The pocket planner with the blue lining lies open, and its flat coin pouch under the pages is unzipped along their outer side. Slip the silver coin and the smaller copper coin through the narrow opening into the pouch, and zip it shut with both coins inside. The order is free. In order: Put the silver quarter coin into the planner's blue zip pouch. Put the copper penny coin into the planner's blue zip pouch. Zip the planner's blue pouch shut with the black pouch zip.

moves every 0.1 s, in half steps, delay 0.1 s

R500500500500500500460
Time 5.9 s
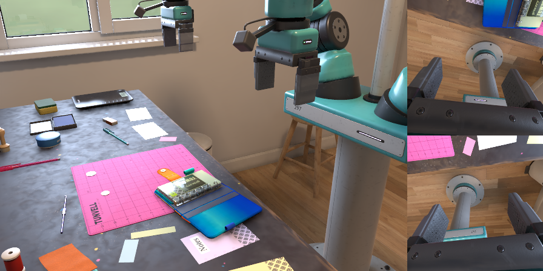C523 R476547512500600499452500588094 L529550402500600500451500587094

R484516483500490500460
R461542457500476500460
R444560440501468498460
R439562436501466498460
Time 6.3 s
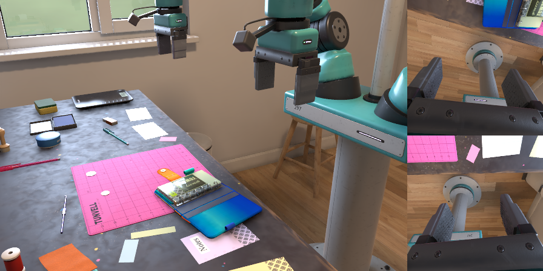C523 R471553506500600500442500582068 L529550402500600500451500587094

R439562436502466501500
R441560437501466503500
R439562436500466500500
R439562436500466500500
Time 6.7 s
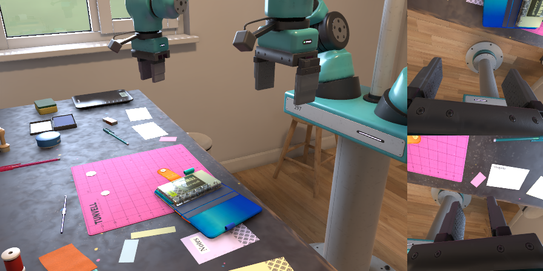C523 R458567492500600501423500564033 L529550402500600500451500587094

R441562437500466500500
R441562437500464500500
R439560436500466500500
R439562436500466500500
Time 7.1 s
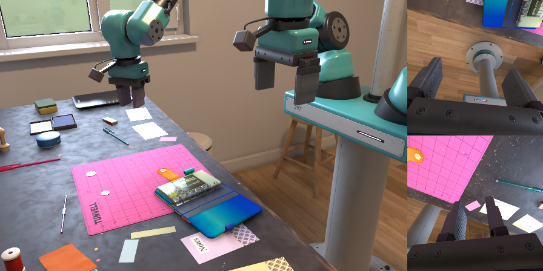C523 R445580479501600501409500542033 L529550402500600500451500587094

R439562436500466500500
R441562437502466501500
R446556441501468503500
R449552445499470502500
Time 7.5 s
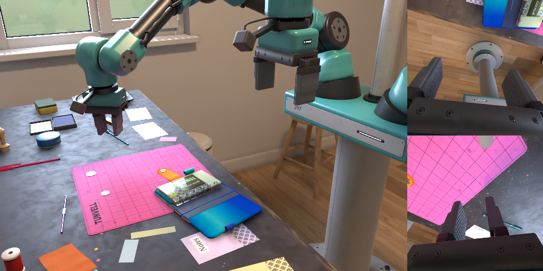C523 R432594465501600503402500517033 L529550402500600500451500587094

R452548451500474500500
R467546462500484500500
R477542474
R479542479
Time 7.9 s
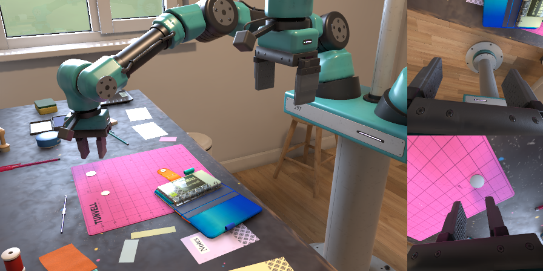C523 R423604455500600503400500502033 L529550402500600500451500587094

R485536484
R493518492
hold
hold
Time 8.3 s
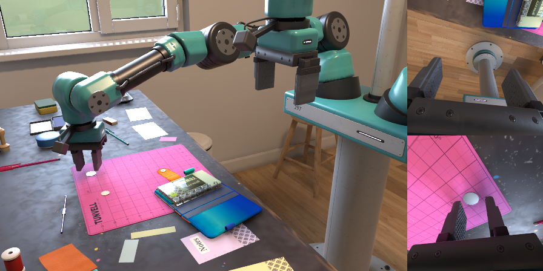C523 R421610453500600503400500502033 L529550402500600500451500587094

hold
R505508504
R507518508
R506518507
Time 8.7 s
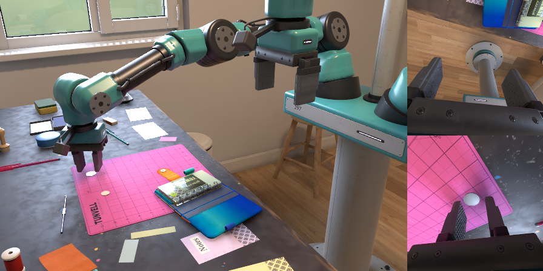C523 R421611453500600503400500502033 L529550402500600500451500587094

R502514501
R500510500
R500510500
hold
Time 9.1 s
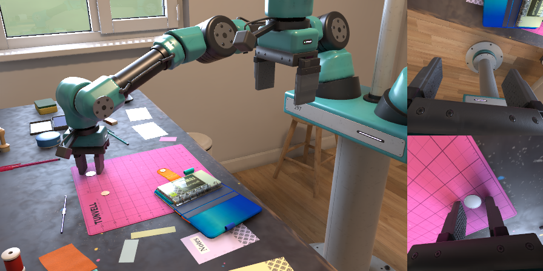C523 R422613454500600502400500502032 L529550402500600500451500587094

hold
R503508499501500498495
R503504499
R503504499502500501495
hold
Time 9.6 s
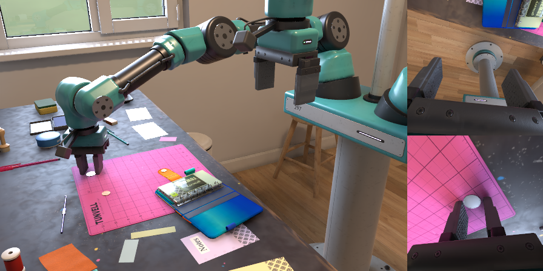C523 R421613454500600502400500502024 L529550402500600500451500587094

R502504501501500498495
hold
R500504500500500500495
R500504500500500500504
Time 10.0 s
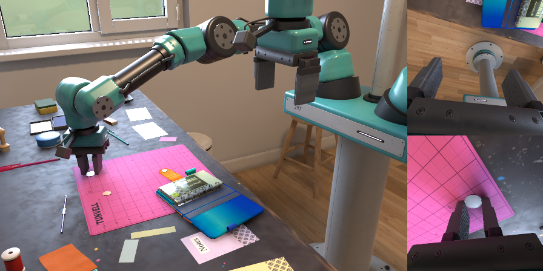C523 R422613454500600502400500502023 L529550402500600500451500587094

hold
R502504501
hold
hold
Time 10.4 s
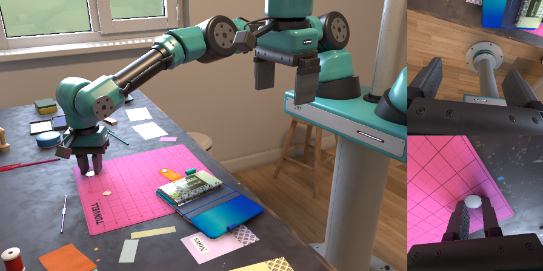C523 R422613454500600502400500502023 L529550402500600500451500587094

R502486501 L487528509492498512460
R504470500500498500500 L474556519485494522460
R522468491494490499500 L470562521484494525460
R545486484488480497500 L474554519484496524460
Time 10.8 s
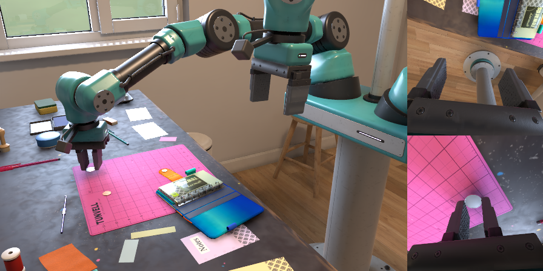C523 R423609453500600502400500500023 L526558404490599493449501586078

R552490483486478496500 L476548518488496521460
R549494485486480496500 L479542517490496517460
R544494486488482497500 L482538516490498517460
R539494487490484498500 L482536514492498516460
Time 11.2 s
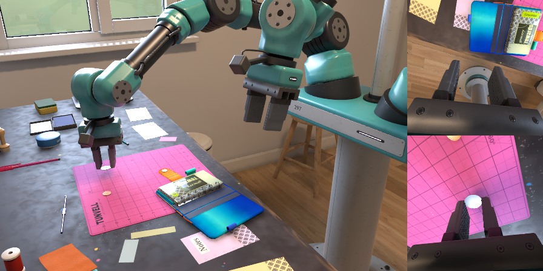C523 R433607450503600492401501485023 L521568408477596483446502584042

R540494486488484497500 L482536514492498516462
R540494486488482497500 L482536514491498515500
R542494486490482498500 L484536515491498515500
R542494486490482498500 L484536515492496516500
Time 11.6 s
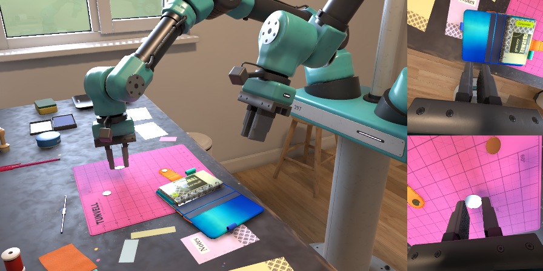C523 R442606447506599485404501472023 L517576411467591476445502583006

R550492484486478496500 L479544517489496519500
R558492481485476495500 L476552518487496523500
R565500484485476495500 L473556520486496524500
R566512491486476493500 L470558521484496525500
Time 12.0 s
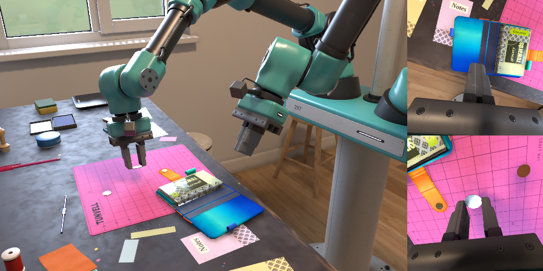C523 R454605443511596476410500456023 L512586414455583466442501581000

R566520496488476492500 L470558521484498524500
R568520497489476490500 L477556516489498519500
R553516496492482494500 L482552509491500514500
R522508499 L481552507492500512500
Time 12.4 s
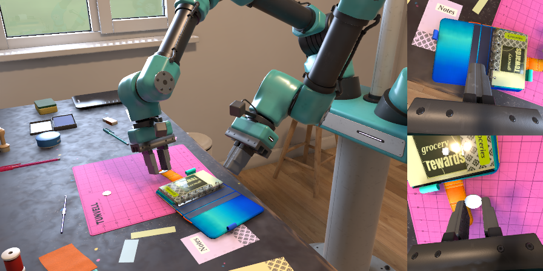C523 R468609442521593471419500441023 L507598418444571458440500580000

L487538505494500508500
L494516504
hold
hold
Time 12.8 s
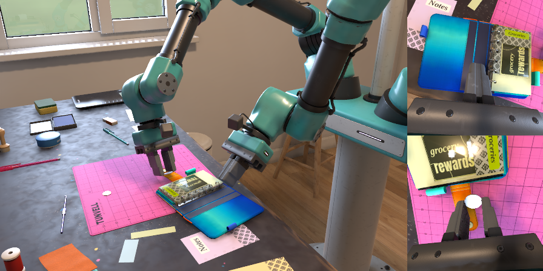C523 R469609442522593470420500440023 L504604419440567455440500580000

L503502499
R503502499506500505500 L505512498
R504502500513500510500 L506520496
R507500499516500512500 L504520495
R506502501518500513500 L503516499
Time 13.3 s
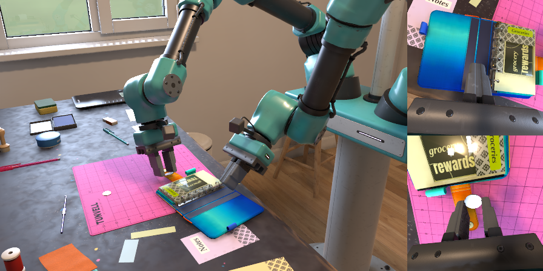C523 R470609442518595475420500440023 L505607419441567455440500580000

R504504502521500517500 L500512500
R502506501525500518500 L500508500
R502506496526500519500
R502504496525500518500
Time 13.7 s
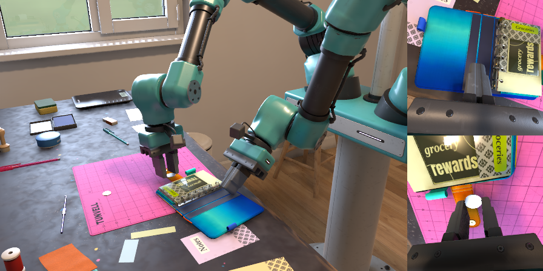C523 R471610442507599490420500440023 L505609419440567455440500580000

R501500498514500513500
hold
hold
hold
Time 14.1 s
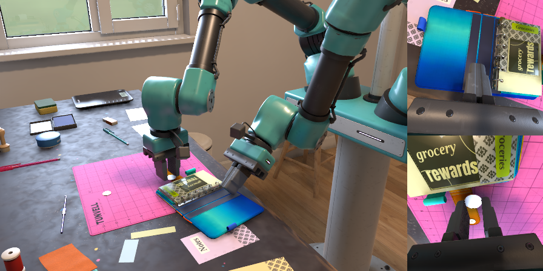C523 R471610442498600502420499440023 L505609419440567455440500580000

R502502496504502502500
R503502493505504504500
R507502490
R507502490
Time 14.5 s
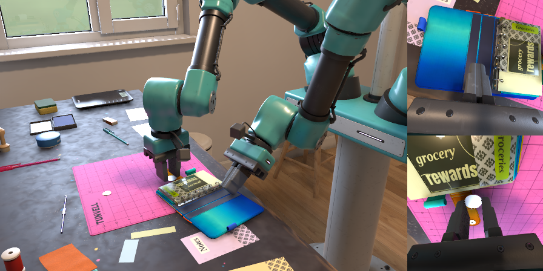C523 R471611441497600503419499441023 L506609419440567455440500580000

hold
R501500498
hold
hold
R501500498
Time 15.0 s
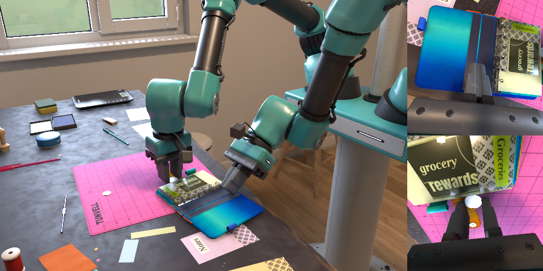C523 R472611439496600503419499441023 L506609419440567455440500580000

R504500495
R504498495
R502496496
R502496496
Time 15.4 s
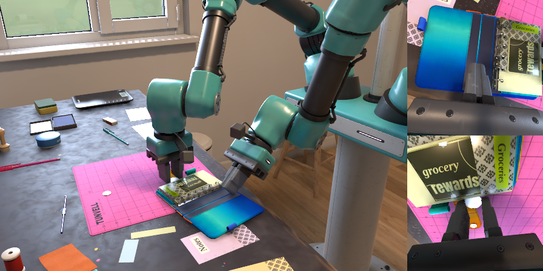C523 R473611439496600504419499441023 L506609419440567455440500580000

R502494496
R502492496497500496500
R501490498495500496500
hold
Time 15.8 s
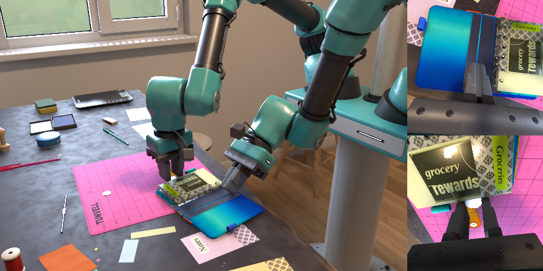C523 R473609438498600502419499442023 L505609419440567455440500580000

R500498500498500499500
hold
hold
R504500497498500499500
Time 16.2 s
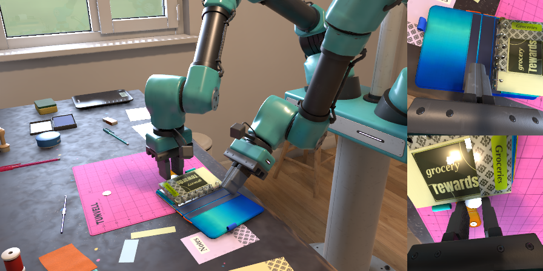C523 R473609438498600501419499441023 L506609419440567455440500580000

R504498495496500498500
R505490494494500495500
R508480493490500493500
R511474490487500490500
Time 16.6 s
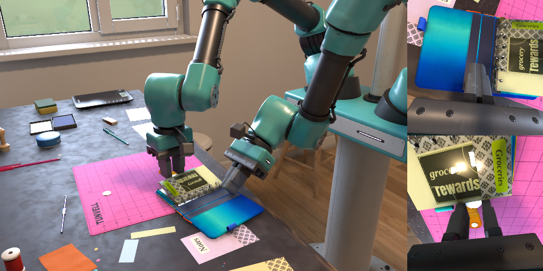C523 R474607437501600497419499442023 L505609419440567455440500580000

R516472485485500489500
R518474480485500489500
R517478479487500490500
R509488485492500494500
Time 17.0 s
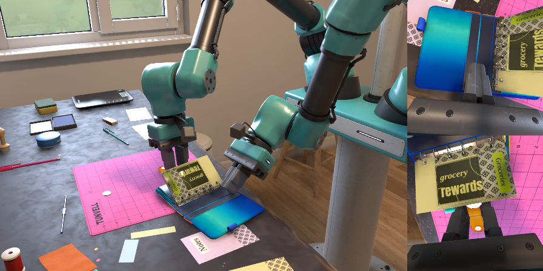C523 R478601434509599487419499442023 L505609419440567455440500580000

hold
hold
hold
R503496499499500497500
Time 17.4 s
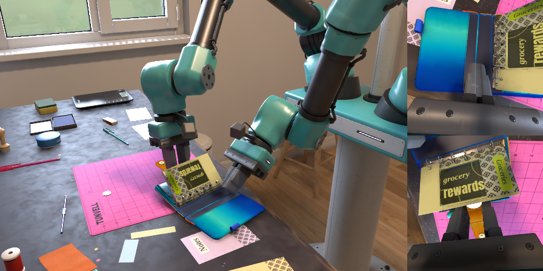C523 R478600432510598484419499442023 L506609419440567455440500580000

R504492497497500496500
R504488495
R505488494
R506488492
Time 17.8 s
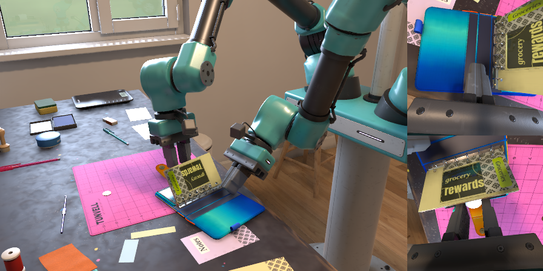C523 R479599431512598483419500442023 L506609419440567455440500580000

R506490492
hold
R501498498
hold
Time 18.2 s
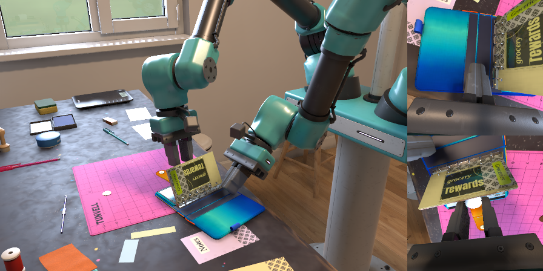C523 R480597430512598483419500442023 L505609419440567455440500580000

hold
R510498494498492499500 L500506500
R518498484496488498500 L500508500
R523498480498492499500
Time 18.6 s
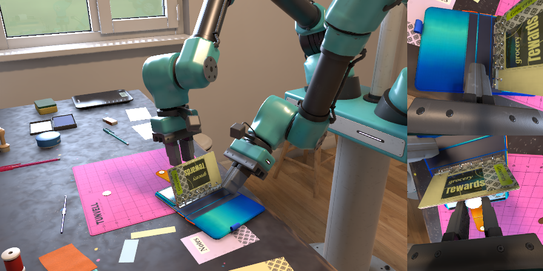C523 R482596429513598483421499439023 L505609419440567455440500580000

R525496479
R525496479
R523500480
R520502481
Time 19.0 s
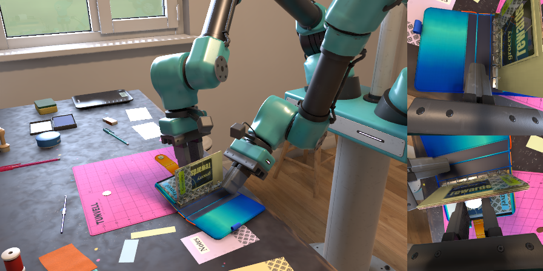C523 R487596425513598483422499437023 L505609419440566455440500580000

R517502482
R511502490
R504502497
hold
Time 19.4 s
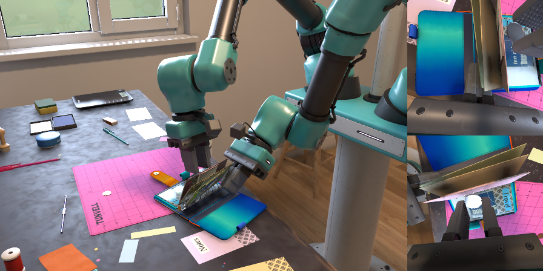C523 R490596422513598483422499437023 L506609419440566455440500580000

hold
R473506516500494500500
R445516532500488500500
R438530533500484500500
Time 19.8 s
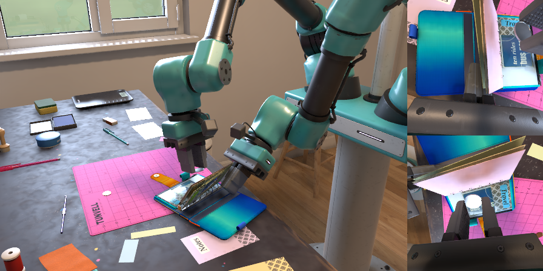C523 R486597424514598483424499435023 L505609419440566455440500580000

R447538524500482500500
R468526511
R488508503
hold
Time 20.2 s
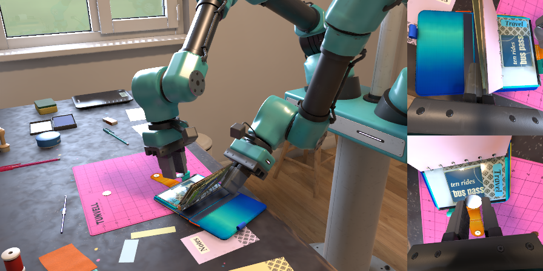C523 R477603428516598484431499428023 L506609419440566455440500580000

R500500500
R505504498
R526520488503502504500
R543534478506502505500
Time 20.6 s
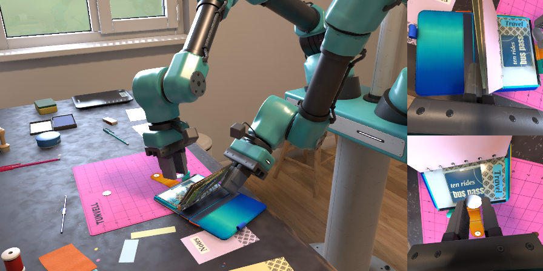C523 R478604428515598484430499428023 L505609419440566455440500580000

R534532483505502504500
R511520496
R502512501
R500506500
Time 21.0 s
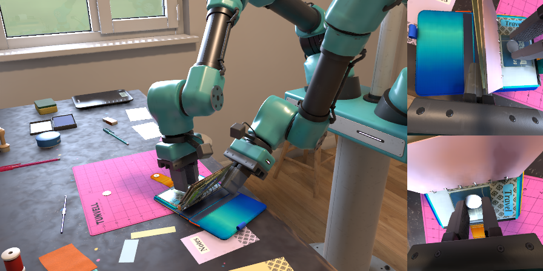C523 R483610425512598487429499429023 L505609419440566455440500580000

hold
R500502500
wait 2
R497502501
R496502503
R496502505
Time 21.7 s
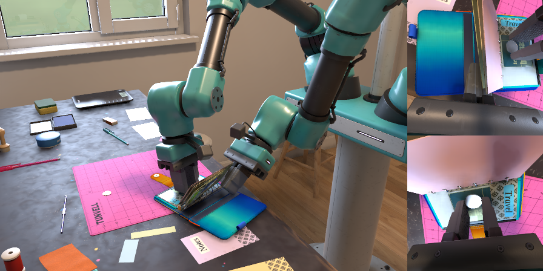C523 R483610425512598487429499429023 L506609419440566455440500580000

R496502505
hold
hold
hold
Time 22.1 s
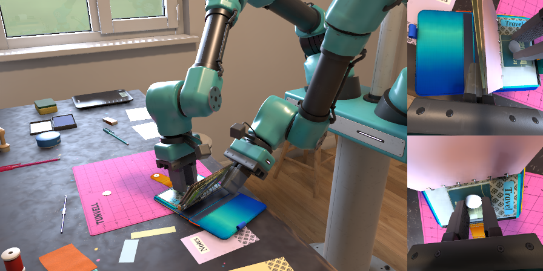C523 R482610426512598487429499429023 L505609419440566455440500580000

R503498499
R505494498
R509496495
R511502494
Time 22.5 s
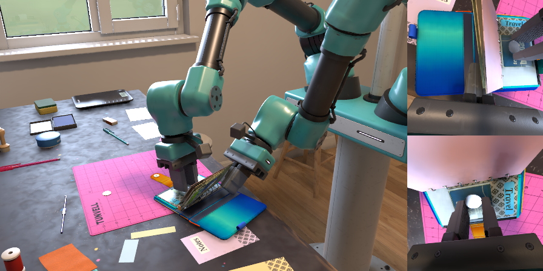C523 R483609426512598487429499429023 L505609419440566455440500580000

R509508495
R504510497
hold
R500508500
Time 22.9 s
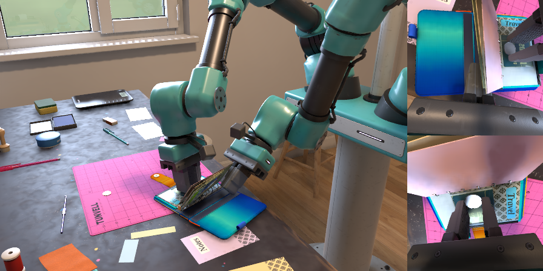C523 R485610425512598487429499429023 L506609419440566455440500580000

R497508501
R492508503
R489508504
R492508503
R495508502
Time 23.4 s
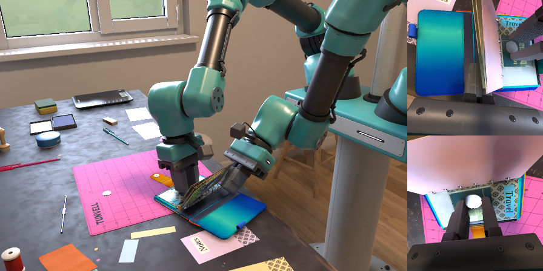C523 R483610425512598487429499429023 L506609419440566455440500580000

hold
hold
hold
R497498501502500501500
R493488501504500502500
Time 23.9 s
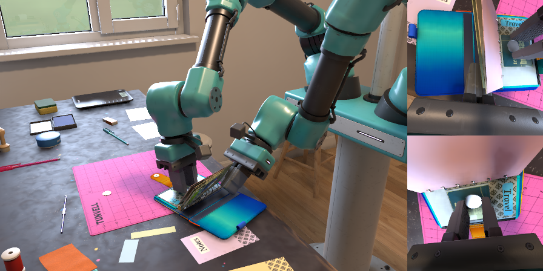C523 R482610425512598487429499429023 L506609419440566455440500580000

R484486506511500510500
R475492515518500517500
R474498519521500521500
R473498520520500523500
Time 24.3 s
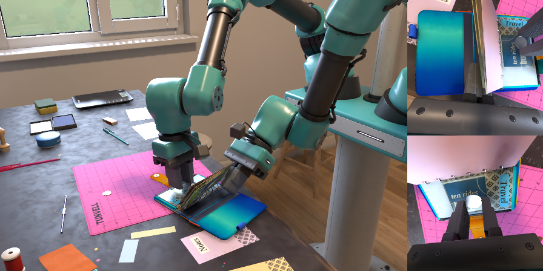C523 R479608427505600495429500429023 L506609419440566455440500580000

R477498520522500524500
R478498518524500524500
R481500517524500524500
R483498518524500524500
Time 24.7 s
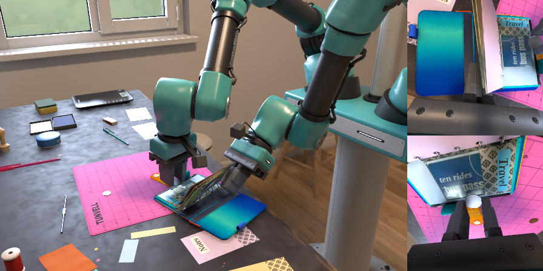C523 R474608431488599511430500429023 L506609419440566455440500580000

R487502514524500524500
R492506507522500524500
R496504503513500515500
hold
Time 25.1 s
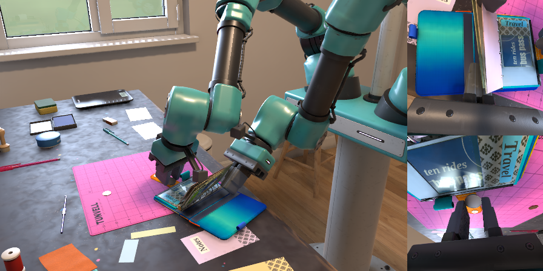C523 R471608434471592528429499429023 L505609419440566455440500580000

hold
hold
R501504498
R504506497
hold
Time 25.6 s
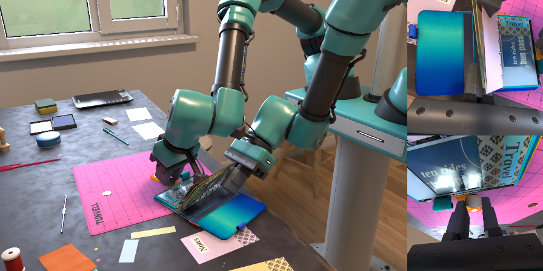C523 R471608434469590530429499429023 L505609419440566455440500580000

hold
R500500500501500498500
hold
hold
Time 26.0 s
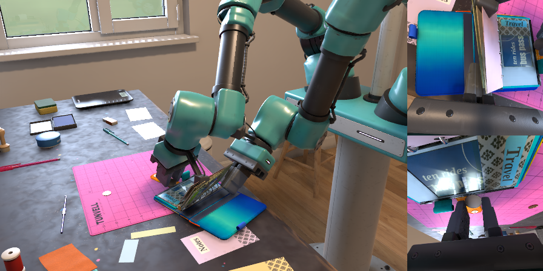C523 R471609434469590530429499429023 L505609419440566455440500580000

hold
R501502498
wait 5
R502502496495500496500
R501504498493500492500
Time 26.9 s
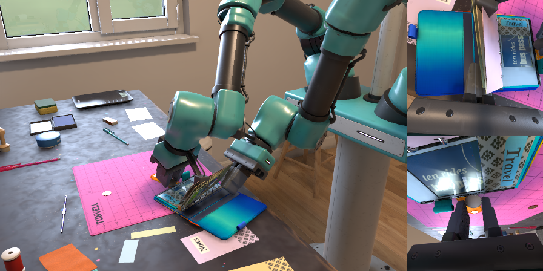C523 R471609434470591530429500429023 L505609419440566455440500580000

R503504499489500490500
R503504499489500490500
hold
hold
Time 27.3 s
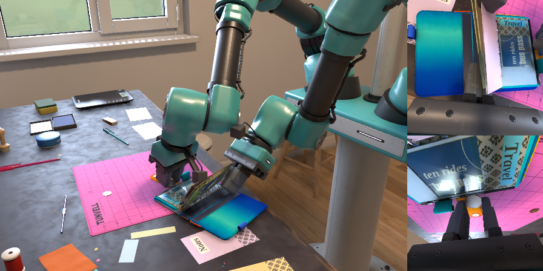C523 R472609434475594523429499429023 L505609419440566455440500580000

hold
R500502500494500493500
R500504500489500486500
R500504500487500485500
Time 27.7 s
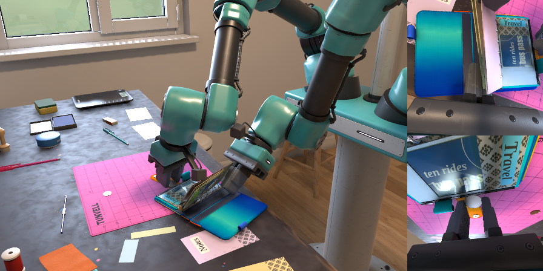C523 R472610434479595521429500429023 L505609419440566455440500580000

R500504500486500487500
R500504500486500487500
R500504500488500488500
hold
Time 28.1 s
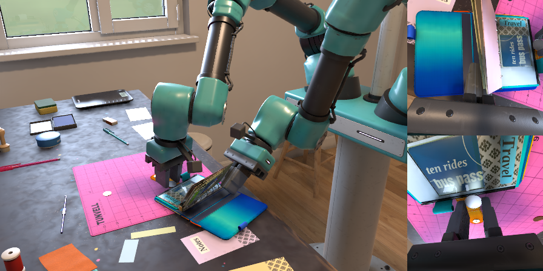C523 R471610434489599511429500429023 L505609419440566455440500580000

hold
hold
R500502500497500496500
R500502500494500495500
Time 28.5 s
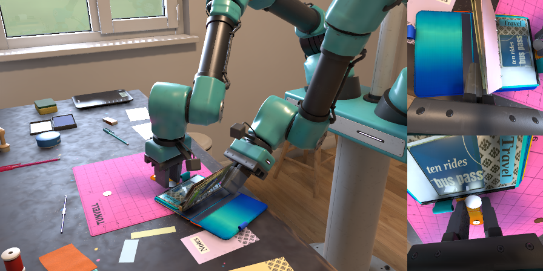C523 R471611434490599509429500429023 L505609419440566455440500580000

R500500500493500492500
R501500498494500493500
R501500498494500495500
hold
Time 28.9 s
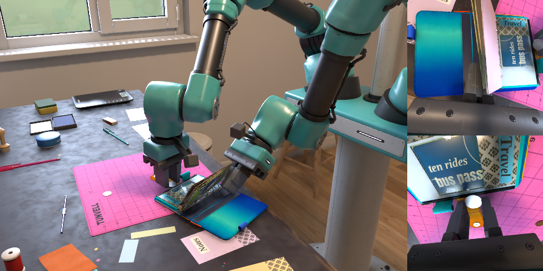C523 R472611434495600504429500429023 L506609419440566455440500580000

R499500502499500497500
R500500500
hold
hold
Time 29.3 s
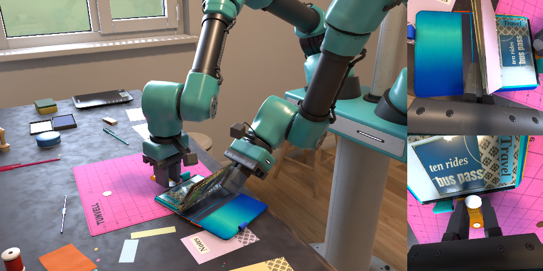C523 R472611434497600503429500429023 L505609419440566455440500580000

R500500504503498504500 L501510498
R499500506504496506500 L501512498
R500500504503496504500 L500512500
R499502502
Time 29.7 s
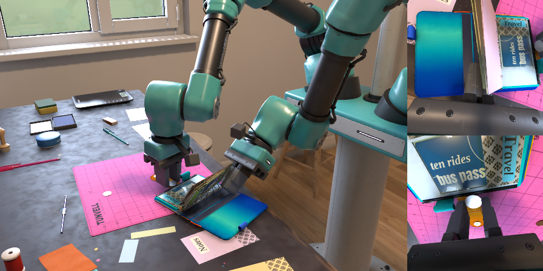C523 R472611435494600505431499428023 L506609419440566455440500580000

R501502498
hold
R504500497
hold
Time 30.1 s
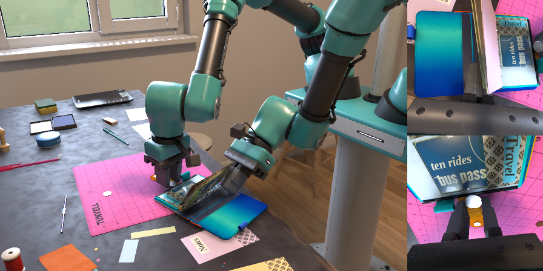C523 R472611435494600505431500428023 L505609419440566455440500580000

hold
hold
R499498497498500499500 L501504498503500499500
R497496496496500498500 L501496498504500500500
L501494498504500502500
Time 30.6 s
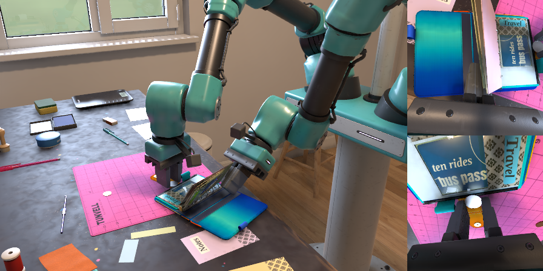C523 R472611434495600505431500428023 L506609419440567456440500580000

hold
hold
hold
L506498492500500500540
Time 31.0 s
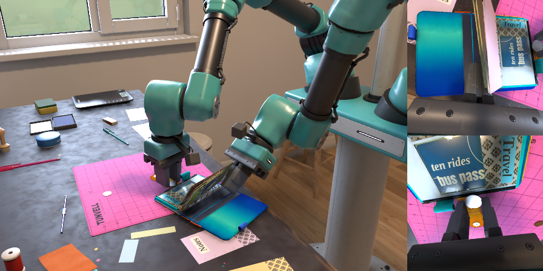C523 R472610434495600503431499428023 L506608419440567457440498580000

L512498484500500500540
L513498482500500500540
L511500485500500500540
L509500486500500500540
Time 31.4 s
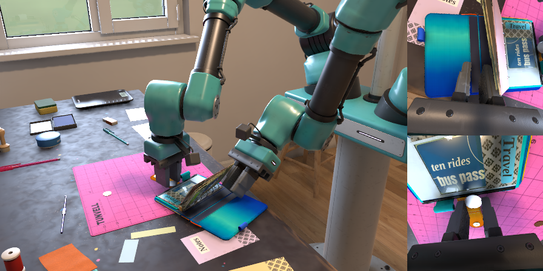C523 R472610434495600503431499428023 L508608416440567457440498580021

L508500488500500500535
L508498488
L506500492
L504502495
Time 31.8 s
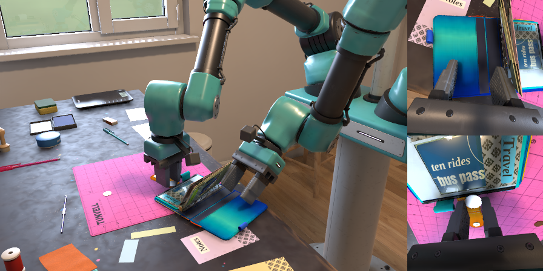C523 R472610434495600504431499428023 L510608413440567457440498580057

L501504498
L500508500
L499512502
L500512500
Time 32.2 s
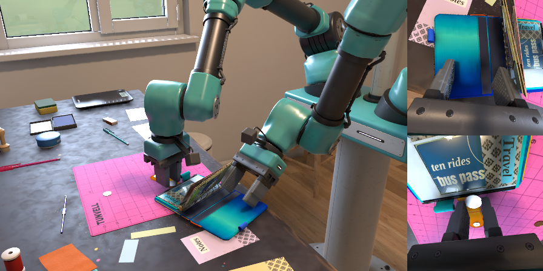C523 R472610434495600504431499428023 L510609413440567457440498580060

L500514500
hold
hold
R501502498499500497500
R502504496497500496500
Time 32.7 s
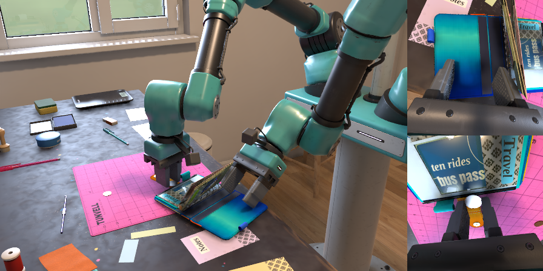C523 R472610434495600503431499428023 L510609413439566456440498580060

R504504497497500496500
R504502495
R504500495
R507500494
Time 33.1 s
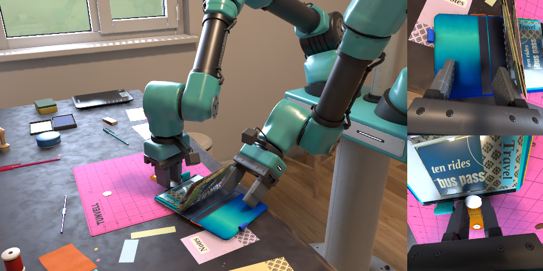C523 R472611434497600502431499428023 L510609413439566456440498580060

hold
hold
hold
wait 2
R504498497
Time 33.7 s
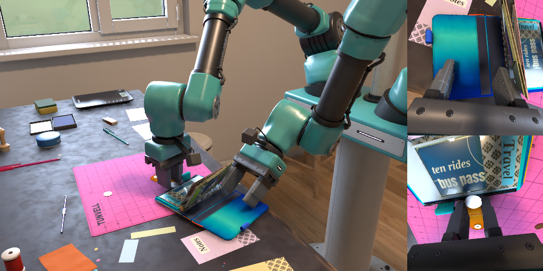C523 R473611433497600502431499428023 L510609413439566456440498580060

hold
hold
hold
R498500504
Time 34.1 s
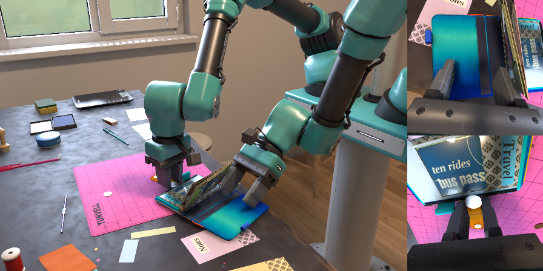C523 R473611433497600502431499428023 L510609413439566456440498580060

R493498506497500496500
R496480500494500495500
R504460491493500492500
R519442474492500489500
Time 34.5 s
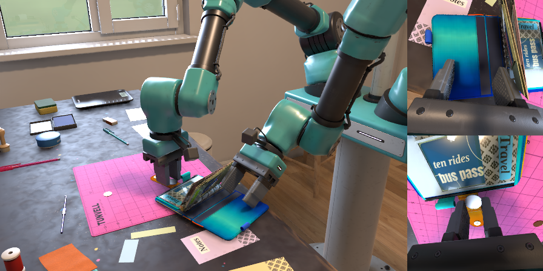C523 R472608433500600499431499428023 L510609413439566456440498580060

R530434459490500489500
R537428453488500488500
R536434457490500489500
R522458473493500492500
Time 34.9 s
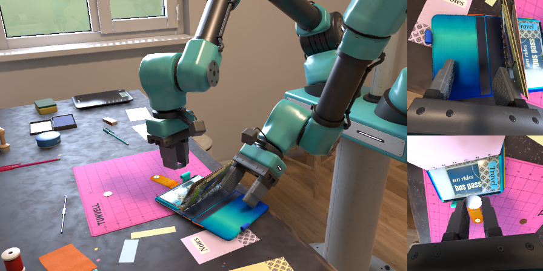C523 R479593425508599491431499428023 L510609413439566456440498580060

R507488490
R500502500
hold
R500500500
hold
R513500486502500501500
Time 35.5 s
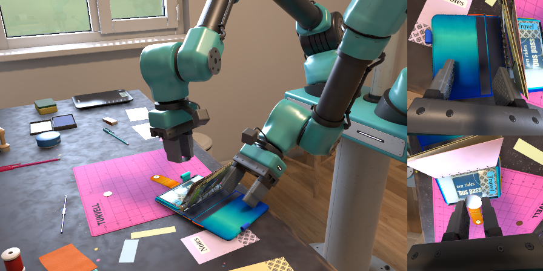C523 R481590422510599489431499428023 L510609413439566456440498580060

R537500460505498504500
R555498440506498507500
R560496433504498506500
R559496435505498504500
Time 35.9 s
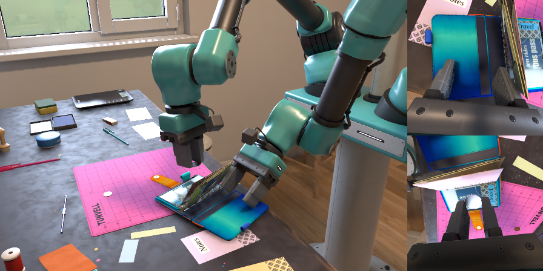C523 R488590415508599492431499427023 L510609413439566456440498580060

R559498435505498504500
R542512453503498504500
R515538483
R496544500500500500500 L505506504501498498500
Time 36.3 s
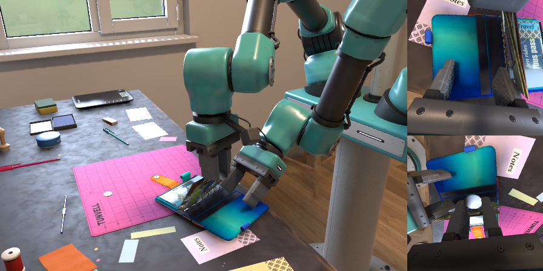C523 R500590402504600495433499426023 L510609413439566456440498580060

R496524505 L515492511501496498500
L524484524501494503500
L535484539498492508500
L523492546497490512500
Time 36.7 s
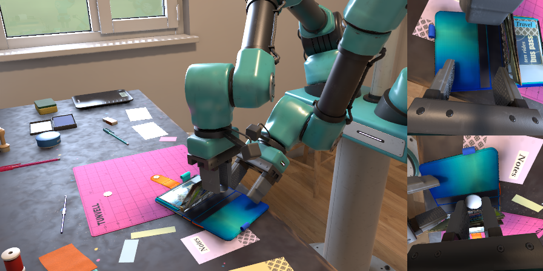C523 R499596402504600495433499426023 L513607415440566455438498579060

L489498546497488512500
L466500544497488512500
L460500543499488513500
L467500533500490509500
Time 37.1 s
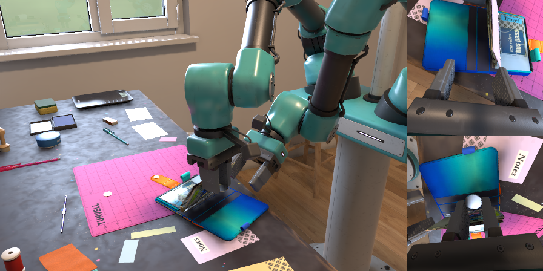C523 R499596403504600495433499426023 L513606425439560448432494573060

L485502517
L496500505499498502500
hold
hold
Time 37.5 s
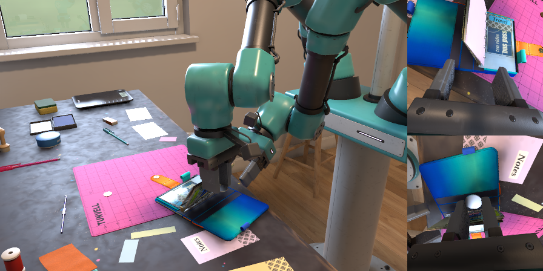C523 R499596402504600495433499426023 L508606430439557445429491570060

L486502482500500500484
L471502468
L471502468
L480502477
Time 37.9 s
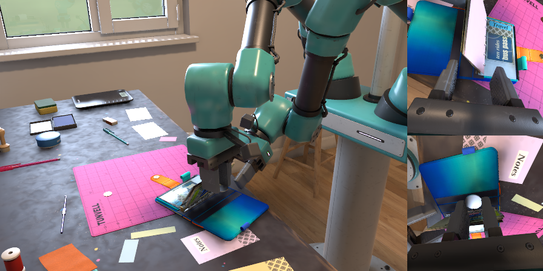C523 R499596402504600495433499426023 L505607426439557445429491570048

L489504486
L497502496
hold
hold
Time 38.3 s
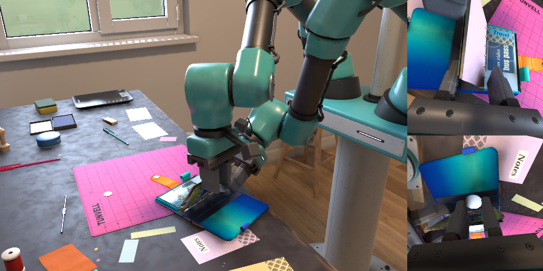C523 R499596402504600495433499426023 L502607423439557445429491570044

L502500501500500500489
R501498498 L503500499
R505492494 L504500497
R509486491 L504500497
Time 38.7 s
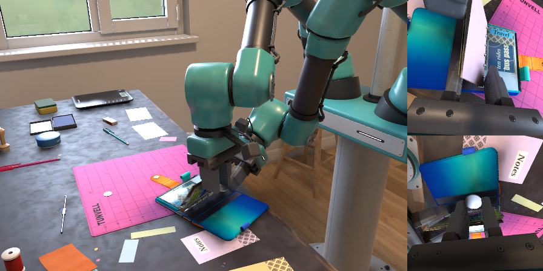C523 R499595402504600495433499426023 L503607423439557445429491570033

R507470494
R499460502
R483472521505500504500
R467492542507500508500
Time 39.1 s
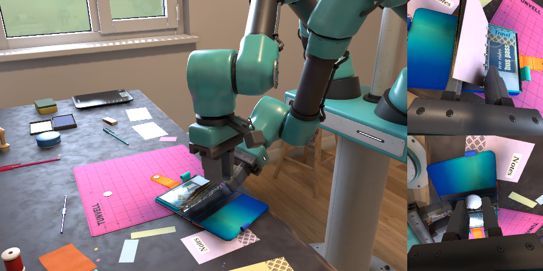C523 R500589402504600495433499426023 L503607423439557445429491570034

R463502551507500508500
R460502552507500508500
R455508554507500508500
R449516556506500505500
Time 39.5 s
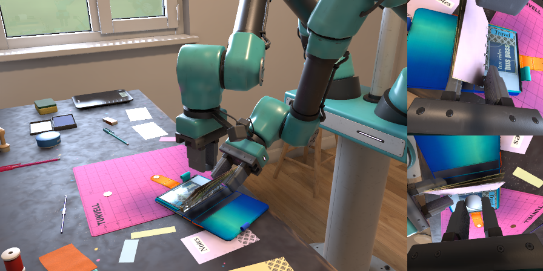C523 R491589413498600501433499426023 L503607423439557445429491570034

R444518558506500505500
R444520558506500507500
R447518557506500507500
R448516553504500506500
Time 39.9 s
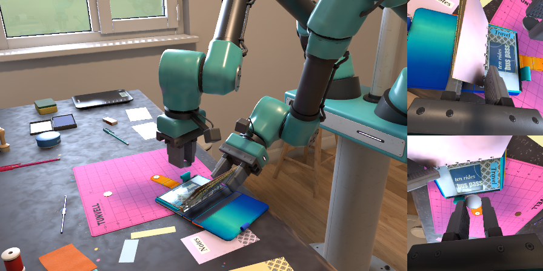C523 R480593425493600505433500426023 L503607423439557445429491570034

R469510534
R490504511
R500500500502500501500
R501500498
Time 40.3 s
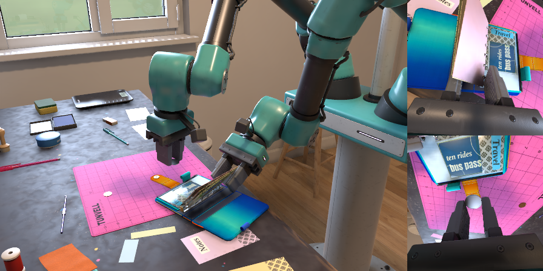C523 R474595431491599507433499426023 L503607423439557445429491570034

hold
hold
hold
R496516503507500508500 L503502499
R492530507516502518500 L506504501
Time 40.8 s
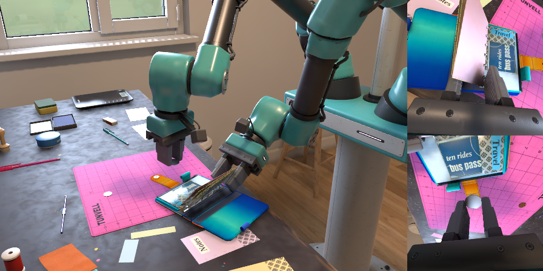C523 R474595431491599507433499426023 L503607423439557445429491570034

R492536507520502523500 L504508500
R492534507520500523500 L502510501
R492536507521500521500 L500512500
R490532506519502520500 L500514500
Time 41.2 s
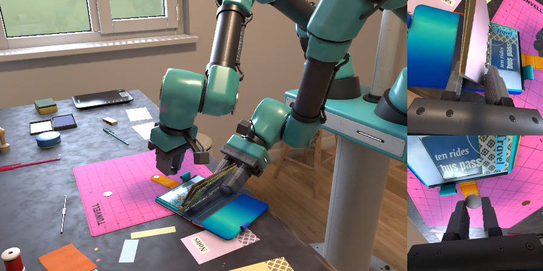C523 R472602433477595521432500427023 L504608423439557445429491570033

R494520504511502514500
hold
hold
hold
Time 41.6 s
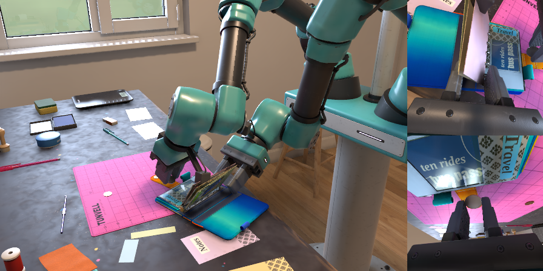C523 R471606434468590529431499427023 L504608423439556444429492570033

R503508499
R504514497
R504514497
hold
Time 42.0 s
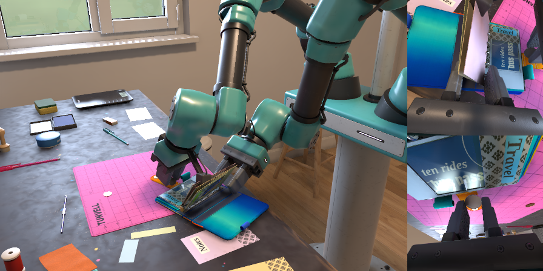C523 R472608433468590529431499427023 L504608423439556444429492570033

R502504501
R501504498
hold
R501502498
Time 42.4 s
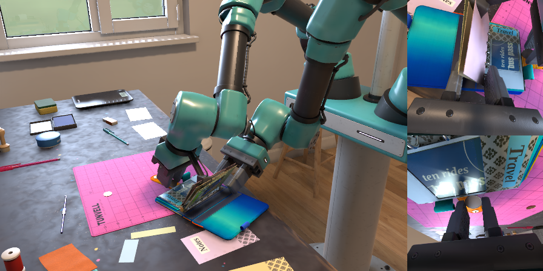C523 R472609433468590529431499427023 L504608423439556444429492570033

hold
hold
R503502499
hold
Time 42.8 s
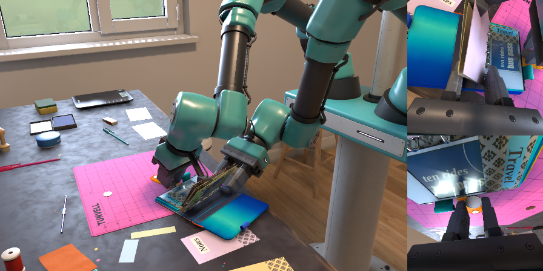C523 R472609433468590529431499427023 L504608423439556444429492570033

hold
R501500498
hold
hold
hold
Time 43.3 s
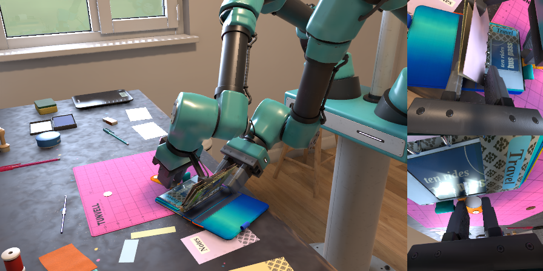C523 R472609433468590529431499427023 L504608423439556444429492570033

R501502498499498497500 L500514500504500497500
R501502498491498491500
R501504498485500484500 L500514500501500498500
R500506500483500481500
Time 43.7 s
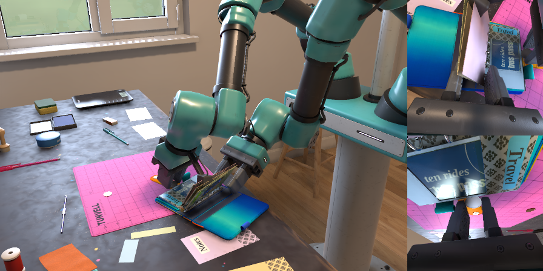C523 R472609433472592525432499427023 L504608423439556444429493570033

R501506498483500481500
R500506500482500483500
R497504501484500483500 L501514498
R497502501490500489500
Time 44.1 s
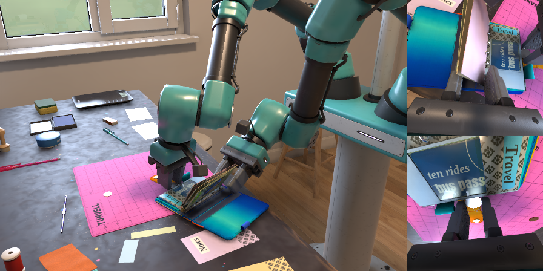C523 R473610433485598513432499427023 L504608423439556444429493570033

hold
R500500500
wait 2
R497498501505500504500
R496496503509500509500
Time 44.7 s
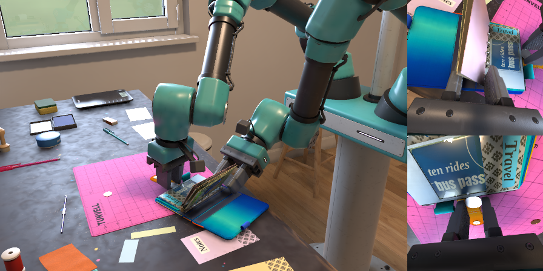C523 R472611433488599510432499427023 L504608423439556444429493570033

R496494505512500512500
R496494505513500515500
R499498502510500511500
R501502498
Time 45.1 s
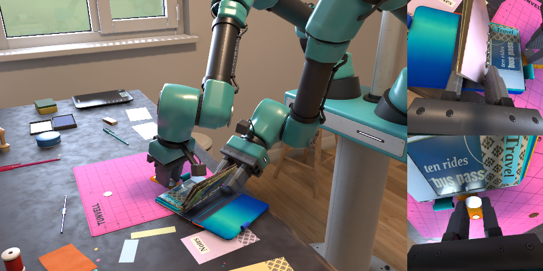C523 R471609434480596518432499427023 L504608423439556444429493570033

R501504498
hold
R501502498
hold
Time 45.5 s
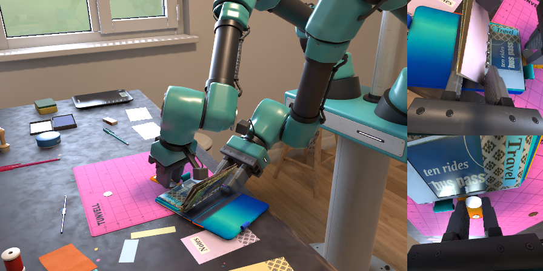C523 R472610433478596519432499427023 L504608423439556444429493570033

hold
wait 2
R501500498
hold
R503502499
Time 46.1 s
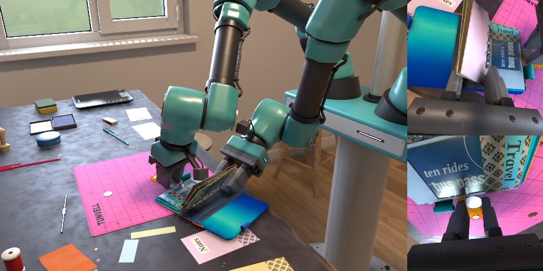C523 R472610433478596519432499427023 L504608423439556444429493570033

hold
hold
hold
hold
hold
R501500498
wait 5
R501498498
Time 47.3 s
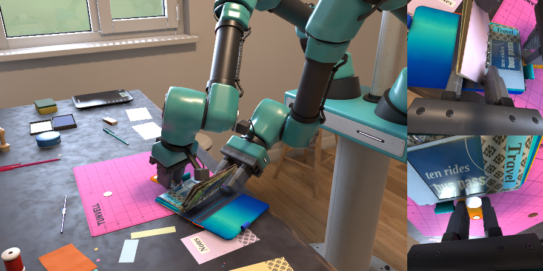C523 R472610433478596520432499427023 L504608423439556444429493570033

hold
R501498498
hold
hold
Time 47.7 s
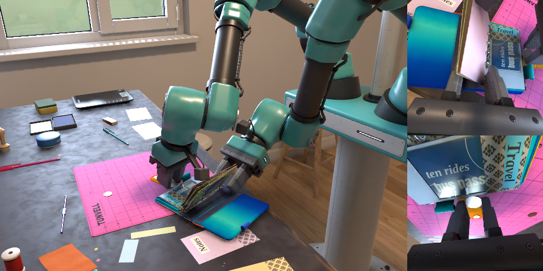C523 R472610433478595520432499427023 L504608423439556444429493570033

hold
R501498498
R500498500
hold
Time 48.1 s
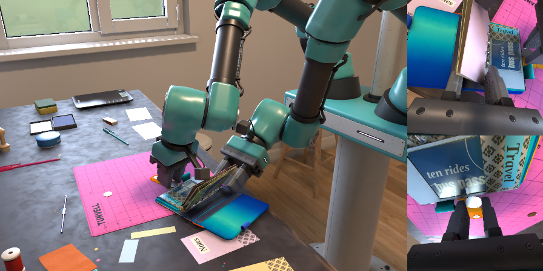C523 R472609433478596519432499427023 L504608423439556444429493570033

R500500500
R500498500
hold
hold
hold
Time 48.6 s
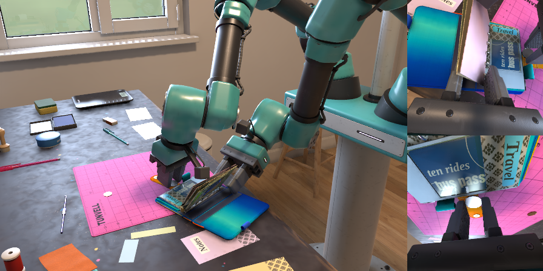C523 R472609433478596519432499427023 L504608423439556444429493570033

R497504501493500492500
R494506504487500485500
R494508504484500483500
R499508502485500484500
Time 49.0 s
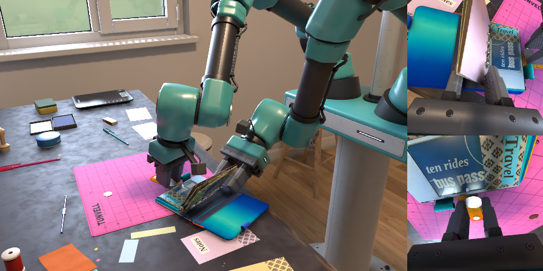C523 R472610433485598513432499427023 L504608423439556444429493570033

R500506500492500489500 L500514500
hold
R501502498
hold
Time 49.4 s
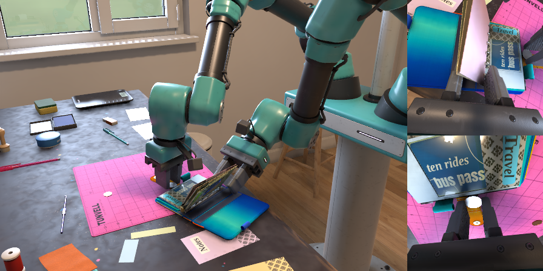C523 R472611433491599508432499427023 L504608423439556444429493570033

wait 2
R501500498
hold
R501500498
R501500498
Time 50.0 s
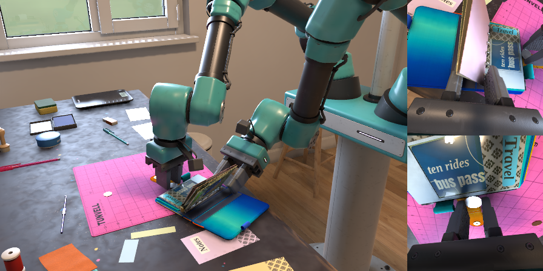C523 R472611433491599508432499427023 L504608423439556443429494570033

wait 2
R503498499
hold
R503498499
R501498498
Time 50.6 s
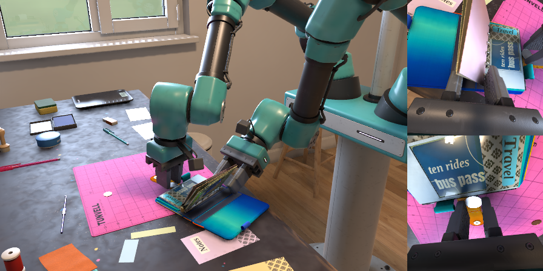C523 R472611433490599508432499427023 L504608423439556443429494570033

hold
hold
R499498502503500504500
R496498503507500508500
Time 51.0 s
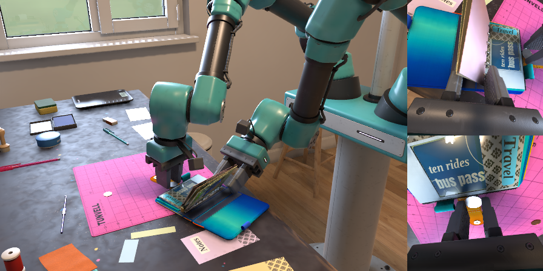C523 R472610433490599508432499427023 L504608423439556443429494570033

R496500503510500511500
R497502501510500511500
R501502498506500507500
hold
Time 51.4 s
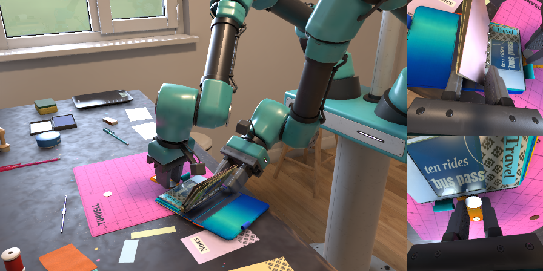C523 R472610433483597515432499427023 L504608423439556443429494570033

R503502499
hold
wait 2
R501500498
R502500496
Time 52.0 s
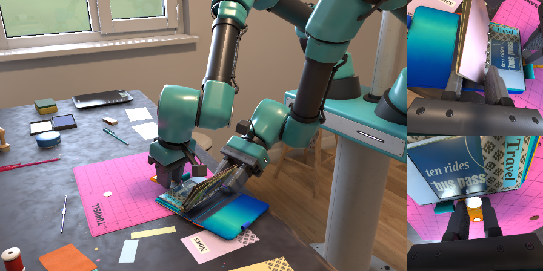C523 R472610433482597515432499427023 L504608423439556443429494570033

R504500497
R503502499
hold
hold
R500498500
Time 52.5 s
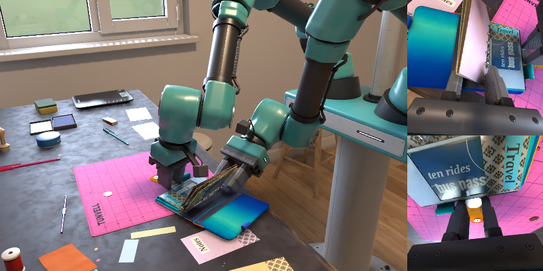C523 R473610433482597515432499427023 L504608423439556443429494570033

R501496498
hold
R502500496
hold
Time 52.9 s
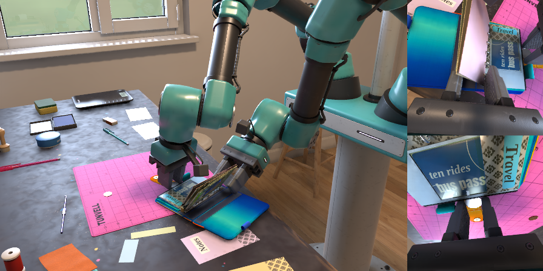C523 R473610432482597515432499427023 L504608423439556443429494570033

hold
hold
hold
R500502500
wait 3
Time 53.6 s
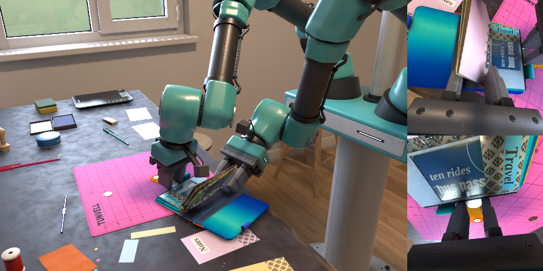C523 R473610432482597515432499427023 L504608423439556443429494570033

R500500500500500500510
R500500500500500500505
hold
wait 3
R496502505497500496500
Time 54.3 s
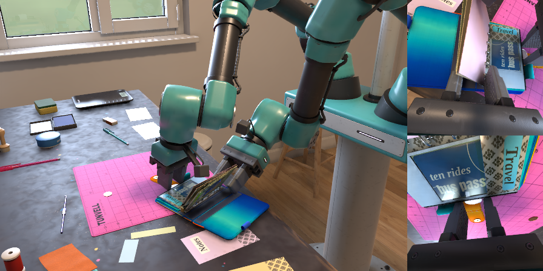C523 R473610432482597515432499427028 L504608423439556443429494570033

R488504512492500489500
R478504518485500484500
R475504519481500480500
R482502516485500484500
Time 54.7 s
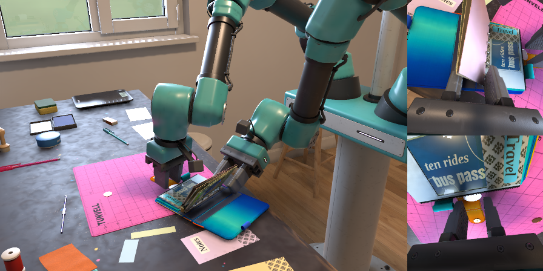C523 R471611434489599509432499427028 L504608423439556443429494570033

hold
R499502502498500499500
R500502500
hold
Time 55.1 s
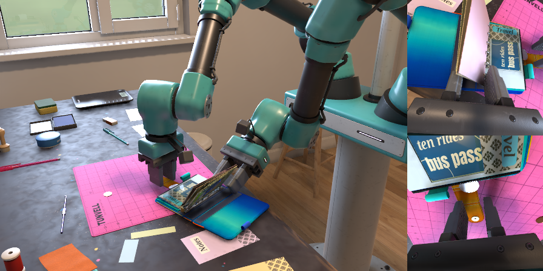C523 R468611437496600502432499427028 L504608423439556444429493570033

R501502498499500497478
R503504499495500496500
R504504497495500496500
R504502497
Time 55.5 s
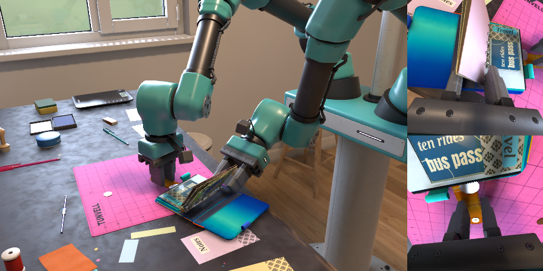C523 R469612436498600500432499427016 L504608423439556443429494570033

R504502495
R505502494
R508500493
R508496493
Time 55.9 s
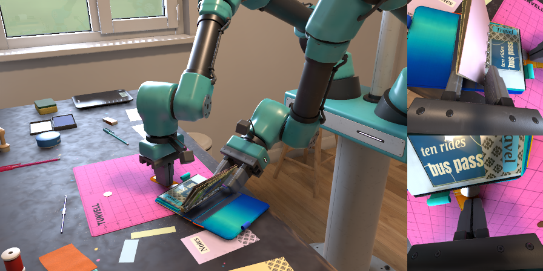C523 R470612435499600500432499427001 L504608423439556443429494570033

R508496493
R509496491
R509498491
R508498493
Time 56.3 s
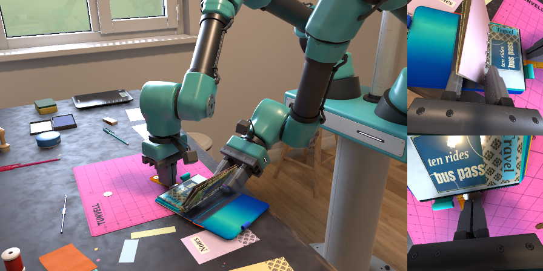C523 R472611434499600500432499427001 L504608423439556443429494570033

R504500495
hold
hold
hold
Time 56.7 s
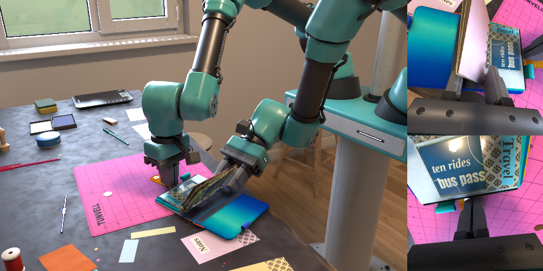C523 R473611433499600500432499427001 L504608423439556443429494570033

R501500498
R504502497
R504502497
R504502497
hold
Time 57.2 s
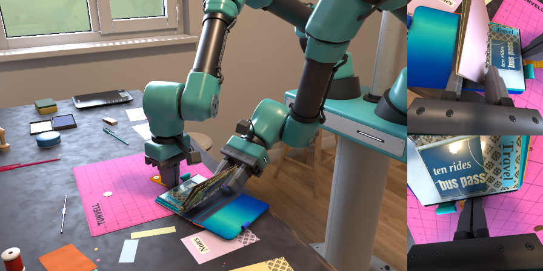C523 R473611432499600500432499427001 L504608423439556443429494570033

hold
hold
hold
R488496512500500500526
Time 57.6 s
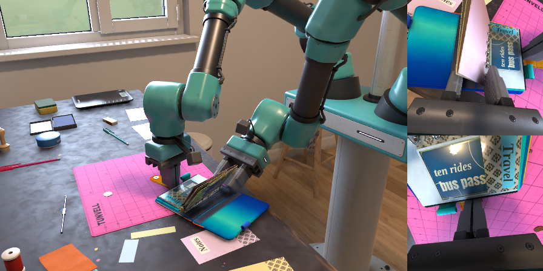C523 R473611432499600500432499427001 L504608423439556443429494570033

R473492520500502500500
R449492509500514500500
R433498493502526501500
R423500490503532499500
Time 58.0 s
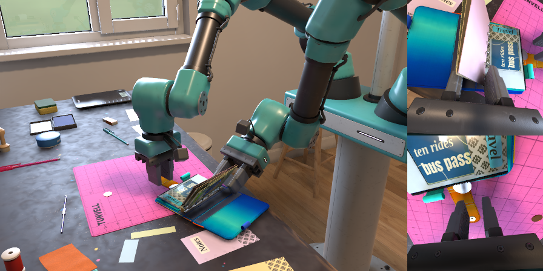C523 R465610434499600500427499432027 L504608423439556443429494570033

R424500488500532500500
R422500488500532500500
R425500487502530501500
R443500491502524501500
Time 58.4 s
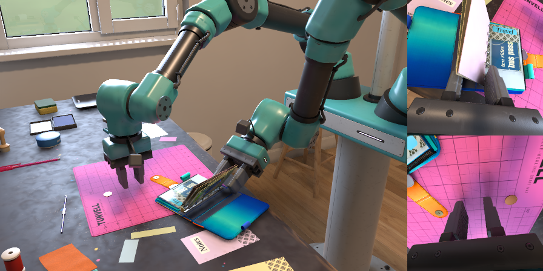C523 R449609432499600501413500452027 L504608423439556443429493570033

R461500493499516502500
R468498494499512502500
R469500494502512501500
R471502495502512501500
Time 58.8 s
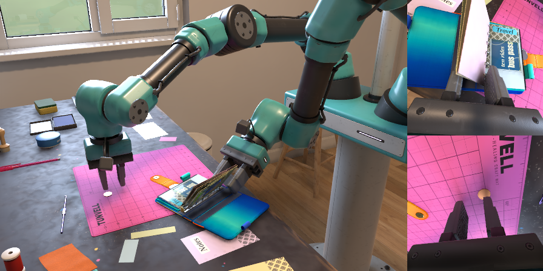C523 R440609430499600501407500463027 L504608423439556443429493570033

R482502496500508500500
R494502499
hold
hold
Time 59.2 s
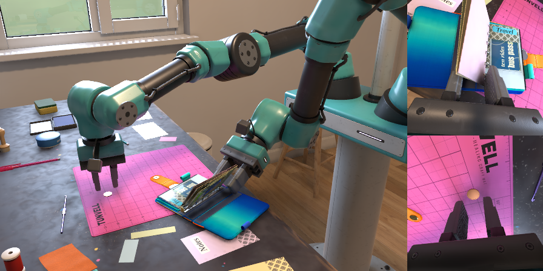C523 R437609430499600502405500468027 L504608423439556443429493570033

R500510500
R500518500
R499520502
R498516499499500502500
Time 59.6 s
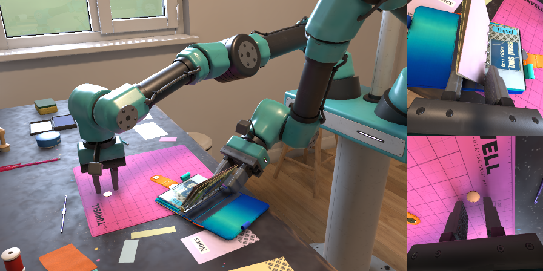C523 R437612430499600502405500467027 L504608423439556443429493570033

R498508499
hold
hold
R501502498
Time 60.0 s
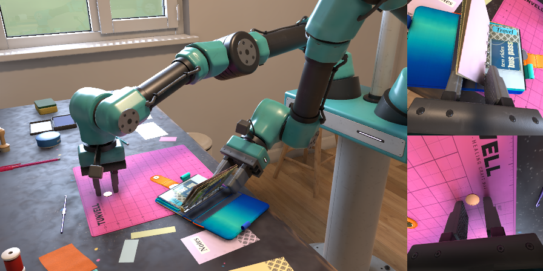C523 R437613430498600501405499468027 L504608423439556444429493570033

R502502496
hold
hold
hold
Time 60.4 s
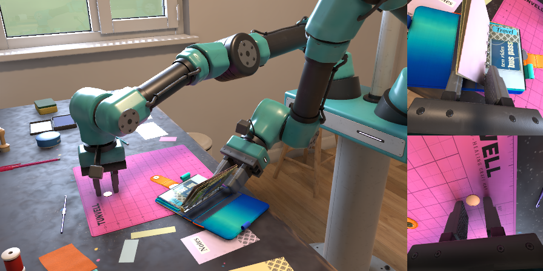C523 R437613430498600501405499467027 L504608423439556443429493570033

R501502498500500500495
hold
R500502500500500500495
hold
R497502501500500500495
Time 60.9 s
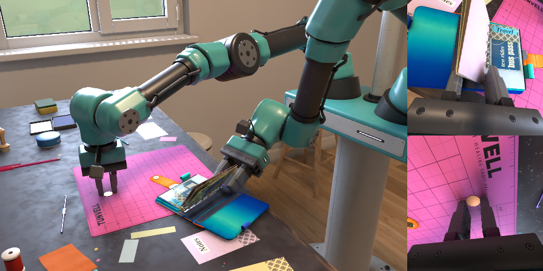C523 R437613430499600501406499467018 L504608423439556444429493570033

hold
R500502500502500501495
hold
hold
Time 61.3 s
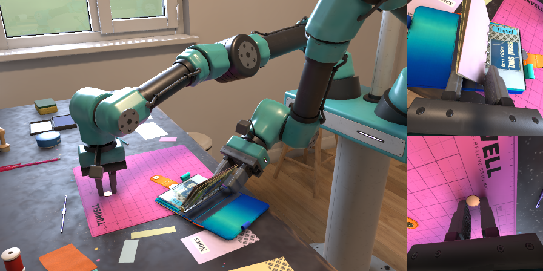C523 R437613430499600502406499467018 L504608423439556444429493570033

hold
R498488499
R501476498
R512478499502494501500
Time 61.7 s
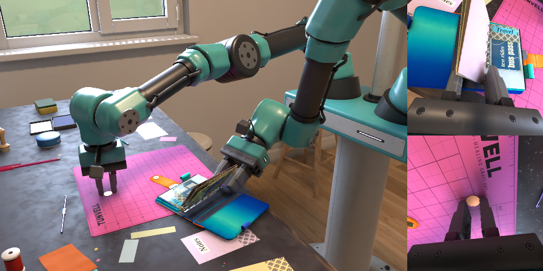C523 R437612430498600502406499467018 L504608423439556444429493570033

R522490501502486501500
R528496502504484502500
R530498501504484502500
R542496500505478503500
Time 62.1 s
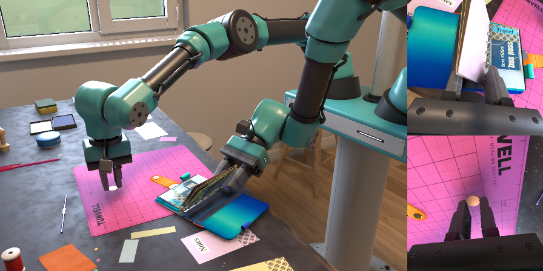C523 R441609430497600504408499460018 L504608423439556444429493570033

R550496502507472503500
R557496500506468505500
R559496501506466505500
R559496501509468504500
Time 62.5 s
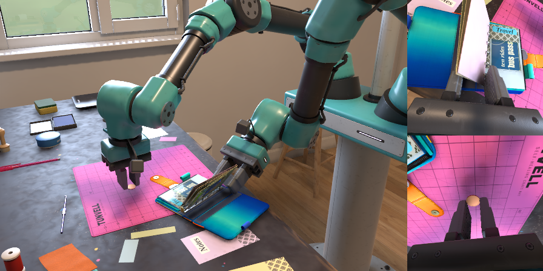C523 R451609430493599507418498442018 L504608423439556444429493570033

R555498500509470504500
R541504493505480503500
R526512488
R512510488
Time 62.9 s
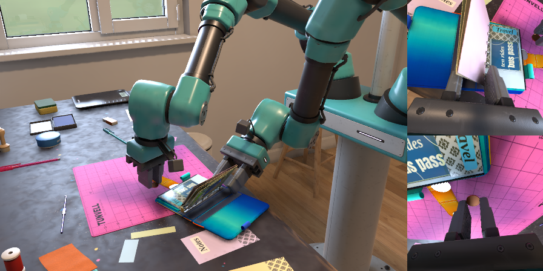C523 R463608430488599511432500427018 L504608423439556444429493570033

hold
R500502500
hold
hold
R502502496
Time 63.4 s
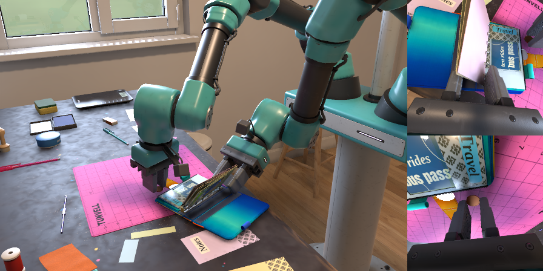C523 R464610428488599511432500426018 L504608423439556444429493570033

R505504494
R508504493
R508502493
R509502491
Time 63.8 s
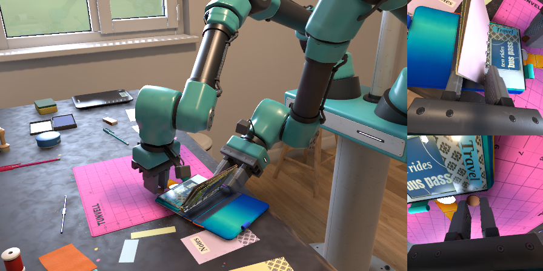C523 R465610427488599511432500426018 L504608423439556444429493570033

R508502493
R505500494
hold
R500500500
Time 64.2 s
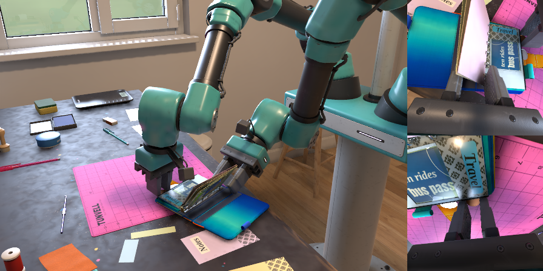C523 R467610426488599511432500427018 L504608423439556444429493570033

hold
R500500500500500500510
R501500498500500500505
hold
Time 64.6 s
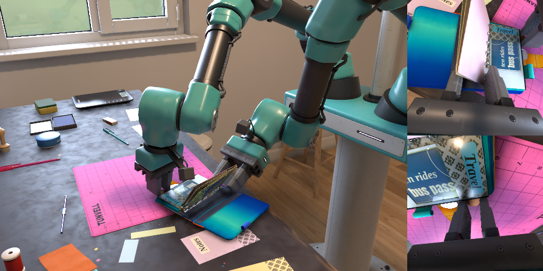C523 R467610426488599511432500426018 L504608423439556444429493570033

hold
hold
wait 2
R492502507496500494500
R485504513490500489500
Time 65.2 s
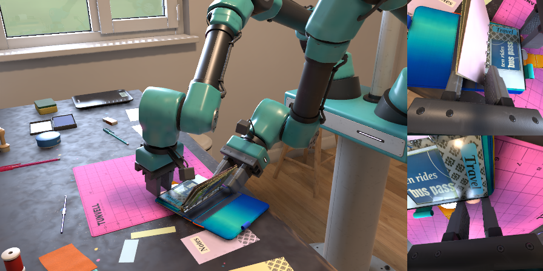C523 R467610426489599510432500426023 L504608423439556444429493570033

R482508516486500487500
R483512516487500485500
R488510512492500489500
hold
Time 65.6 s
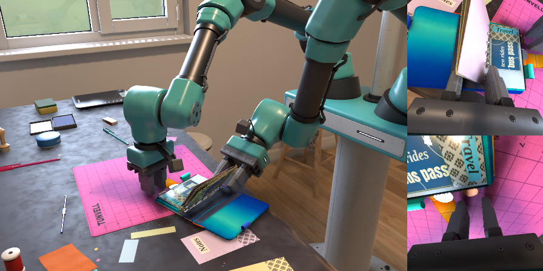C523 R463612429499600501432500427023 L504608423439556444429493570033

hold
hold
R502498501500500500503
R506498507
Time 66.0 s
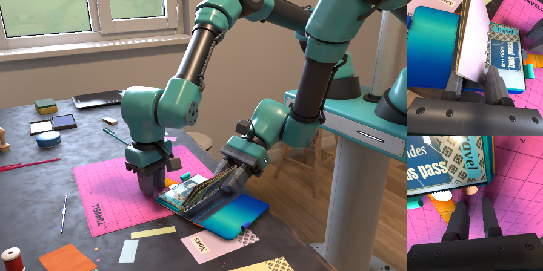C523 R463612429499600501432500426023 L504608423439556444429493570033

R513498515
R518500517
R517500510
R512502499
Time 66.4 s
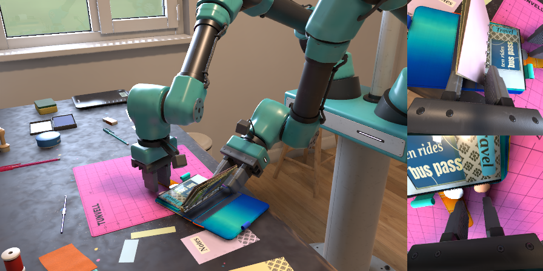C523 R466612432499600501432500426026 L504608423439556444429493570033

R508500493
R506500492
R506498492
R505500494
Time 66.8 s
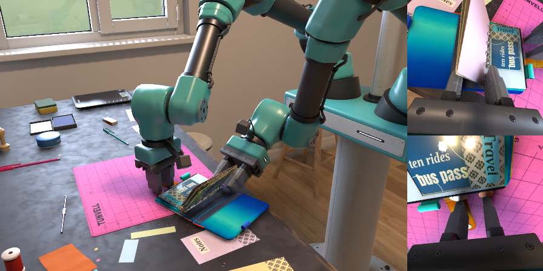C523 R468612431499600501432500426026 L504608423439556444429493570033

R504500495
hold
hold
hold
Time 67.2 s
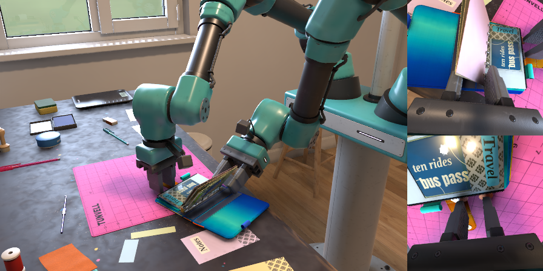C523 R469612430499600501432500426026 L504608423439556444429493570033

hold
R501502498
R502500496
R504500497
R504500497
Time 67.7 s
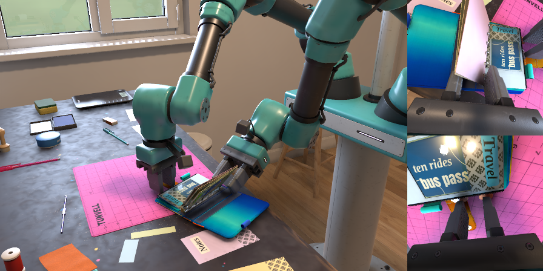C523 R469611430499600501432500426026 L504608423439556444429493570033

R504498497
R502498496
hold
hold
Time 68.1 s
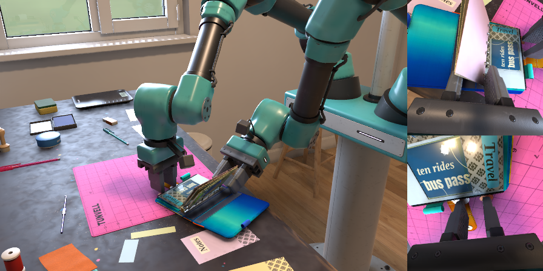C523 R470611430499600501432500426026 L504608423439556444429494570033

R500500500
hold
hold
R496498505
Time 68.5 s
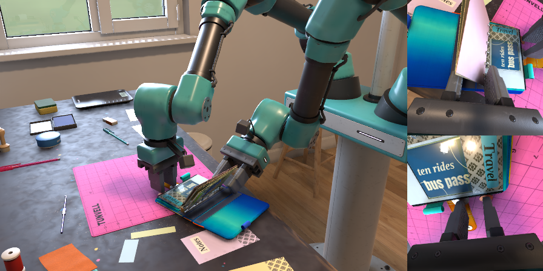C523 R470611430499600501432500426026 L504608423439556444429493570033

R492496512
R495496524
R500502533
R503510526
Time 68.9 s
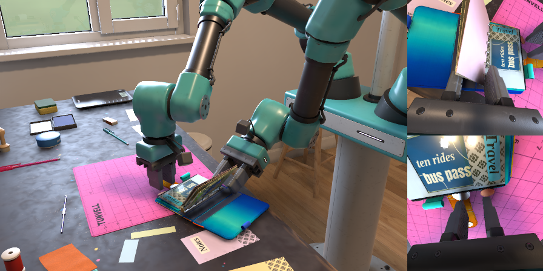C523 R469610432499600501432500426026 L504608423439556444429493570033

R504514511
hold
hold
R500500500
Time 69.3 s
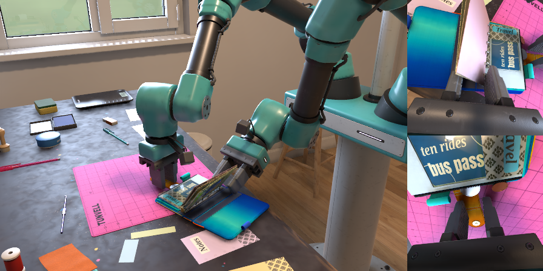C523 R469612436499600501432500426026 L504608423439556444429493570033

hold
R500500500500500500480
R501500498
hold
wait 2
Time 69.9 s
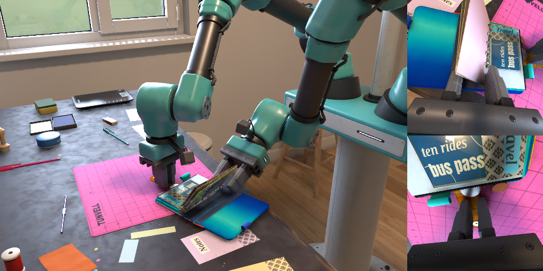C523 R470612436499600501432500426007 L504608423439556444429493570033

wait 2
R501500498
R502500496
R504500495
R505500494
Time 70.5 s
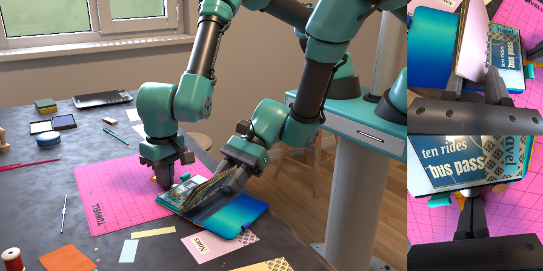C523 R470612435499600501432500426001 L504608423439556444429493570033

R505498494
R505496494
R507496494
R508496493
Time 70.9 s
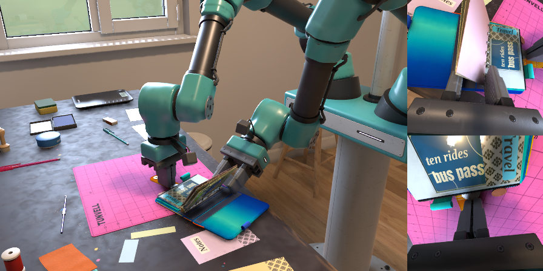C523 R471612434499600501432500426001 L504608423439556444429493570033

R508498493
R507500494
R504502495
R504502495
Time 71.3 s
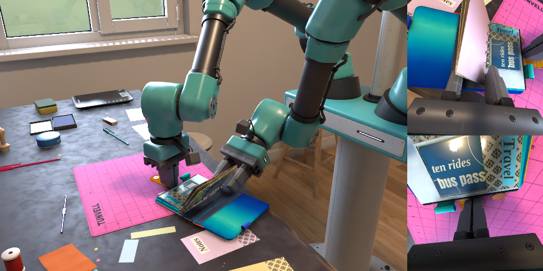C523 R473611433499600501432500426001 L504608423439556444429493570033

hold
hold
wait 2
R498500499
R491494505
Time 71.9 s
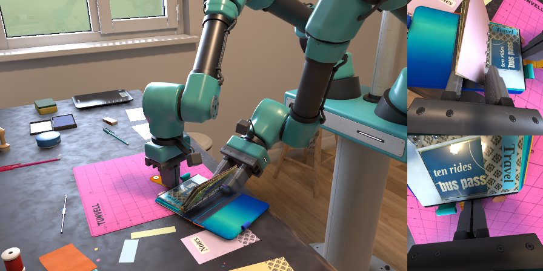C523 R473611432499600501432500426001 L504608423439556443429494570033

R487488509
R489490508
hold
hold
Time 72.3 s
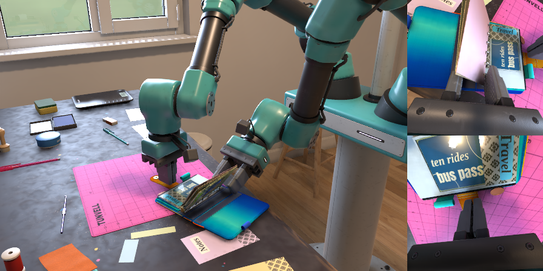C523 R471609433499600501432500426001 L504608423439556444429493570033

hold
R479502475500500500525
R460502453
R471502464
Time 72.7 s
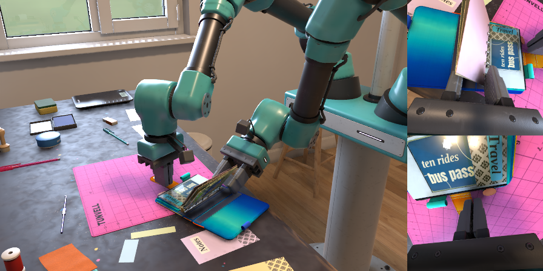C523 R468610430499600501432500426006 L504608423439556444429493570033

R490500489
hold
hold
hold
hold
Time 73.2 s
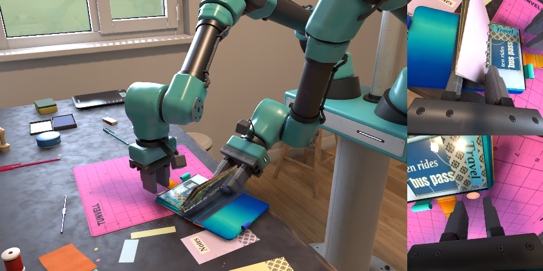C523 R466610427499600501432500426026 L504608423439556443429493570033

R501510498
R502518496
R501514498
hold
R500502500
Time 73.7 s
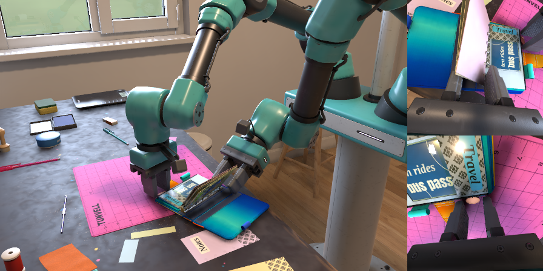C523 R466612427499600501432500426026 L504608423439556444429493570033

hold
hold
hold
R500500500500500500497
hold
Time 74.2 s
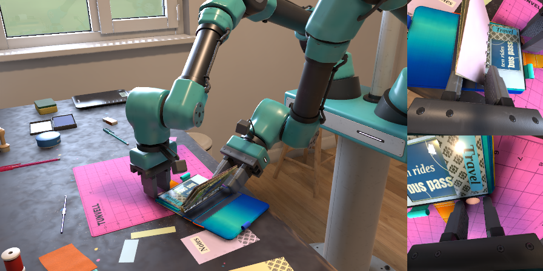C523 R466612427499600501432500426026 L504608423439556444429493570033

R500500500500500500497
hold
R500500500500500500497
hold
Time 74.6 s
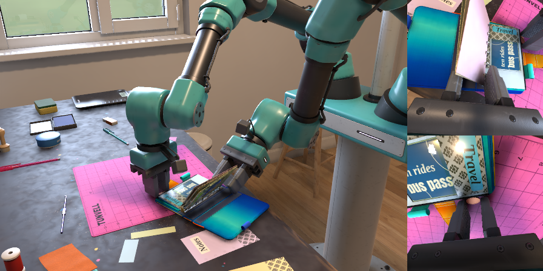C523 R466612427499600501432500426020 L504608423439556444429493570033

R500500500500500500497
hold
hold
R500500500500500500497
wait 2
R494502504
R489502510
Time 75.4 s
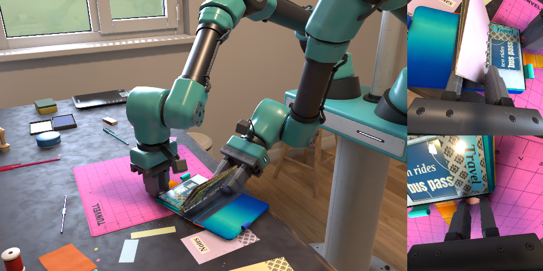C523 R466612427499600501432500426018 L504608423439556444429493570033

R489504508
R496508505
hold
R499502502
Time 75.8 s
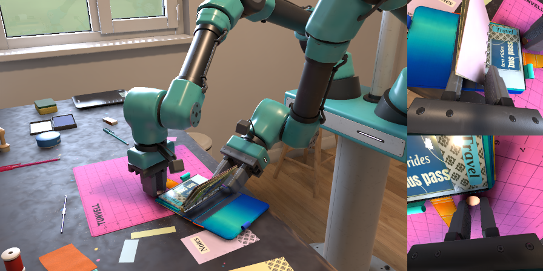C523 R464613428499600501432500426018 L504608423439556444429493570033

R500494500
R501486498
R502486496505500504500
R504494495509500509500
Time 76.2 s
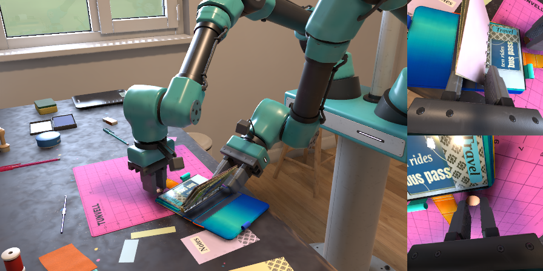C523 R465611428499600501432500426018 L504608423439556444429493570033

R504498495
hold
hold
hold
R504502495506500507500
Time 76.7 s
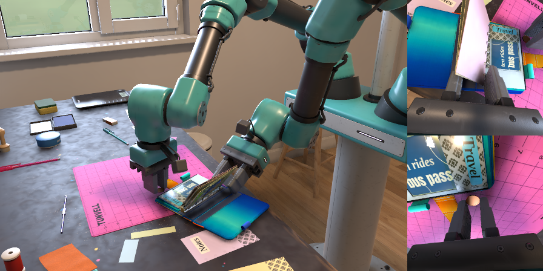C523 R465611428495600505432500426018 L504608423439556444429493570033

R506502492510500511500
R509500491507500508500
R508500493
R507500494
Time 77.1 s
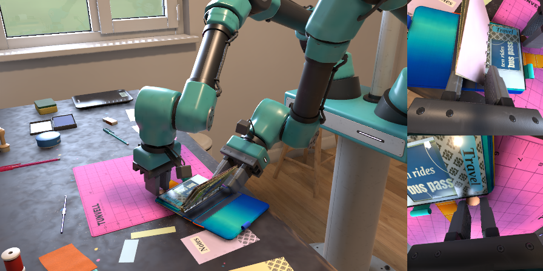C523 R466611426490599509432500427018 L504608423439556444429493570033

hold
hold
hold
R498500499500500500505
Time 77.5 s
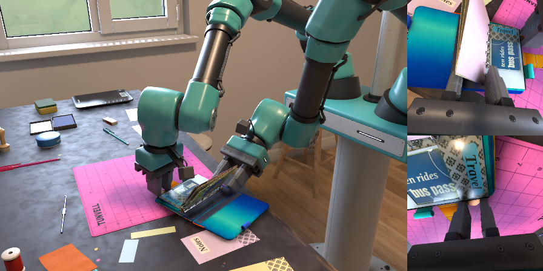C523 R467611426490599509432500427018 L504608423439556444429493570033

hold
hold
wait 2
R500500500
R496500503497498496500
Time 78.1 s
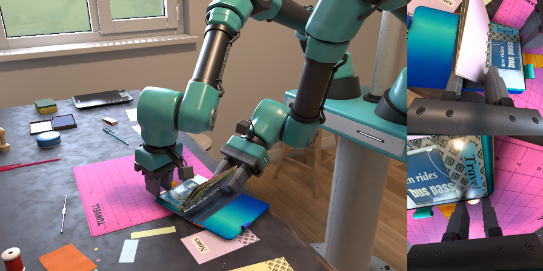C523 R467611425490599509432500427023 L504608423439556444429493570033

R490500511493500492500
R484504515490500489500
R485510513488500488500
R489512508491500491500
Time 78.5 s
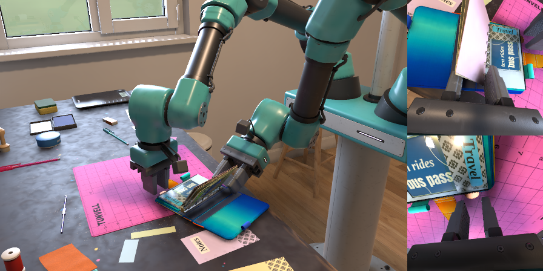C523 R465611428496600504432500426023 L504608423439556444429493570033

R494506504495500496500
hold
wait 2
R500500500500500500483
R503500499
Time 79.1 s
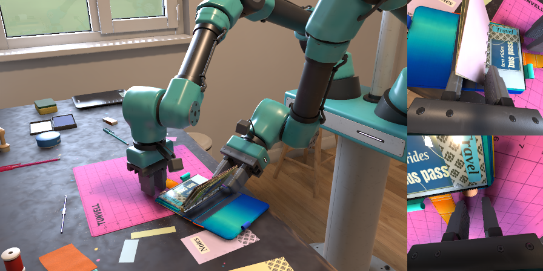C523 R464612428499600500432499426023 L504608423439556444429493570033

hold
hold
hold
hold
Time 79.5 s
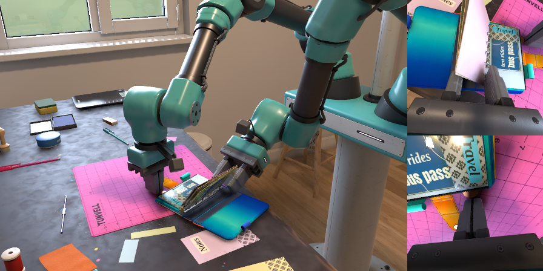C523 R464612428499600500433499426002 L504608423439556444429493570033

hold
R501500498
R502500496
R504500495
R506498496
R504496495
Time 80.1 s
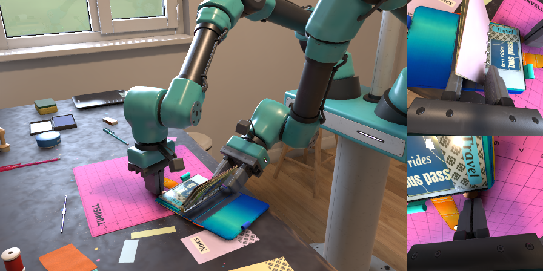C523 R465612428499600500432499426002 L504608423439556444429493570033

R504496495
R505496494
R505498494
R505500494
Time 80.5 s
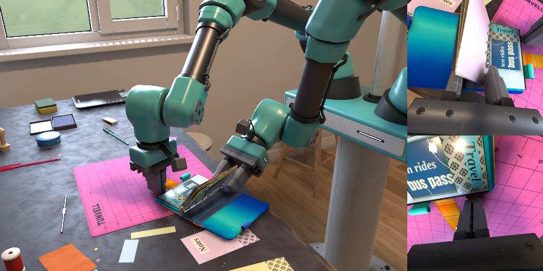C523 R466611427499600500432499426002 L504608423439556444429493570033

R506502496
R504502495
R504502495
hold
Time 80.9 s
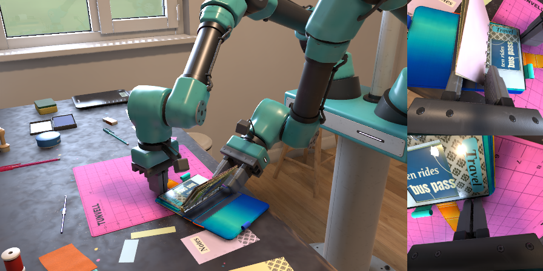C523 R467611426499600500432499426002 L504608423439556443429493570033

R502498501
R497492505
R509490518
R534492536
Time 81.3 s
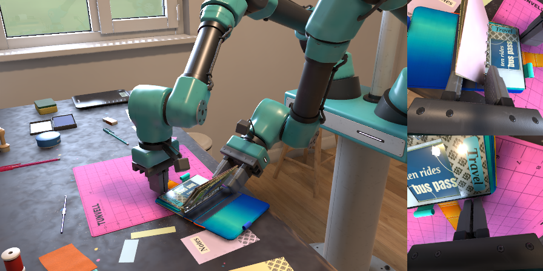C523 R467611426499600500433499426002 L504608423439556443429493570033

R541494535
R521498517
R505500504
hold
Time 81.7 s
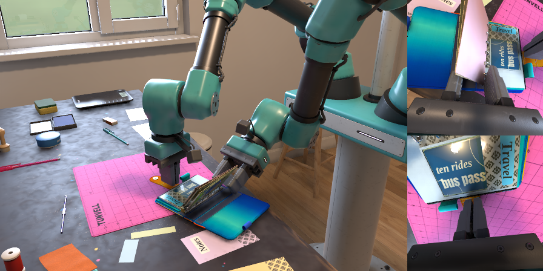C523 R473609432499600500433499426002 L504608423439556443429493570033

hold
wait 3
R499502497
hold
hold
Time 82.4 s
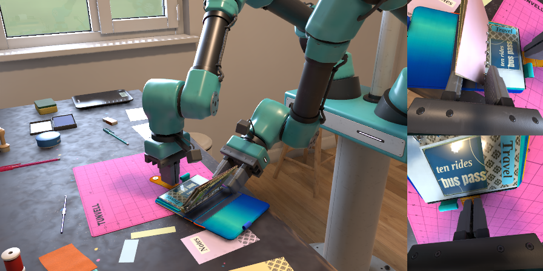C523 R473610432499600500432499426002 L504608423439556443429494570033

hold
R475500482500498500500
R454502467
R463508471501498498500
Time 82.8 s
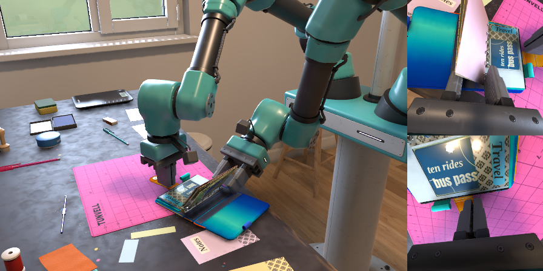C523 R469609429499600500433499426002 L504608423439556443429493570033

R484510482
R496508489
R501506494
hold
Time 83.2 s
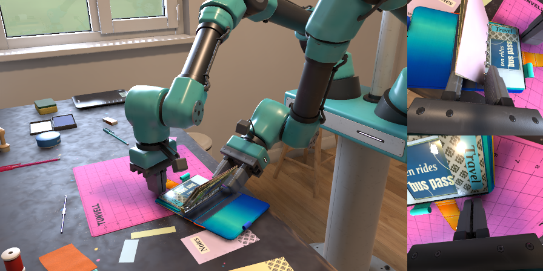C523 R466611426500600501434500425002 L504608423439556443429493570033

hold
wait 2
R501498498
hold
R501498498
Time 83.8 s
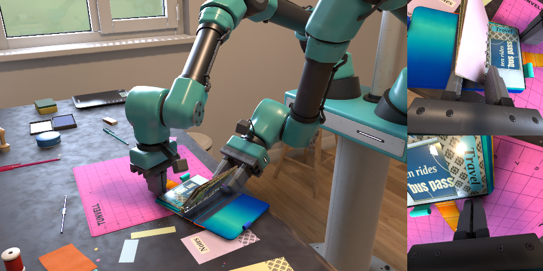C523 R466611425500600501434500425002 L504608423439556443429493570033

hold
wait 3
R502502501
R503502499
hold
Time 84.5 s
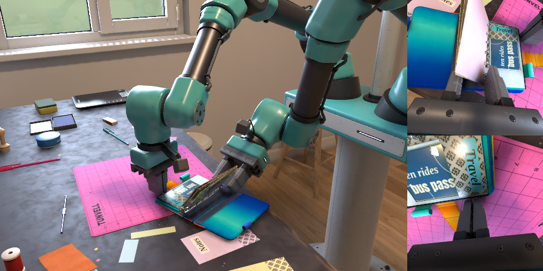C523 R467611425500600501434500425002 L504608423439556443429493570033

R502500496
hold
hold
hold
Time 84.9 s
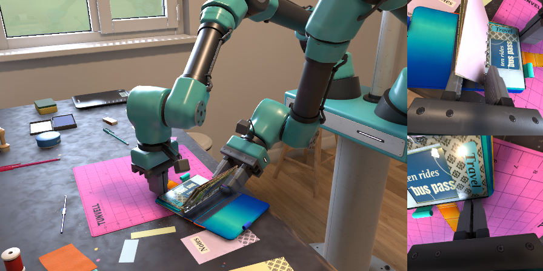C523 R467611425500600501434500425002 L504608423439556444429493570033

R496500503
R497498505
R506494511
R516490518
R528492529
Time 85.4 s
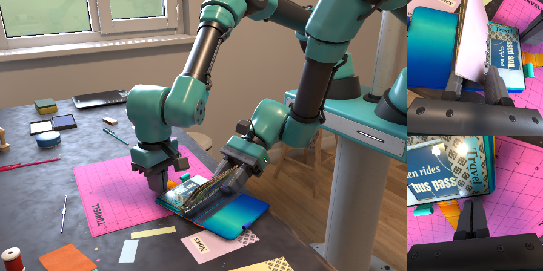C523 R467610426499600501434500425002 L504608423439556444429493570033

R535496534
R524500524
hold
hold
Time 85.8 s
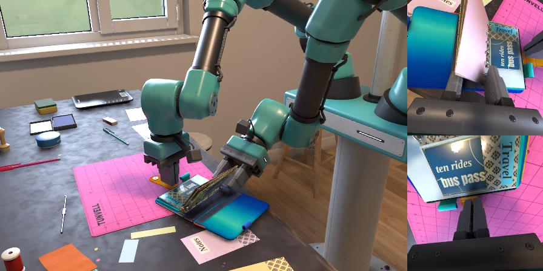C523 R473609432499600501434500425002 L504608423439556444429493570033

hold
R503502499
R504504497
R502508496 L500510500
R501510498 L500504500
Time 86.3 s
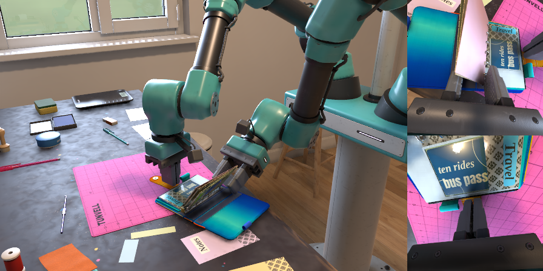C523 R474610432500600501434500425002 L504608423439556444429493570033

R500508500 L500498500
R500506500 L499494502
hold
R500504500 L500498500
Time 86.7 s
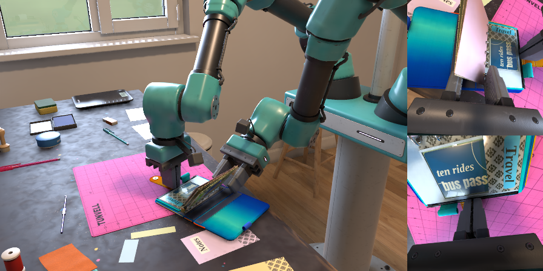C523 R474611432500600501434500425001 L504608423440557444429493570034

hold
hold
R500502500 L495500502502500501517
L492500503
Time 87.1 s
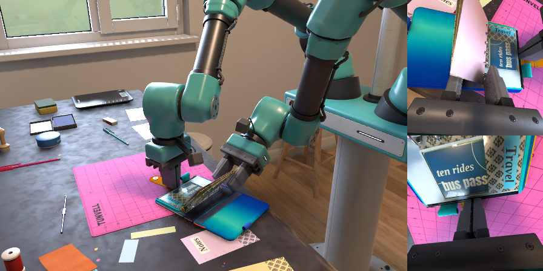C523 R474611432500600501434500425001 L504608423439557444429493570034

R501502498 L495500502502502501500
R504502497
L500500500500500500500
R504502497
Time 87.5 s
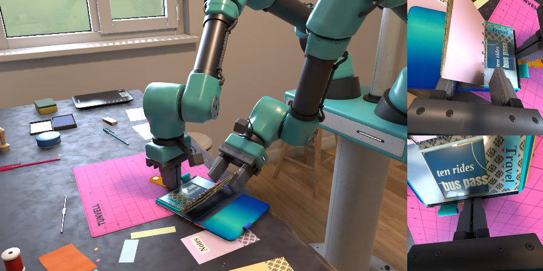C523 R474611431500600501434500425002 L503608423439557446429491570051

L500506500
L501510498
L501512498
L501516498
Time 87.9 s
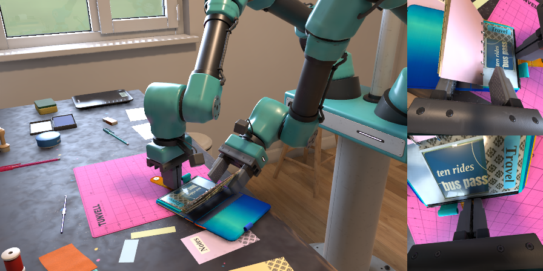C523 R474611431499600501434500425002 L503608423439557445429492570050

L501516498
L501516498
hold
hold
R496478505500500500513
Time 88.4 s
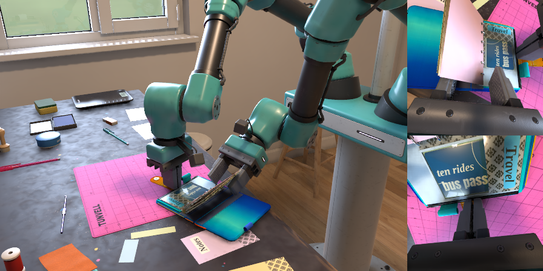C523 R474611431499600501434500425002 L503608423439556444429493570050

R492458507500508500500
R493466506499544502500
R497490501499582502500 L501516498
R498500499500600500500
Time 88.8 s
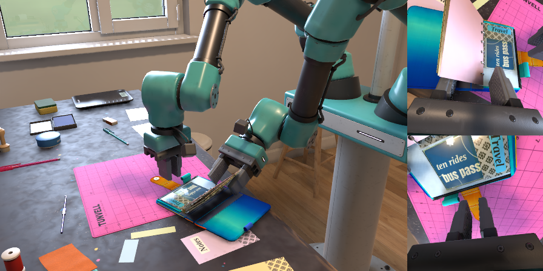C523 R473605432499600500419499442015 L503608423439556444429493570050

R498500499500604500500
R500500500499602502500
R500500500499602502500
R510502507498582495500
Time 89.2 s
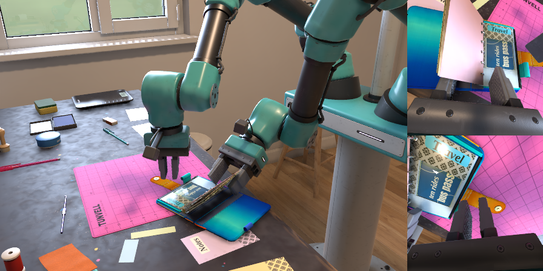C523 R473605432499600500401499516015 L503608423439556444429493570050

R524502516493550486500
R530502521490534484500
R531502523488530483500
R533502524489530481500
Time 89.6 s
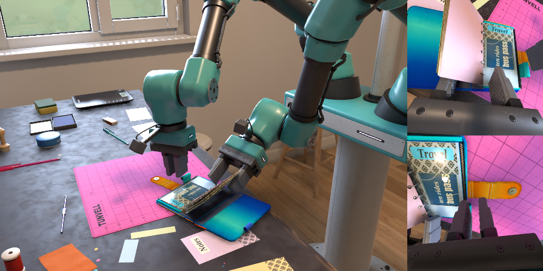C523 R478606436508600494415510552015 L503608423439556444429493570050

R534502522489530481500
R522502515493520488500
R508500506
hold
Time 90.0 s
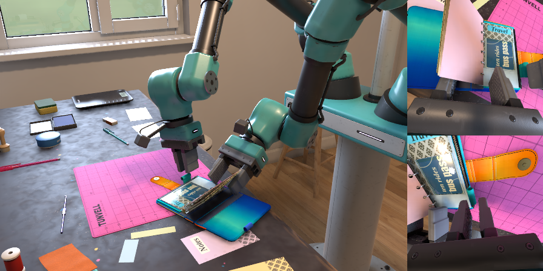C523 R484606440516598485427522565015 L503608423439556444429493570050

hold
R499514497503500504500
R500526496504500506500
R502528496
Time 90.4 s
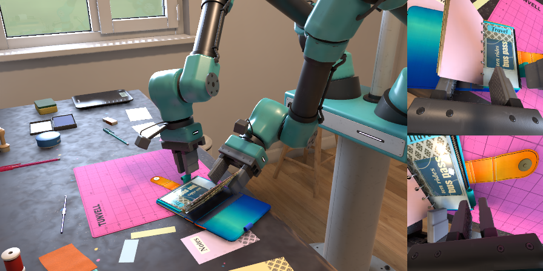C523 R484608439515598486427520565015 L503608423439556444429493570050

R503520499
R502512501
R500506500
hold
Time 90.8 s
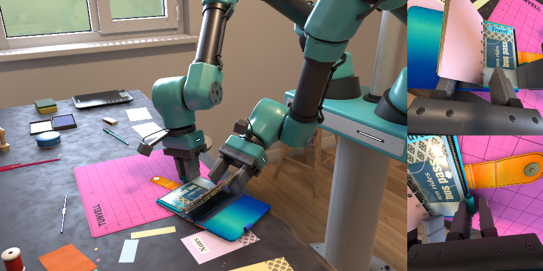C523 R484611439514598486427519565015 L503608423439556444429493570050

hold
R499502502504500502500
hold
R497508501
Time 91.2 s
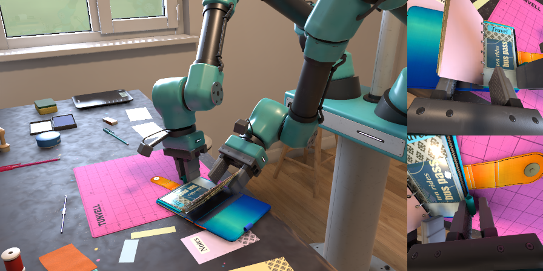C523 R484611439513598488426518565015 L503608423439556444429493570050

R497512501
hold
R499512502
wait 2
R495512496
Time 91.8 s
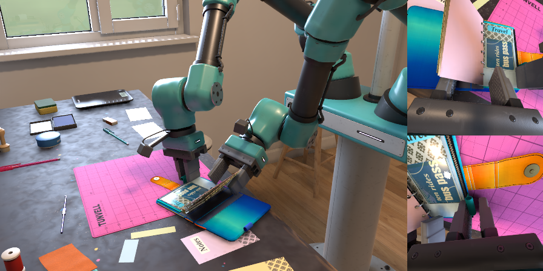C523 R484611439513598488426518565016 L503608423439556444429493570050

R489512490
R486512487
R486512487
R484512486
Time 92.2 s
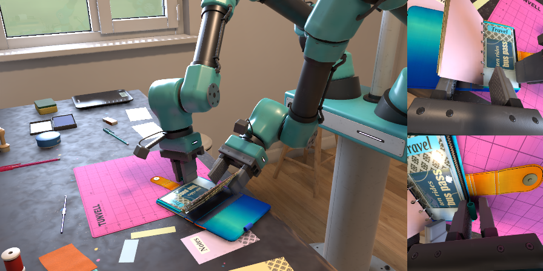C523 R482611437513598488426518565015 L503608423439556444429493570050

R484512486
R489512490
hold
hold
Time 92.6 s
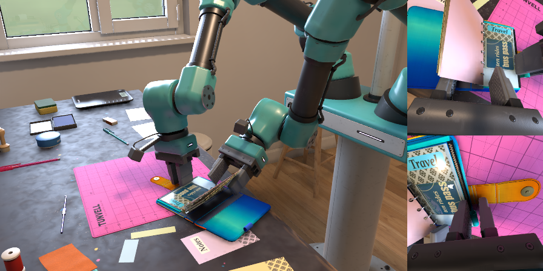C523 R480611434514598488426518565016 L503608423439556444429493570050

hold
R491512491
R482512483
R476512476
R473512472
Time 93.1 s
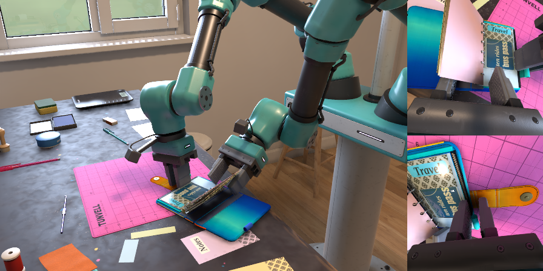C523 R478611432514598488426518565016 L503608423439556444429493570050

R473512472
R473512472
R473512472
R472512469
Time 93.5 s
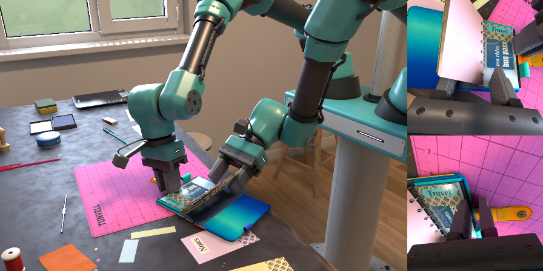C523 R473611426514598488426518565015 L503608423439556444429493570050

R473512472
R473512472
R477512474
R483512481
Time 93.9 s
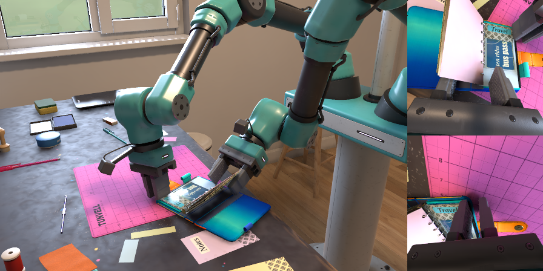C523 R467611420514598488427518565015 L503608423439556444429493570050

R492512489
hold
hold
R497512496502500501500
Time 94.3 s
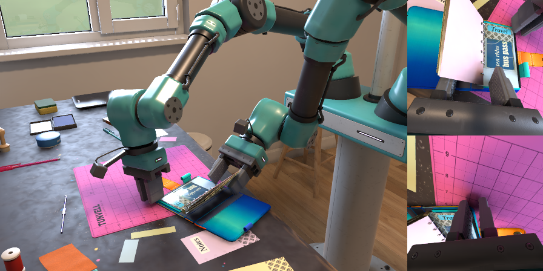C523 R465611417513598488426518565015 L503608423439556444429493570050

R494512493
R494512493
R494512493
hold
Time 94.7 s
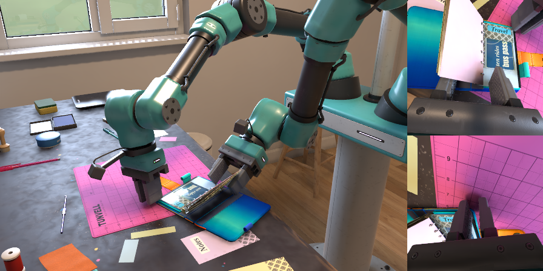C523 R464611416514598488426518565015 L503608423439556444429493570050

hold
hold
R499514497
R500516496
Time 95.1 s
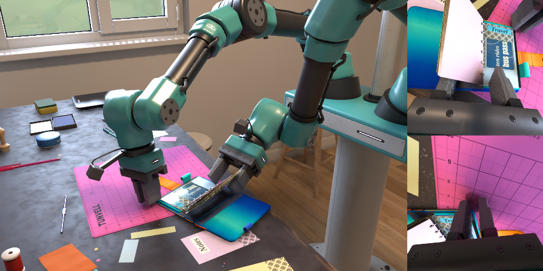C523 R464611416514598489426518565015 L503608423439556444429493570050

R498516495
R498516495
hold
R499516497
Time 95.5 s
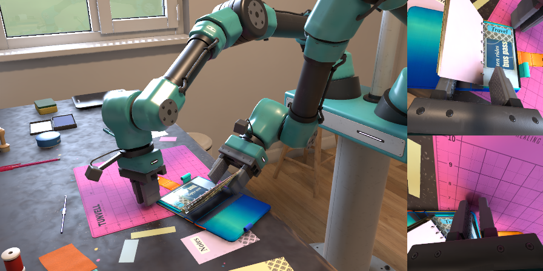C523 R463611415514598489426518565015 L503608423439556444429493570050

hold
hold
R501502498
R496486498
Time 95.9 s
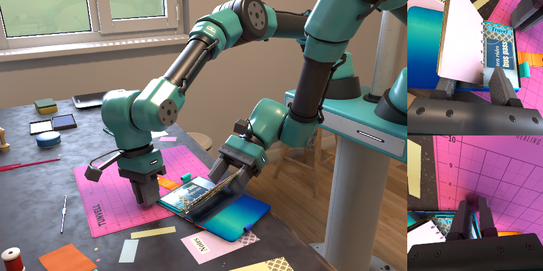C523 R463611415514598489427518565015 L503608423439556444429493570050

R480464504
R467450509
R477468507
R493490501
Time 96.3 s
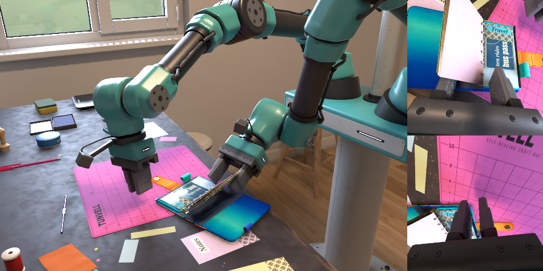C523 R459604416513598488426517566015 L503608423439556444429493570050

hold
hold
L501506498
L500494500
L497488501
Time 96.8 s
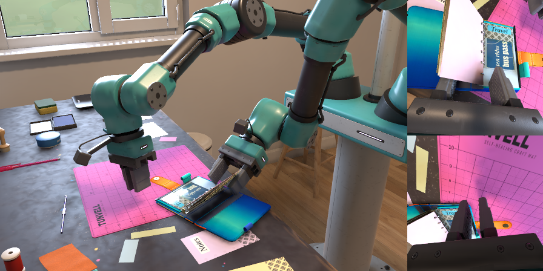C523 R458603416513598489426517565015 L503608423439556444429493570050

L493486506
L489488508
L489488510
L489488510
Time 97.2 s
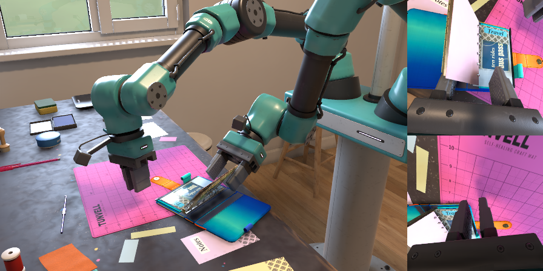C523 R458603416513598489426517565015 L501606424439557445429492570051

L486490511
L486492511
L485494513
L485496513
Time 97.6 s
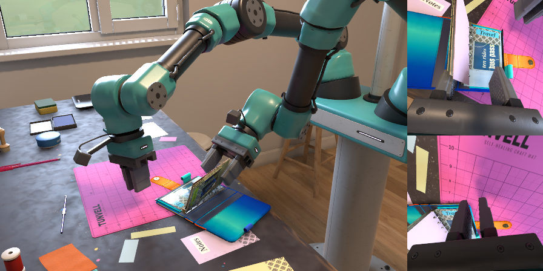C523 R458603416513598489426517565015 L499604427439557445429492570051

L487496514
L487498514
L488500512
hold
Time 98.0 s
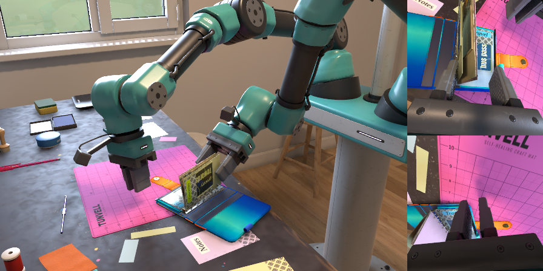C523 R458603416513598489426517565015 L496603429439557445429492570051

L497500501
hold
hold
R497496507500500500540 L499502502500500500540
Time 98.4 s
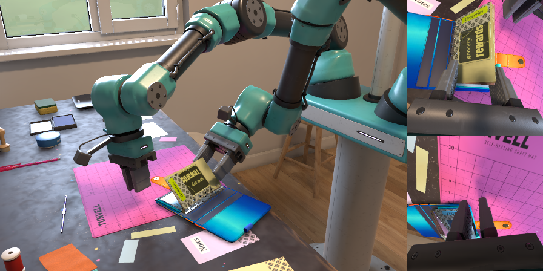C523 R458603416513598489426517565015 L494603430439557445429492570051

R491490515500500500540
R488482521500500500540 L499502502
R491476524500500500540 L500502500
R493470534500500500537 L501502503
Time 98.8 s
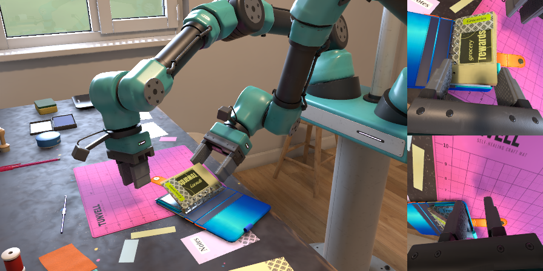C523 R457601419513598489426517565033 L494603430439557445429492570072

R493468543 L505500504
R494466550 L511496510
R496464556 L516492514
R496462560 L528480520
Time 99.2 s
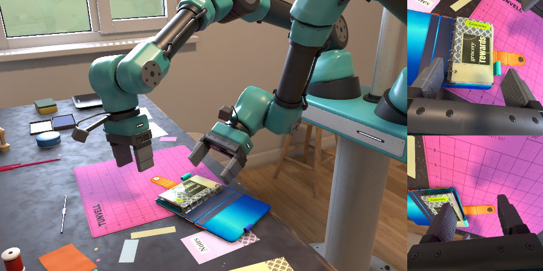C523 R455595428513598488426517565069 L495603431439557445429491570091

R498464561 L543470522
R500468557 L558458523
R502470556 L567450523
R503474550 L567444516
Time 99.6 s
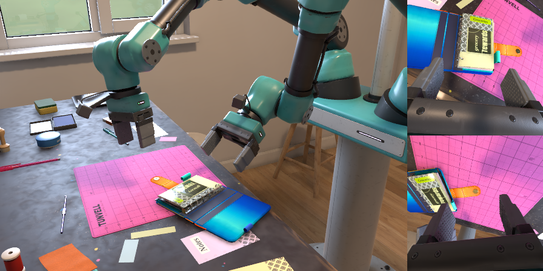C523 R455587441513598488426517565070 L504597436439557445429491570091

R503478546 L565446508
R503482537 L554456503
R501486527 L539470501
R499494515 L521484499
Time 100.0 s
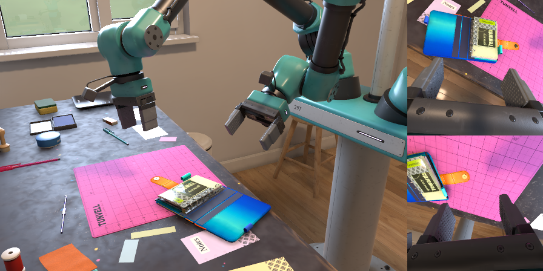C523 R456582451513598488426517565070 L518586439439557446429491570091

hold
hold
hold
hold
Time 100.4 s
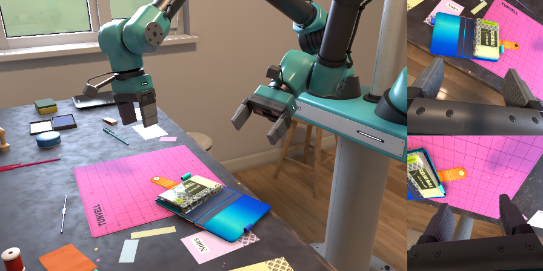C523 R455581453513598488426517565070 L521583439439557445429491570091

L500500500
hold
hold
hold
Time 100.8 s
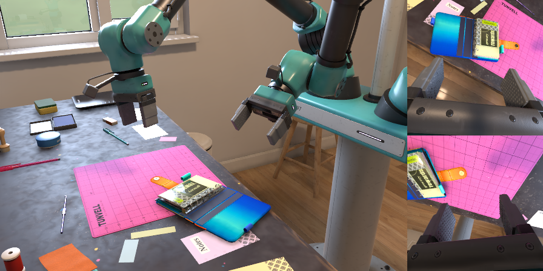C523 R456581453513598489426517565070 L521583439439557445429491570091

hold
hold
hold
hold
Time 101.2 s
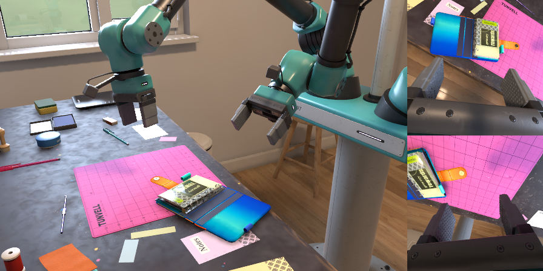C523 R456581453513598489426517565070 L521583439439557445429491570091

done
